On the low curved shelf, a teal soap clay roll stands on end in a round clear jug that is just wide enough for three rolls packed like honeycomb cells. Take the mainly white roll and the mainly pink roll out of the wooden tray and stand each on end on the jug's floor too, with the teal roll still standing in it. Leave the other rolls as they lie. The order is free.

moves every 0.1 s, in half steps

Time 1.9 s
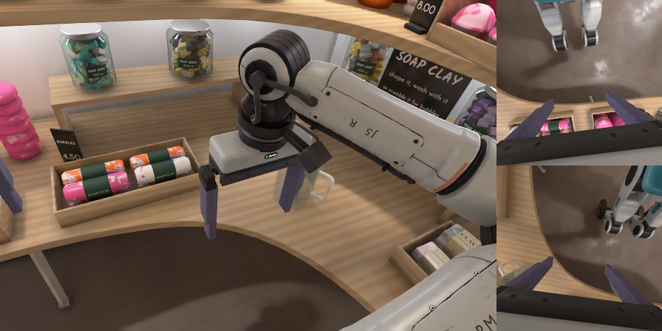C543 R511602325500600500411500455128e573550285 L410594311500600500411500455128e359540257

hold
hold
R498500500500502502500
R494502497498506502500
R490504497496508504500
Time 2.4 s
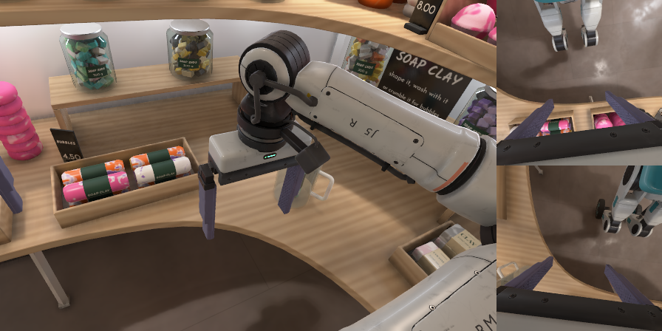C543 R510602325499600499410499457128e573550285 L410594311500600500411500455128e359540257

R488504495495512506500
R484504494495516510500
R478506494493518511500e500502500
R474506494491522511500
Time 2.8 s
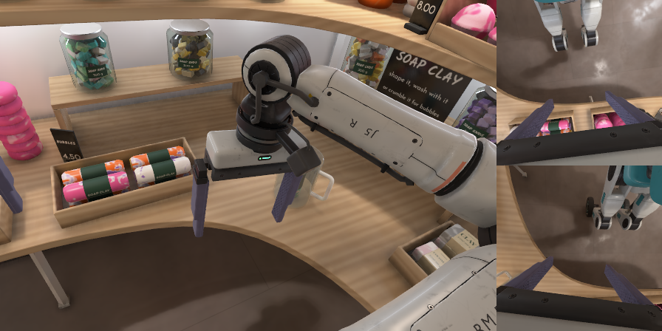C543 R506604324492600495405490470128e573551285 L410594311500600500411500455128e359540257

R473506491489526511500
R471504491487530513500
R467504489485534515500e502508500
R463502490482538516500e502510500
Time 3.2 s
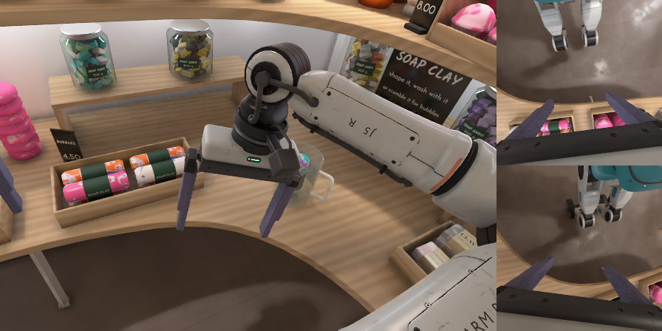C543 R500605322481598489402480491128e573551286 L410594311500600500411500455128e359540257

R461500492478540516500e502510502
R457498492476544518500e500504500
R455496492474548518500e500506500
R452492495470550517500
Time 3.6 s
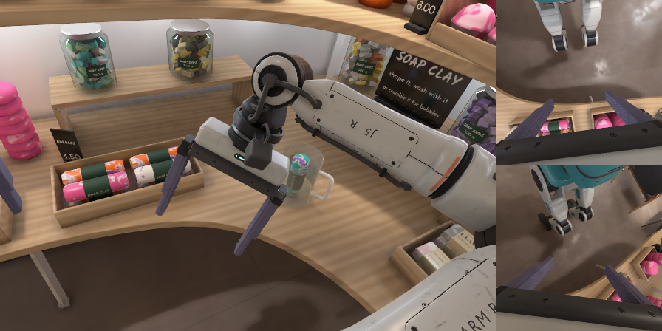C543 R490604320462590480411470533128e573553286 L410594311500600500411500455128e359540257

R452490499464552517500
R451488503460556516500
R449484505456560516500
R451478511452560516500
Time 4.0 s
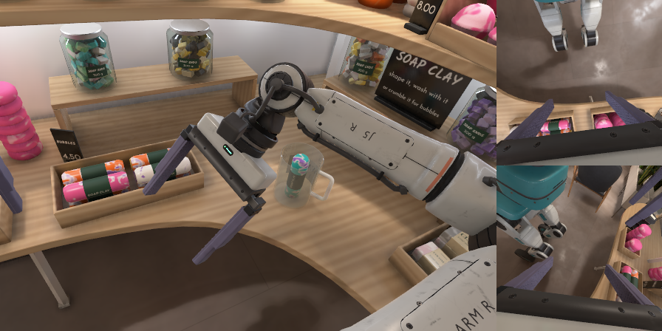C543 R479601320441577475438478576128e573555286 L410594311500600500411500455128e359540257

R452476520448562515500
R453474526442564515500
R457472532438564514500
R462472541432564516500e500516504
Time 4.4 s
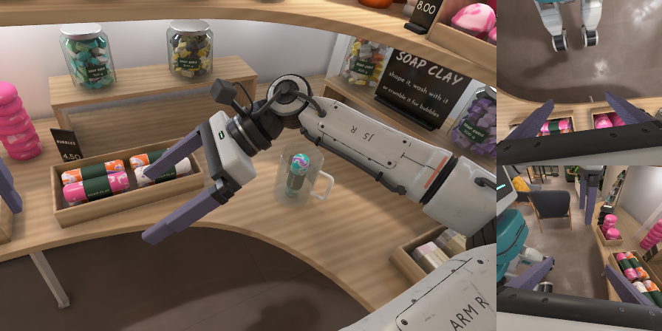C543 R469595326422558477482515597128e573556287 L410594311500600500411500455128e359540257

R465472549428564517500e500518504
R472472558424564517500e500510502
R480476564420564516500e500510502
R487480573416564518500
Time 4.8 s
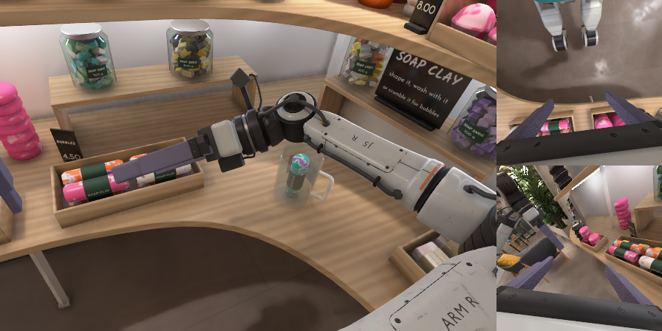C543 R464589339408537491520568571128e573559287 L410594311500600500411500455128e359540257

R494484582412562522500
R506494587409560523500
R515502592407560525500
R525508595405560527500e500510502
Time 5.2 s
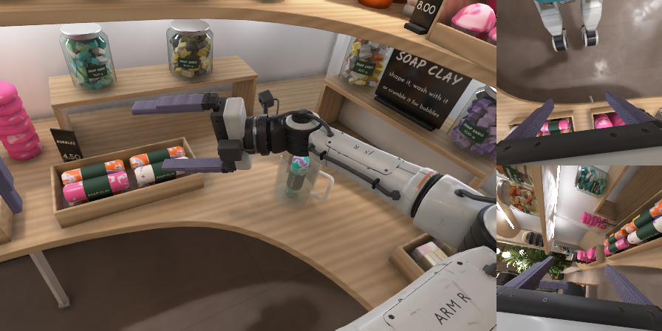C543 R466589359403522515521598498128e573561288 L410594311500600500411500455128e359540257

R533518596405560531500e500514502
R541522594404558537500
R548516591401558545500
R543490576406554553500
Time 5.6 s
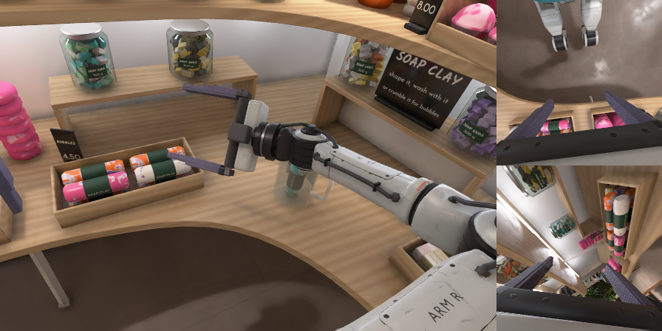C543 R475592379411514543477568431128e573563288 L410594311500600500411500455128e359540257

R537462558416548556500e505484490
R534452543424542557500e508480483
R537458534428540557500e508476481
R544480528426538557500e508478479
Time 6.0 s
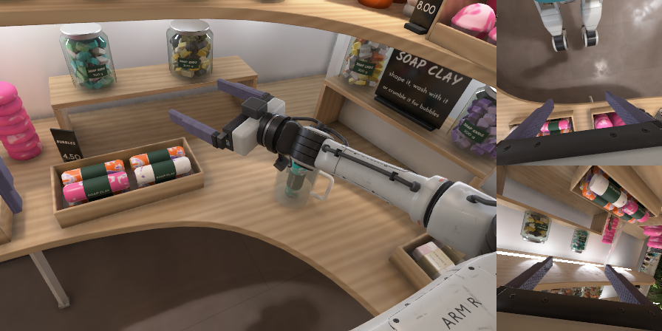C543 R482584387422509562439512421128e575558285 L410594311500600500411500455128e359540257

R548490527424540561500e508484479
R543506532424542557500e505498488
R529518533431540546500
R513526527438536534500
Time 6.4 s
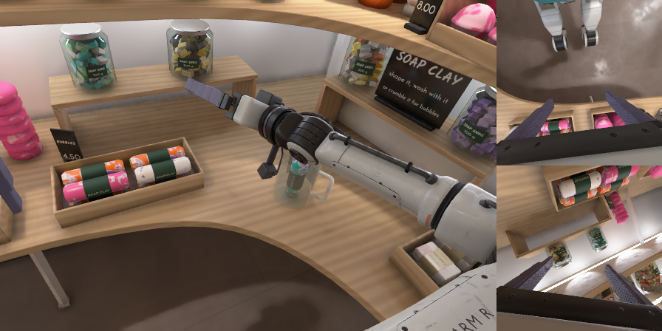C543 R491585394438520576428446456128e576558282 L410594311500600500411500455128e359540257

R506528517443532527500
R504530504448528521500
R504534496457522508500
R511534495469512489500
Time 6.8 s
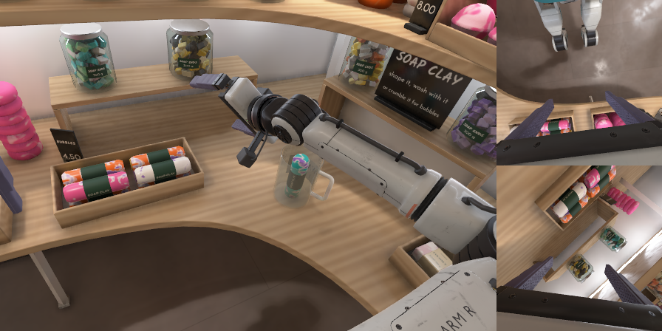C543 R492593395452544575432427499128e574563286 L410594311500600500411500455128e359540257

R515534495478500474500
R515534489481490466500
R512532481481484464500e485520527
R506526474483478464500e483512529
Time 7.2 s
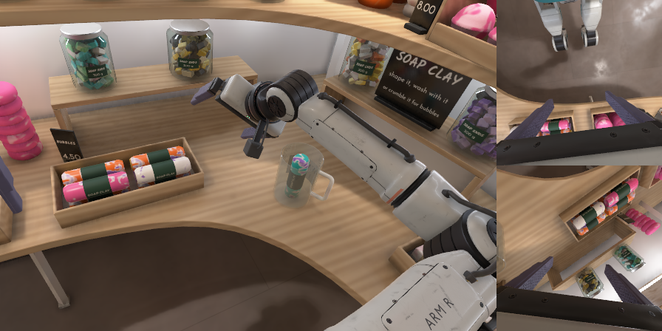C543 R495599392460565564416446502128e571568292 L410594311500600500411500455128e359540257

R501522468483474466500
R498518462483472470500
R498514458482470474500
R504508456482470476500
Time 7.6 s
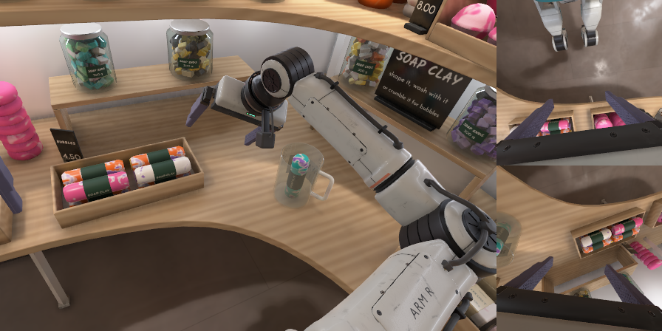C543 R495603383463581546407465488128e567571297 L410594311500600500411500455128e359540257

R516504459484474476500
R535502465486480477500
R559500471486486477500
R577498475488494477500
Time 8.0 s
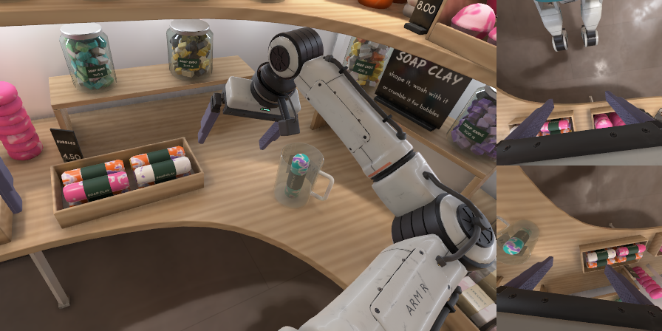C543 R505603376473591532405480477128e565571299 L410594311500600500411500455128e359540257

R582496478488498477500
R581494478488500479500
R573494477490502483500
R564492478489502485500
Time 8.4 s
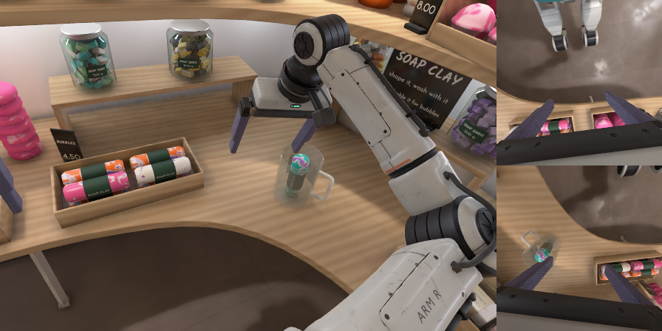C543 R520602372485595526403491478128e567568297 L410594311500600500411500455128e359540257

R556492479489502485500
R548494480491502487500
R540496482493502491500
R530496485495500493500
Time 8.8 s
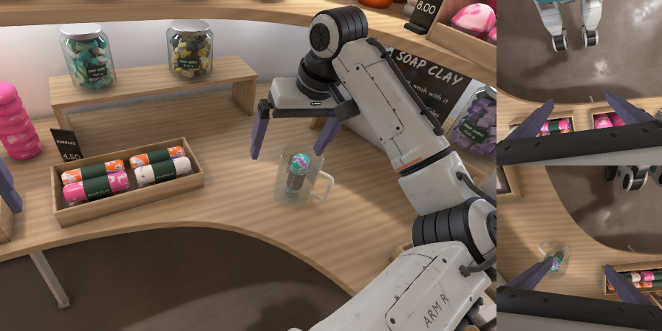C543 R531600367494598519402498480128e568567296 L410594311500600500411500455128e359540257

R519496490496500496500
R513498493496500498500
R506498497498500498500
hold
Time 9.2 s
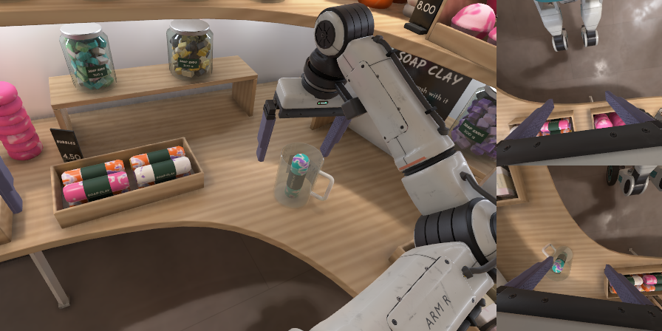C543 R534600366496598517402500480128e568567295 L410594311500600500411500455128e359540257

hold
R500502500
hold
R503504506500500500460
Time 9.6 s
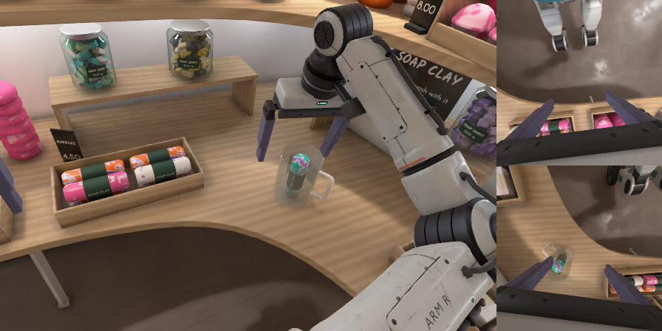C543 R534600366497598517402500480128e568567295 L410594311500600500411500455128e359540257

R510512521500500500460
R520522540500500500460
R528532561
R535538574500500500460
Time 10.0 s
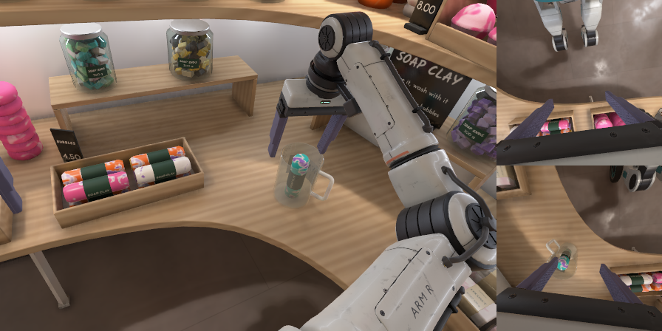C543 R539605376496599516402499479093e565569299 L410594311500600500411500455128e359540257

R537542576500500500460
R535544572502500498467
R534544568
R527540555
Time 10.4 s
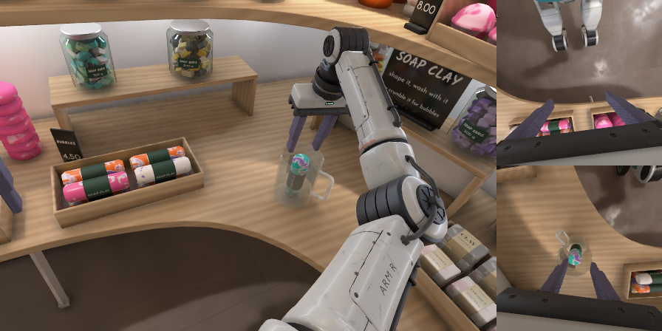C543 R546615391496599516402499479055e556572308 L410594311500600500411500455128e359540257

R518532540
R512520523
hold
hold
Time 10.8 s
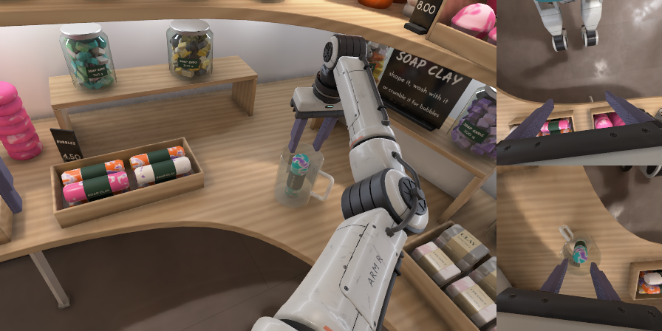C543 R548619395496599517402500479055e552573311 L410594311500600500411500455128e359540257

hold
R500516500
R500534500
R498544500
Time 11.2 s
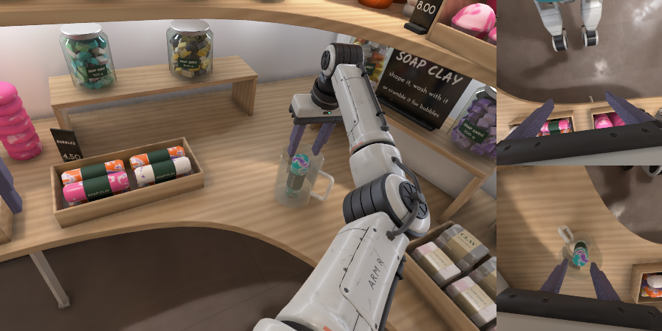C543 R548624395497599517402500479055e553574311 L410594311500600500411500455128e359540257

R498544500
R500536500
R500524500
R500512500
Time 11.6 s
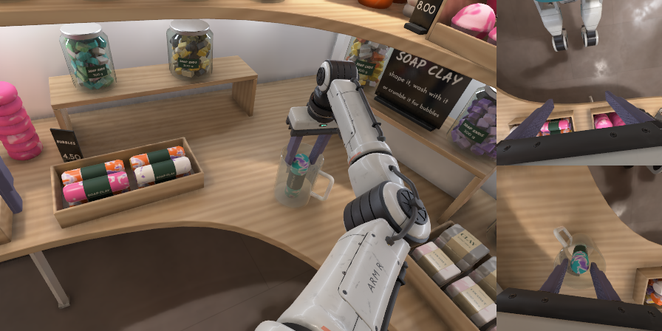C543 R548631395497599517402500479055e554577309 L410594311500600500411500455128e359540257

hold
hold
R498500500500500500460
R498500500500500500460
R500500500500500500460
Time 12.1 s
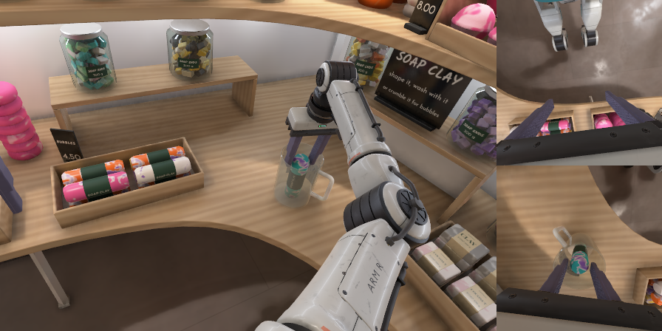C543 R548631395497598517402500479050e554577309 L410594311500600500411500455128e359540257

hold
R500500500500500500460
R500500500500500500490
R500500500500500500490
R500500500500500500490
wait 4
R500490498
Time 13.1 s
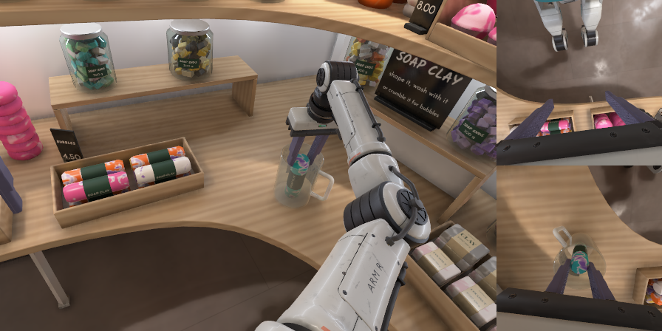C543 R548631395496598517402500479042e554577309 L410594311500600500411500455128e359540257

R501482494
R504484484
R504492474e531492475
R507500473e533488471
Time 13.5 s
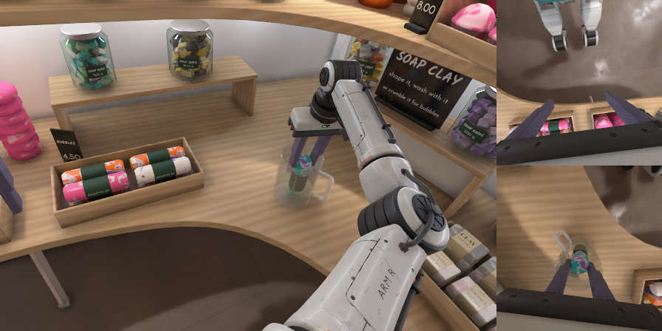C543 R548629391497598517402500479042e558576306 L410594311500600500411500455128e359540257

R504504476e524492478
R502510484
R501514494500500500510
R500510500500500500507
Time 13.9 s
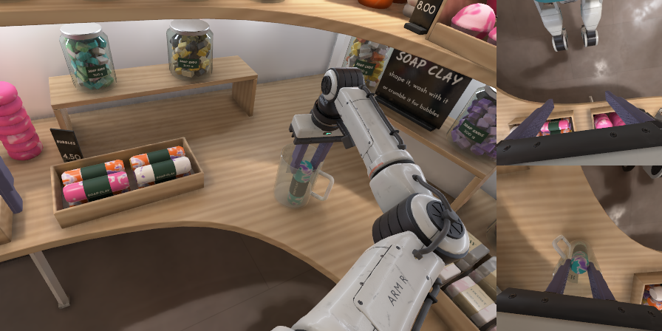C543 R549631388496598517402500479042e561575303 L410594311500600500411500455128e359540257

R500502500
hold
hold
hold
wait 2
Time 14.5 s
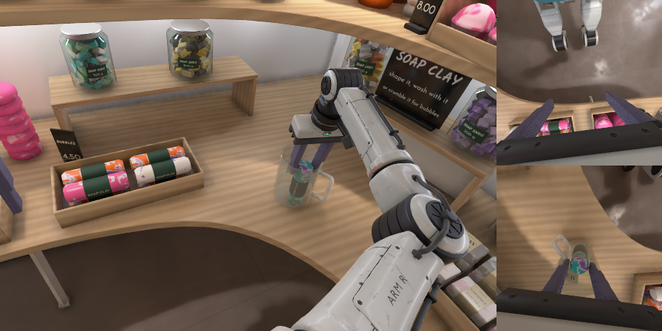C543 R549631388497598517402500479049e561575303 L410594311500600500411500455128e359540257

R500482502 L493500491
R500462502 L484500480
R496446502 L473500467
R488444503500496496497 L462500456
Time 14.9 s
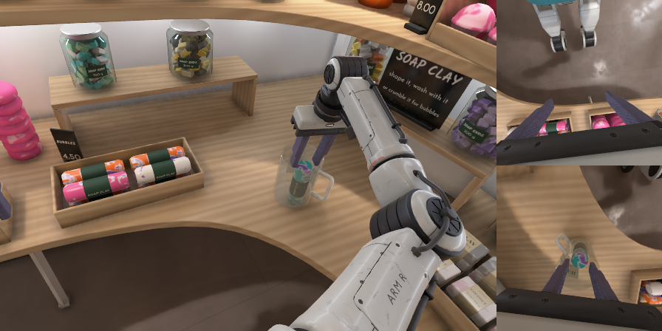C543 R549625388496598517402500479049e560574304 L408594308500600500411500455128e355540254

R460458500502486484500 L453500445
R430476495503476472500 L448500439
R404488493503468464500 L446500437
R390494492504464460500 L446500437e449502441
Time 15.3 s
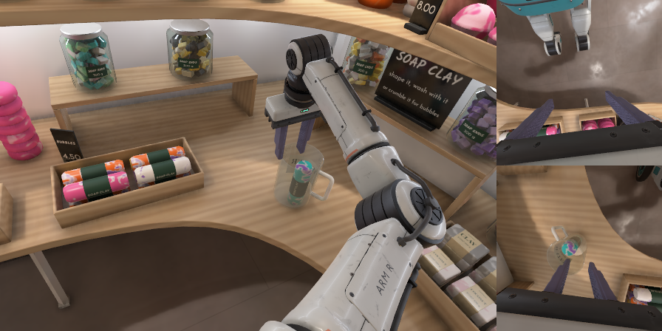C543 R535617388512597520409518464046e555575309 L396594294500600501411500455128e342542243

R384496491506462458500 L451500441
R384498491506460458500 L459500450
R386502491504460458500e426508543 L469500463
R384504491504460456500e416504542 L480500476
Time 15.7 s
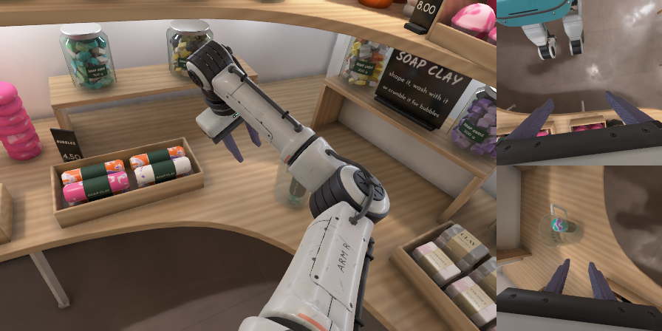C543 R509617386535589531434547441046e541578318 L387594283500600501411500455128e334543232

R382506491506460456500e408508537 L491500489
R382510491506460458500e406494533
R384516491504462458500e403476529
R388518493504462458500e400484521 L500500500
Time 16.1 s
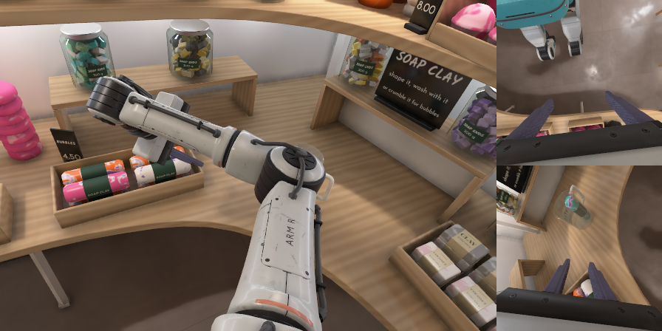C543 R487618384549575546467564430046e520576325 L386594281500600500411500455128e333543231

R390522492506462458500e397504510
R392530492506462460500e401516501 L500500500
R398534492503464464500e406520493
R408532493503468466500e413518488
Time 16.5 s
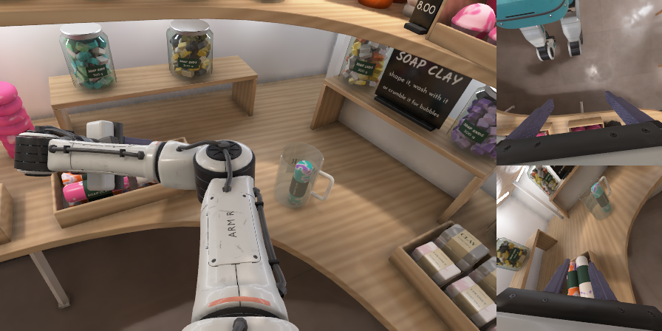C543 R460625382554554565514570430046e497578326 L386594281500600500411500455128e333543231

R428524493502476474500e431510487
R452516495502484484500e459508490
R478508500501490494500
R494504499
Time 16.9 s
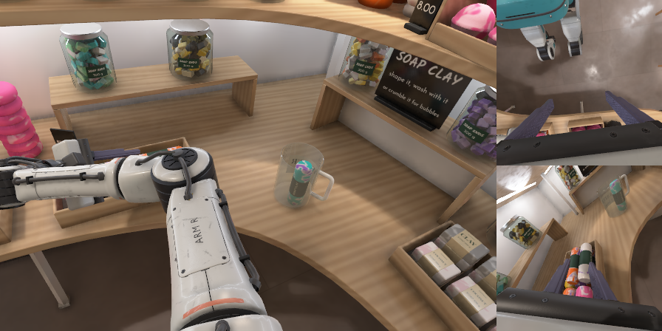C543 R449628381552545573533568435046e486580323 L386594281500600500411500455128e333543231

R500500500500500500500
R500500500
hold
R502504500
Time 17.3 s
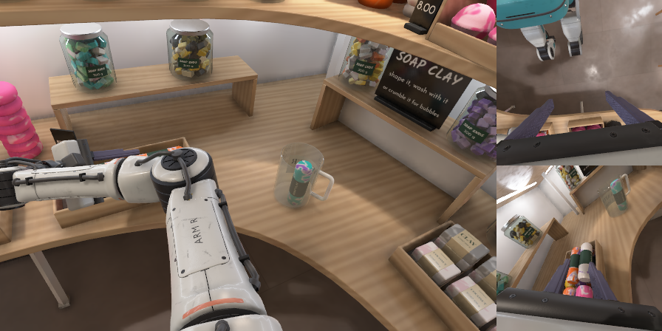C543 R449628381552545573533568435046e486580323 L386594281500600500411500455128e333543231

R502516502
R500530502
R497536506
R495534512
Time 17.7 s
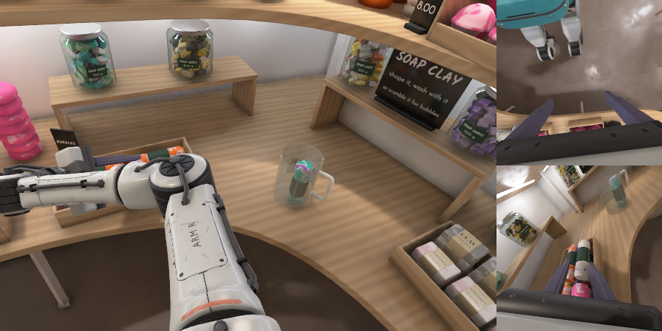C543 R449634381552545573533568434046e485583323 L386594281500600500411500455128e333543231

R493530515
R490526517
R490522519
R490522517
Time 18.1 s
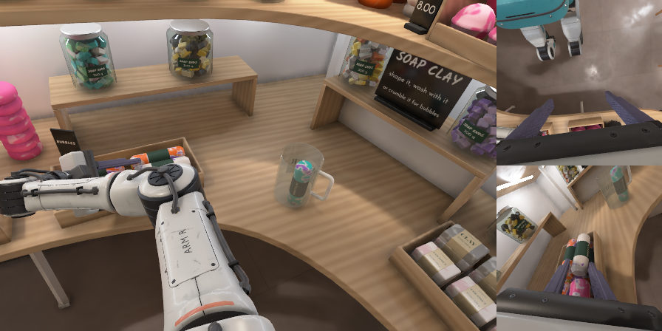C543 R447640385552545573533568434046e481586321 L386594281500600500411500455128e333543231

R493518513
R495512510
hold
R500504502
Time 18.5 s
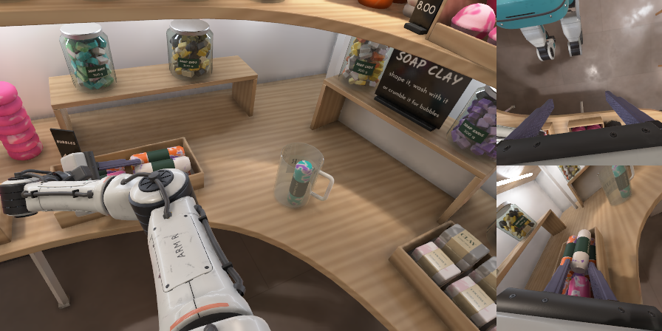C543 R446642387552545573533568435046e479588319 L386594281500600500411500455128e333543231

R500504500500500500460
R500504500500500500460
R500504500500498502460
R500502502500498502460
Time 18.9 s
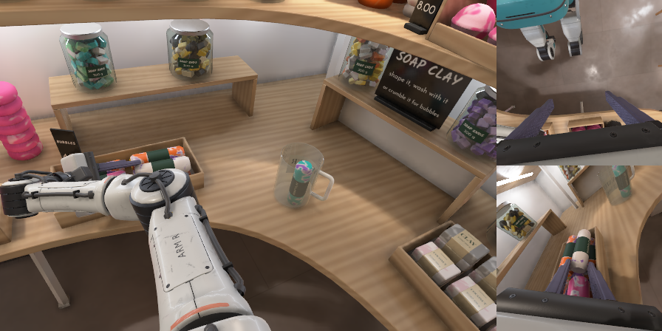C543 R446642387551545573533568435043e480588319 L386594281500600500411500455128e333543231

R500502502500500500490
R500502500500500500490
R500502500500500500490
hold
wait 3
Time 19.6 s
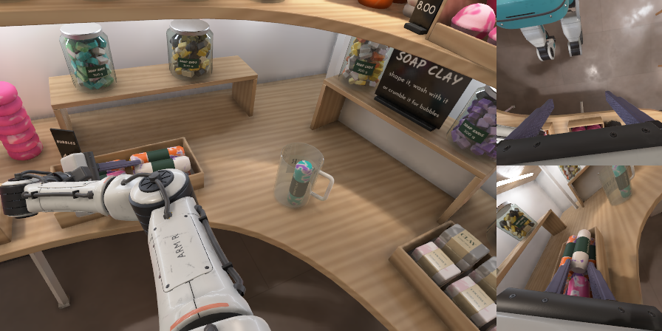C543 R446642387552545573533568435043e479588319 L386594281500600500411500455128e333543231

R502486496
R505470492
R507454491
R509448489500500502500
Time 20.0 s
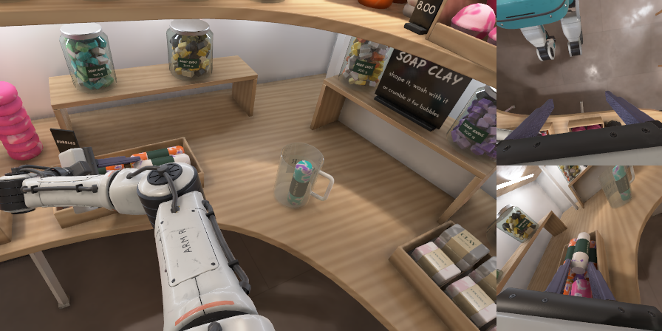C543 R446638386551545573533568434042e482585321 L386594281500600500411500455128e333543231

R515446491500502504500
R522442496499504506500e535462515
R534432501499504512500
R546424504496506520500
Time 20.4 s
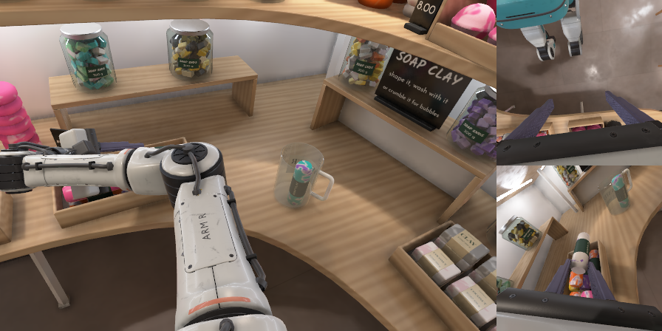C543 R451624385549550572527569433042e491577325 L386594281500600500411500455128e333543231

R554420505496506522500
R554418507496506522500
R556418507496508522500
R558420508496508524500
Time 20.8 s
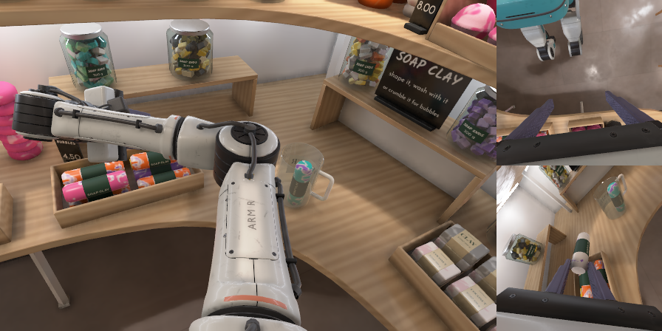C543 R463607386542561567511570429042e508569327 L386594281500600500411500455128e333543231

R562424508496508526500
R566428508495508528500e578470487
R569436509495508528500e580472482
R574444507495508530500
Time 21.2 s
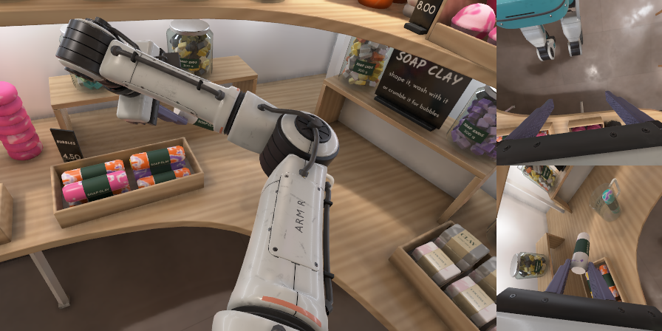C543 R477591388531572562492567426042e525562325 L386594281500600500411500455128e333543231

R573454509495510532500
R575460509495510532500
R575472509493508531500
R575480509495508532500
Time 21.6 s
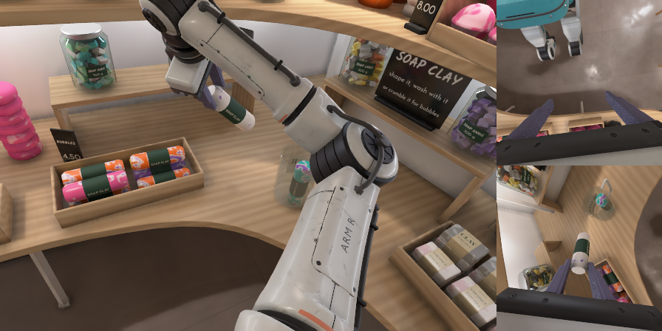C543 R492583390518580557474560424042e542561318 L386594281500600500411500455128e333543231

R575488509495510530500
R575490509495510530500
R575494509495508532500
R578496507493508531500
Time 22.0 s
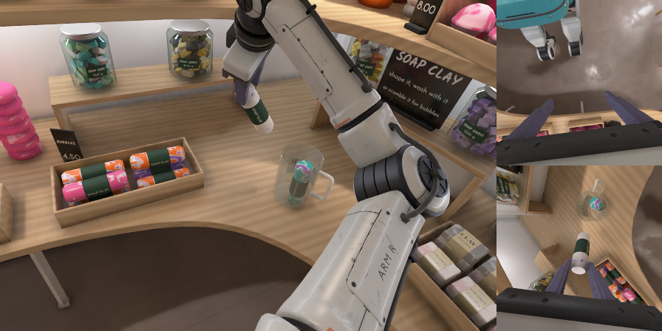C543 R510581392498585552453545424042e554563310 L386594281500600500411500455128e333543231

R578500507493510531500
R575504509495510532500
R575508509495510532500
R575512509495508532500
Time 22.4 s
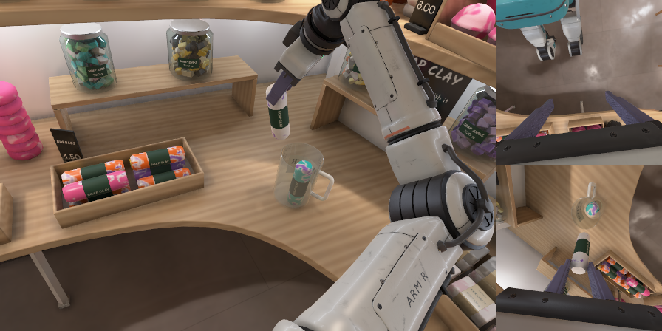C543 R527582394480585548439527426042e563564302 L386594281500600500411500455128e333543231

R573514509495508532500
R571514509493510529500
R558512506496508524500
R540510504496504516500
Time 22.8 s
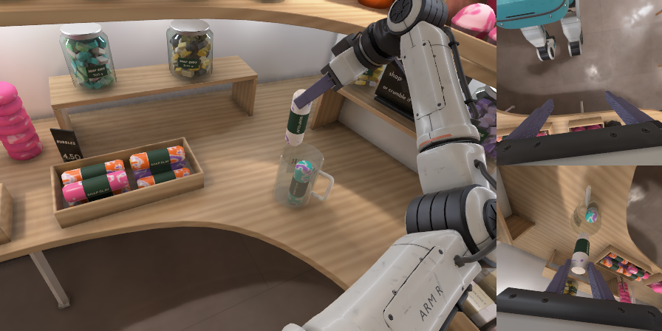C543 R541585396465582546431510428042e566565298 L386594281500600500411500455128e333543231

R520504502499502508500
hold
hold
R498512500496502498505
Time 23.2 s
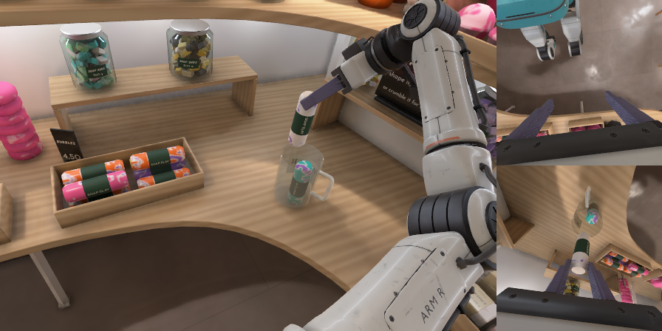C543 R545586396461580546430506429042e566565298 L386594281500600500411500455128e333543231

R498528500494502495500
R498544500
R500552498
R500556496
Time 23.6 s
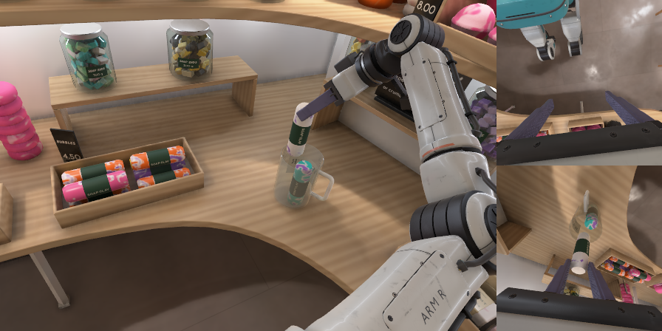C543 R544595396463582544429506430042e568566296 L386594281500600500411500455128e333543231

R498560496
R499564494
R497568492502500502500
R497570492502500504500
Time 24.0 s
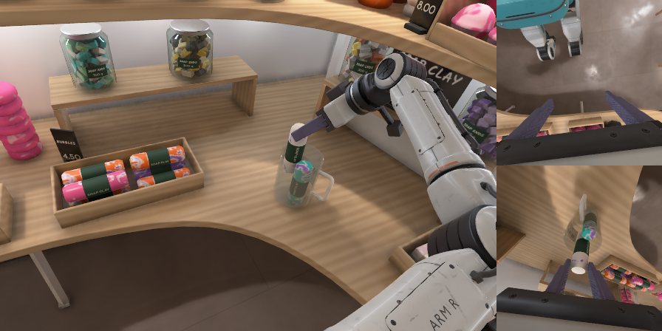C543 R544607396463581545429506430043e572566291 L386594281500600500411500455128e333543231

R497568492
R497558492
R499546494
R500534496500500502500
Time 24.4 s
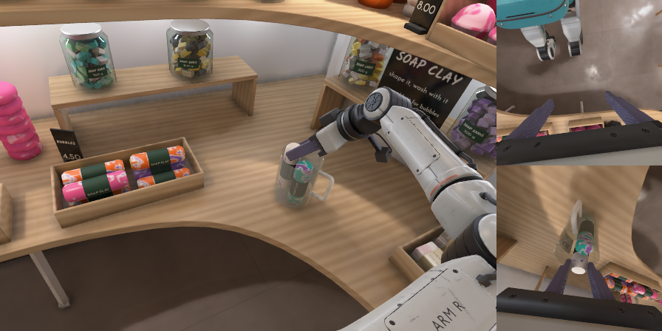C543 R543622394461580545429505430042e573566288 L386594281500600500411500455128e333543231

R500526498
R500522500
R500520500500500500510
R500512500500500500507
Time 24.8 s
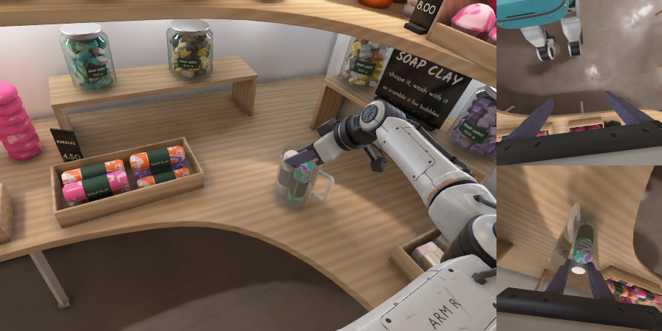C543 R543628394461580545429505430042e573567288 L386594281500600500411500455128e333543231

hold
hold
hold
hold
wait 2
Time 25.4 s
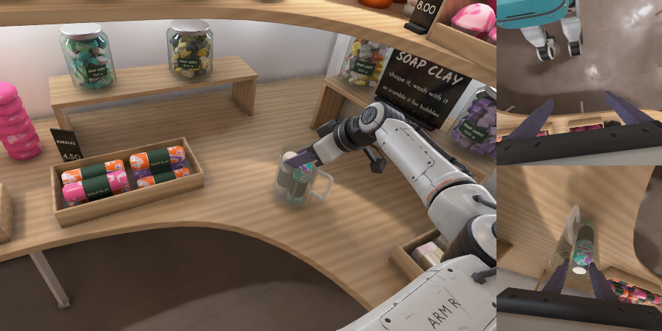C543 R543628394461580545429505430049e573567288 L386594281500600500411500455128e333543231

R505484494
R509468489
R512454483
R506452482496502502497
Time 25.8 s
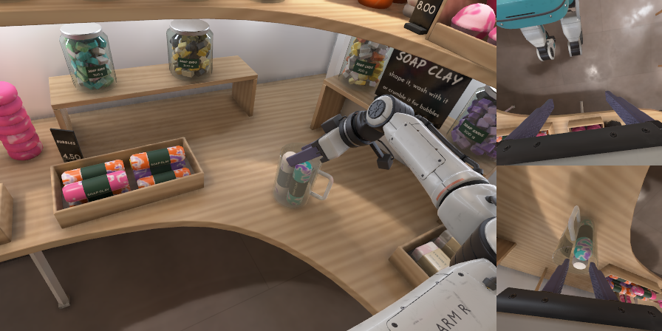C543 R544622391461580545429505430049e574565286 L386594281500600500411500455128e333543231

R477462484487508509500
R441476484474514516500
R409486487466522521500
R393490488460526524500
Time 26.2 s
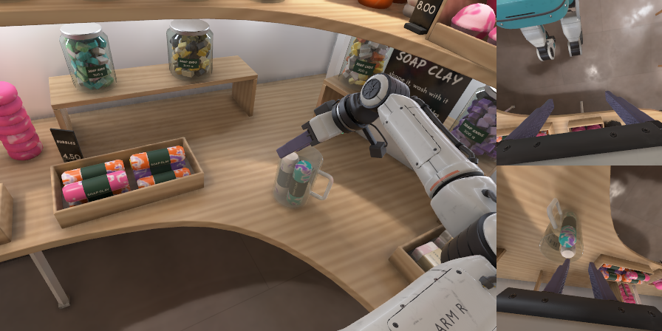C543 R533616388457583536422486439046e572566290 L386594281500600500411500455128e333543231

R387496485457526526500e467516549 Le500500500
R385498485457528528500
R385500487457528528500
R385506485457528528500
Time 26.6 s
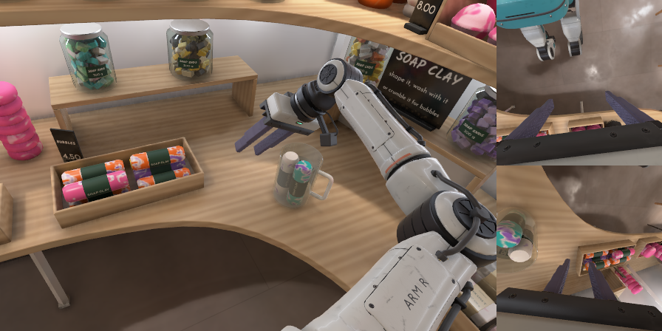C543 R508615385446582519418454466046e564570300 L386594281500600500411500455128e333543231

R387508485457528528500
R387508485457528528500
R387510487459528528500
R387514487459528528500
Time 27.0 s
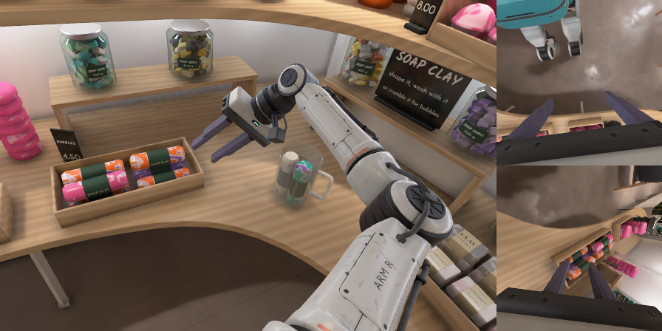C543 R483617381432573507427432502046e557574307 L386594281500600500411500455128e333543231

R389516485459526526500e468524523
R393520486459526526500e470524519
R395524488461526526500e470526517
R397528488461526524500
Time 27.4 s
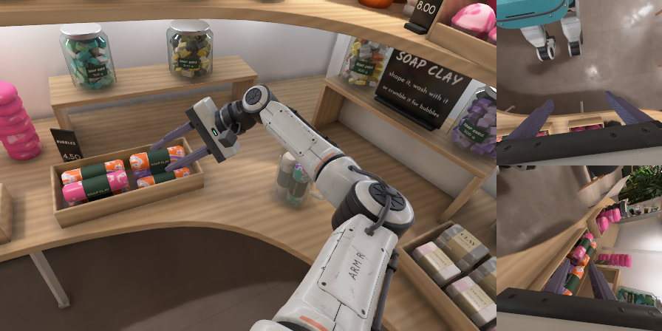C543 R459622378420560501445425537046e549580312 L386594281500600500411500455128e333543231

R403528489464524523500
R415528488468522521500
R436522492476516516500
R458514494485510511500
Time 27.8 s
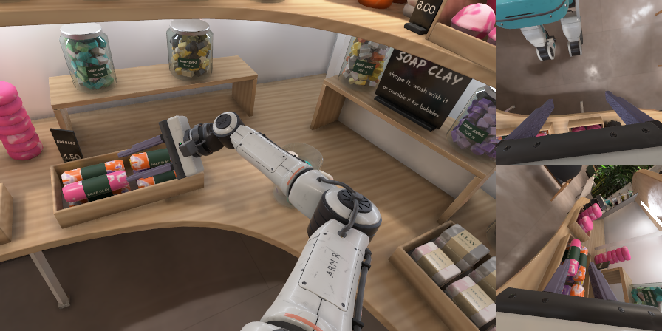C543 R440628376412547501463431562046e543587314 L386594281500600500411500455128e333543231

R480506498493506505500
R494502499
hold
hold
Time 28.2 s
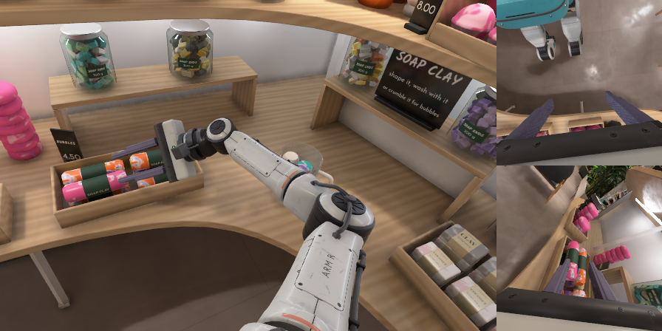C543 R438628376411545502467432566046e542589314 L386594281500600500411500455128e333543231

R502514500
R502530502
R497536506
R495536510
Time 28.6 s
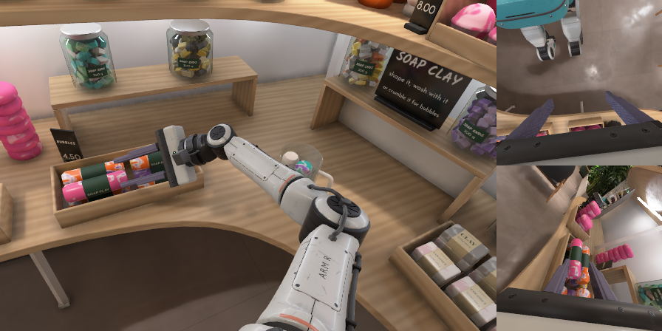C543 R438633376411545502467432565046e541591314 L386594281500600500411500455128e333543231

R493530513
R490526517
R490524519
R492522519500500500500
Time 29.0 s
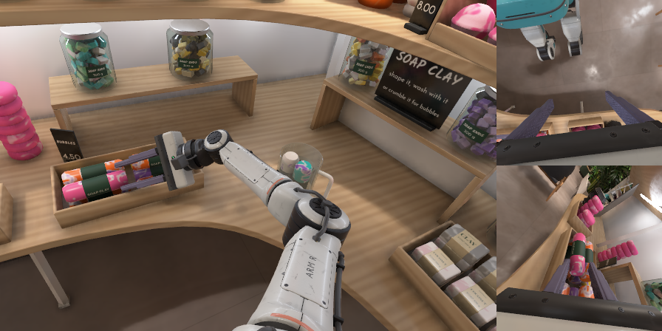C543 R436639380411545502467432565046e535594316 L386594281500600500411500455128e333543231

R494518516
R493512509
R498506504
hold
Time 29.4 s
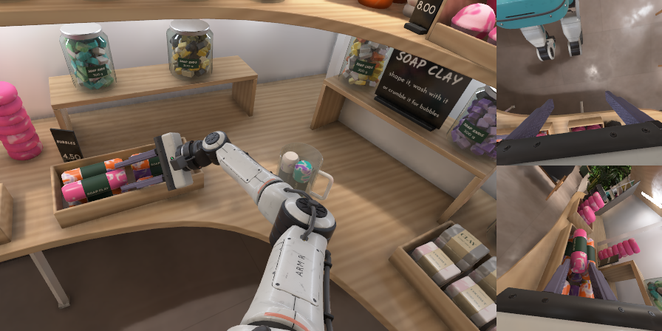C543 R435642382411545501467432565046e531596317 L386594281500600500411500455128e333543231

R500502500500500500460
R500502500500500500460
R500502500500500500460
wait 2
R500502500500500500490
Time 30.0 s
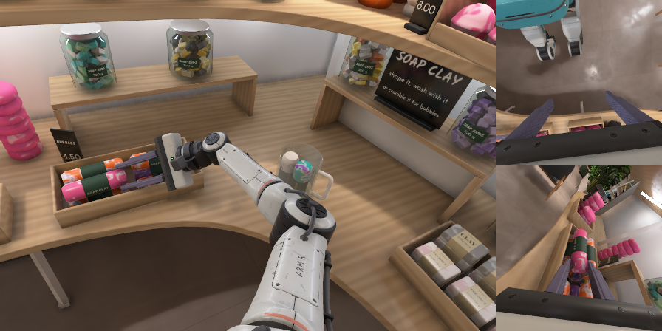C543 R435642382411545502467432565042e531596317 L386594281500600500411500455128e333543231

R500502500500500500490
R500502500500500500490
hold
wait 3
R502484496e512484501
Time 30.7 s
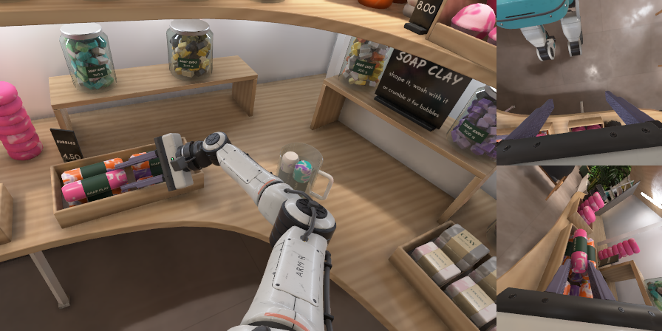C543 R435642382411545502467432565042e531596317 L386594281500600500411500455128e333543231

R505466492
R507448491
R509444489500500500500
R519440494500500496500
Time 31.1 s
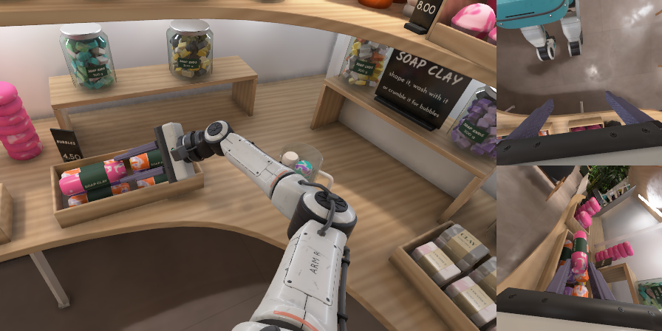C543 R436634380411546502466432565042e537591316 L386594281500600500411500455128e333543231

R530436499503502492500
R546428504503504486500
R558420508504504482500
R563414510504504480500
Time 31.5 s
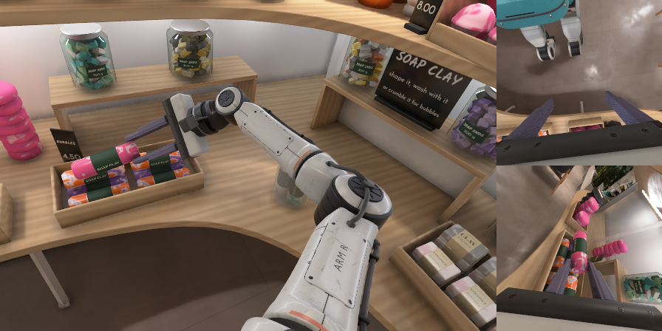C543 R448616381418557506459435564042e545580315 L386594281500600500411500455128e333543231

R565416510504506478500
R569416511504506478500
R571418511504506476500e515448495
R575424513504506474500
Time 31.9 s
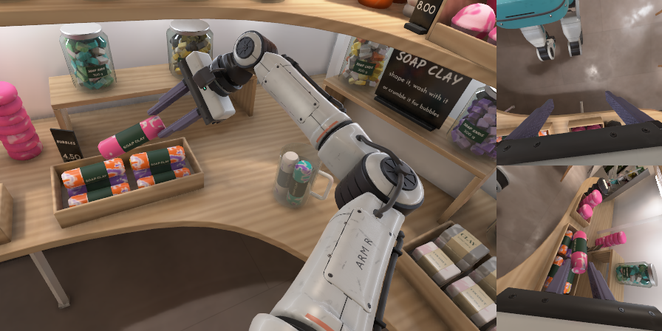C543 R461600383429569511452440564042e549569314 L386594281500600500411500455128e333543231

R581430514506506474500
R587440514507508473500
R593448517507508469500
R595458517507508467500
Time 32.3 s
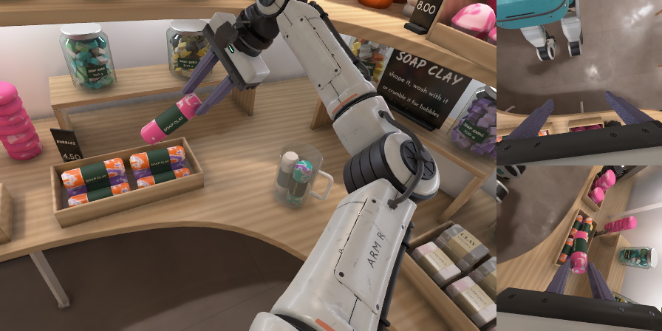C543 R483585387450584519441451564042e549561313 L386594281500600500411500455128e333543231

R597468517507508467500
R601478518507508467500
R601484518507508465500e500474496
R601490518507508465500e505478492
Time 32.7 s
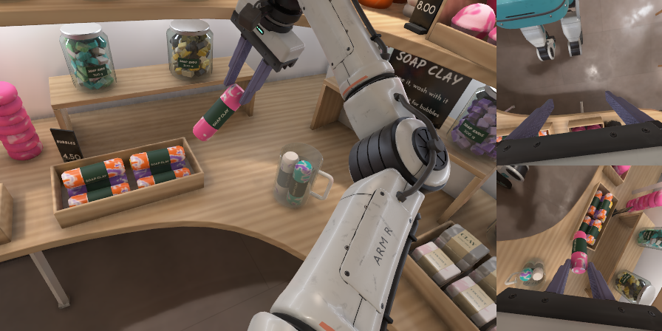C543 R505580390475593527434464566042e549555313 L386594281500600500411500455128e333543231

R601494518507508465500e507486491
R603502518507508465500
R603504516507508465500
R601508516507508465500
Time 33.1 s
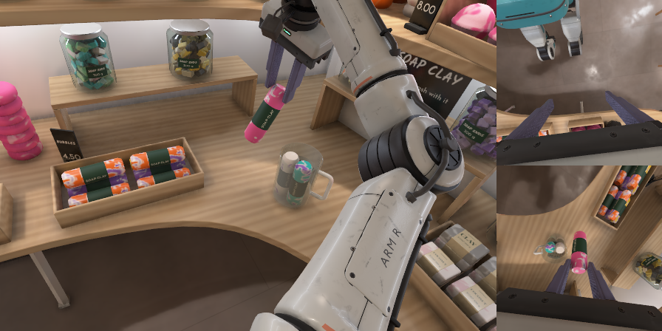C543 R528581394503594533431478569042e551553311 L386594281500600500411500455128e333543231

R601512518507508465500
R599518517507508467500
R593518515507508469500
R571512511506506474500
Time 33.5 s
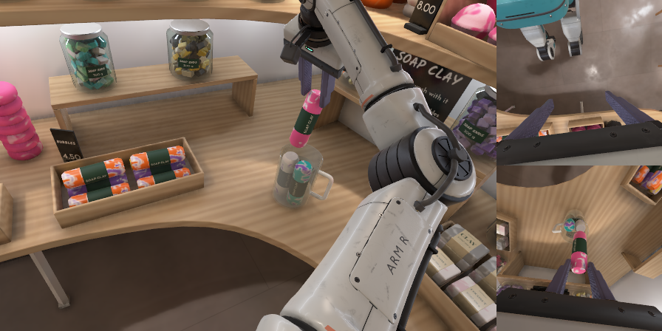C543 R549585398528589537431492572042e554555309 L386594281500600500411500455128e333543231

R548508507504504482500
R524504504
hold
R498498500500500500500
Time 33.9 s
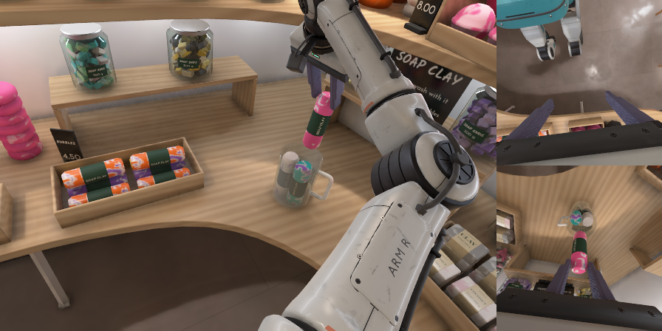C543 R554586399533587537432495573042e555556308 L386594281500600500411500455128e333543231

hold
hold
hold
R500508498500506500500e500496498
R502520498500512502500
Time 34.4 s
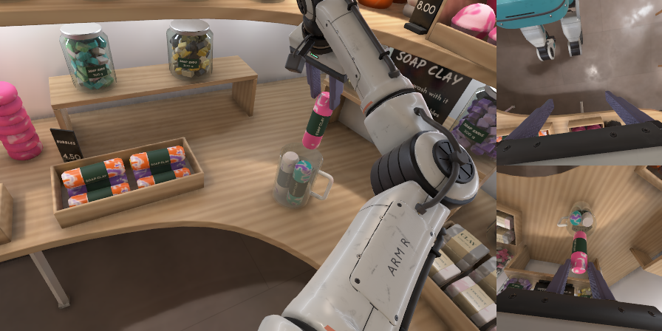C543 R553586398534587537433495574042e555556309 L386594281500600500411500455128e333543231

R504528500500510502500
R504530502
R506520505500502498500
R507510507502500496500
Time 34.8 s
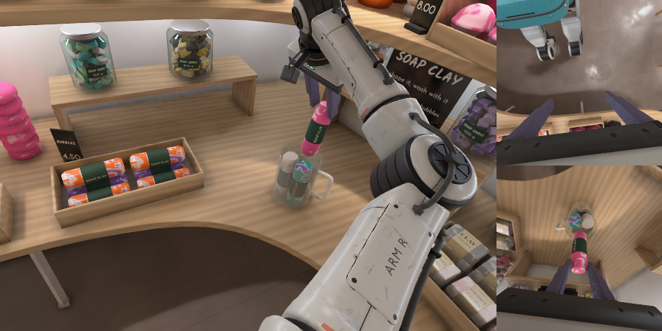C543 R554592399535587535437495577042e555557309 L386594281500600500411500455128e333543231

R504510502505500494500
R498516498507500495500
R492518495507500493500
R493518493505500494500
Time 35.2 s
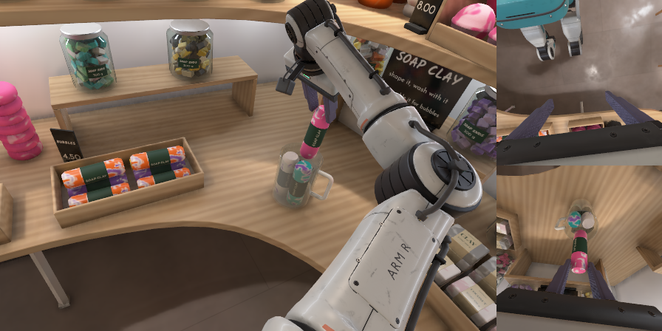C543 R554595399539584538436494577042e557559307 L386594281500600500411500455128e333543231

R496510496502500496500
hold
hold
hold
hold
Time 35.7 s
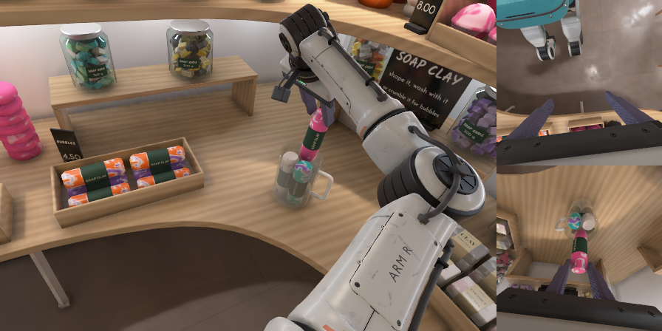C543 R554597398540583539436495577042e558560306 L386594281500600500411500455128e333543231

R496514498500500500505
R494532495
R494546495
R494552495498500504500
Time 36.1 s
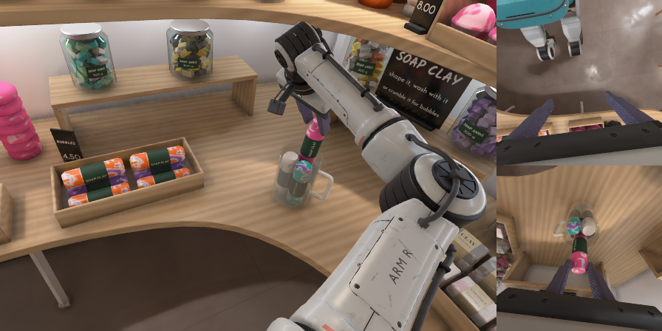C543 R553605398540583539436495577042e559562306 L386594281500600500411500455128e333543231

R494552495491500511500
R496550498486498519500
R496548498484498521500
R498548498484498519500
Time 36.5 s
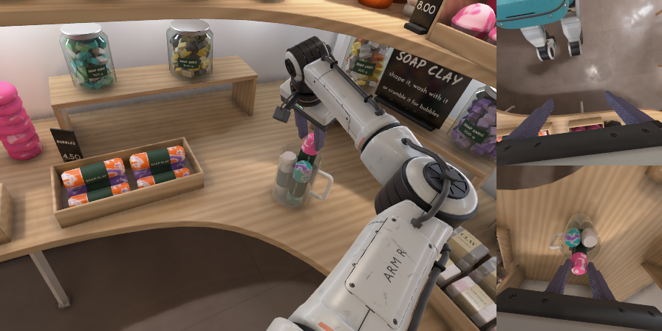C543 R552616397528591530436495577043e558563306 L386594281500600500411500455128e333543231

R498544500486500517500
R500538500491500513500e491500507
R500530500495500508500
R502526500498500504500
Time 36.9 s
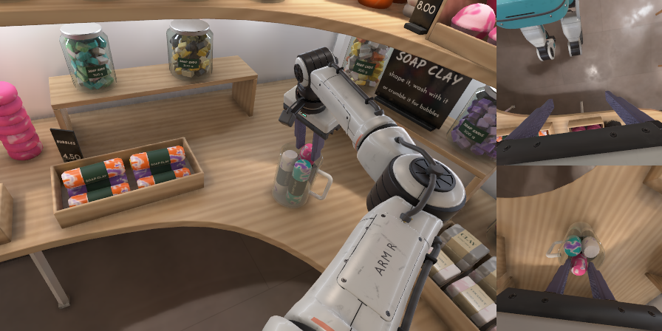C543 R552624397521595524437495577042e556564308 L386594281500600500411500455128e333543231

R500524500
R500520500500500500510
R502512500500500500505
hold
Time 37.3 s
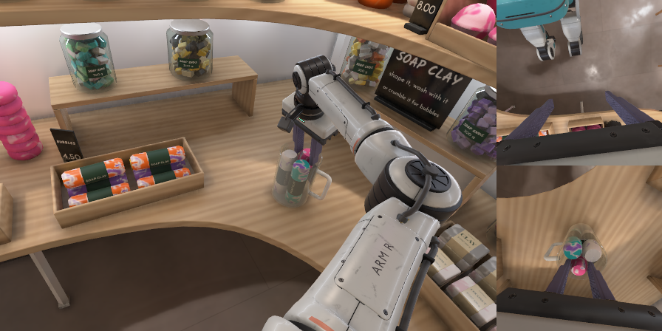C543 R552627397521595523436495577042e556565309 L386594281500600500411500455128e333543231

hold
hold
hold
hold
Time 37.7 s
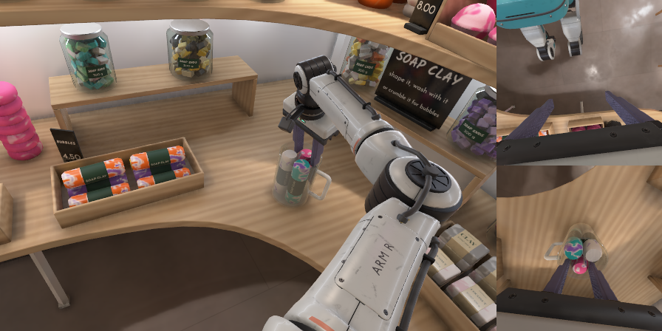C543 R552627397521595523437495577047e556565308 L386594281500600500411500455128e333543231

hold
R496482498
R495464493
R493450491
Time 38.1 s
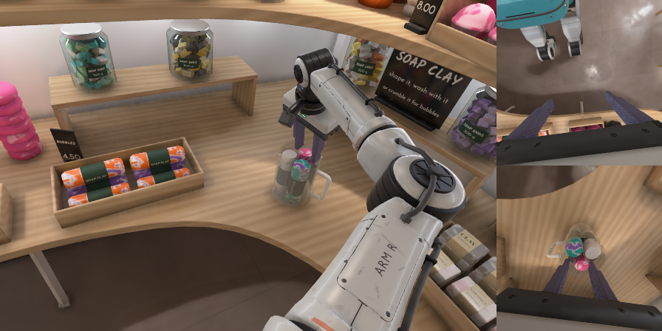C543 R551624396521595523436495577047e557564308 L386594281500600500411500455128e333543231

R489446485500500500533
R485448466
R481452446500500500500
R478456434
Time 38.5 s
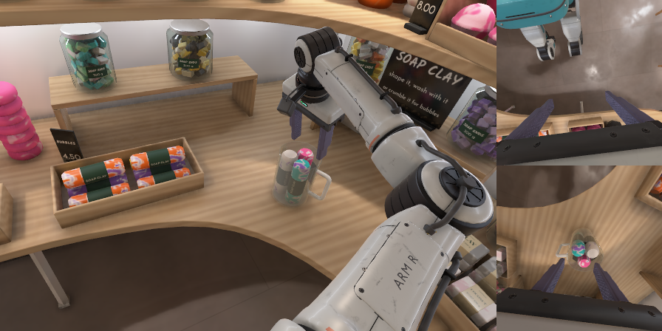C543 R548611387521595524436494577080e561563304 L386594281500600500411500455128e333543231

R477462429
R481470442
R488480459
R492492479
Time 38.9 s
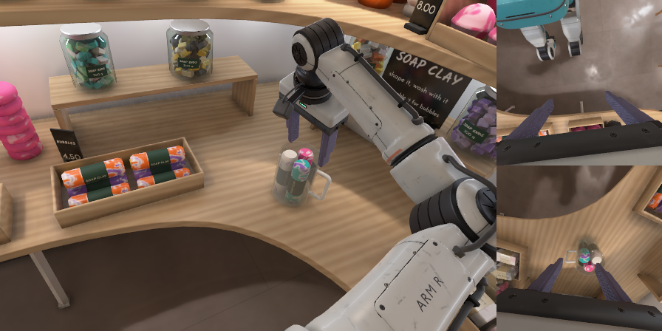C543 R544605376521595524436494577080e566563298 L386594281500600500411500455128e333543231

R497498494
hold
hold
hold
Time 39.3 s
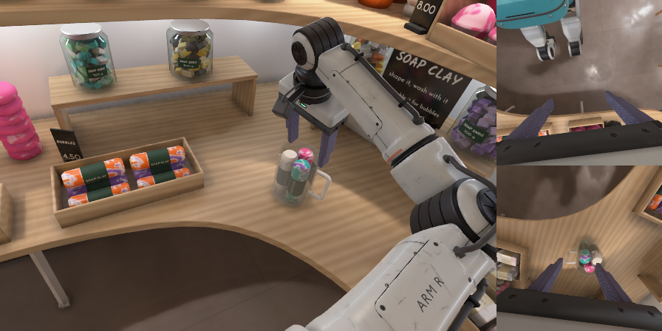C543 R544605376521595523437495577080e566563298 L386594281500600500411500455128e333543231

hold
hold
hold
hold
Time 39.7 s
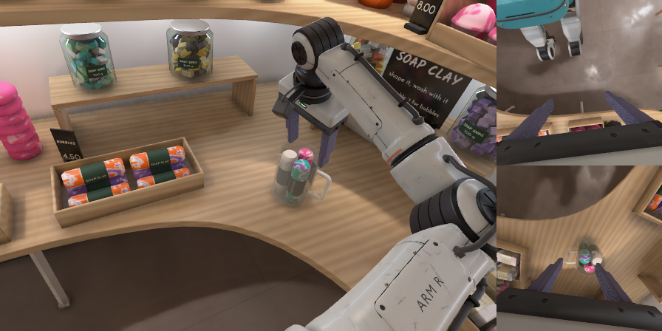C543 R544605376520595523437495577080e566563298 L386594281500600500411500455128e333543231

hold
hold
hold
hold
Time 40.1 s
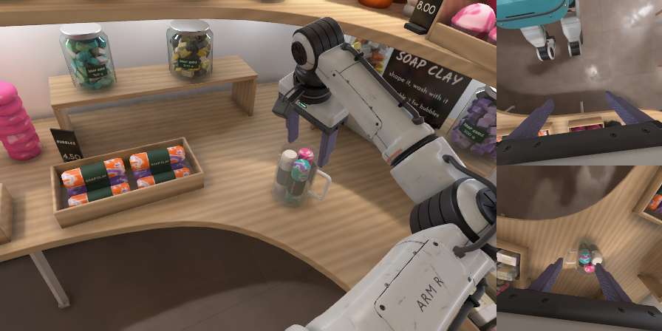C543 R544605376520595523437495577080e566563298 L386594281500600500411500455128e333543231

done
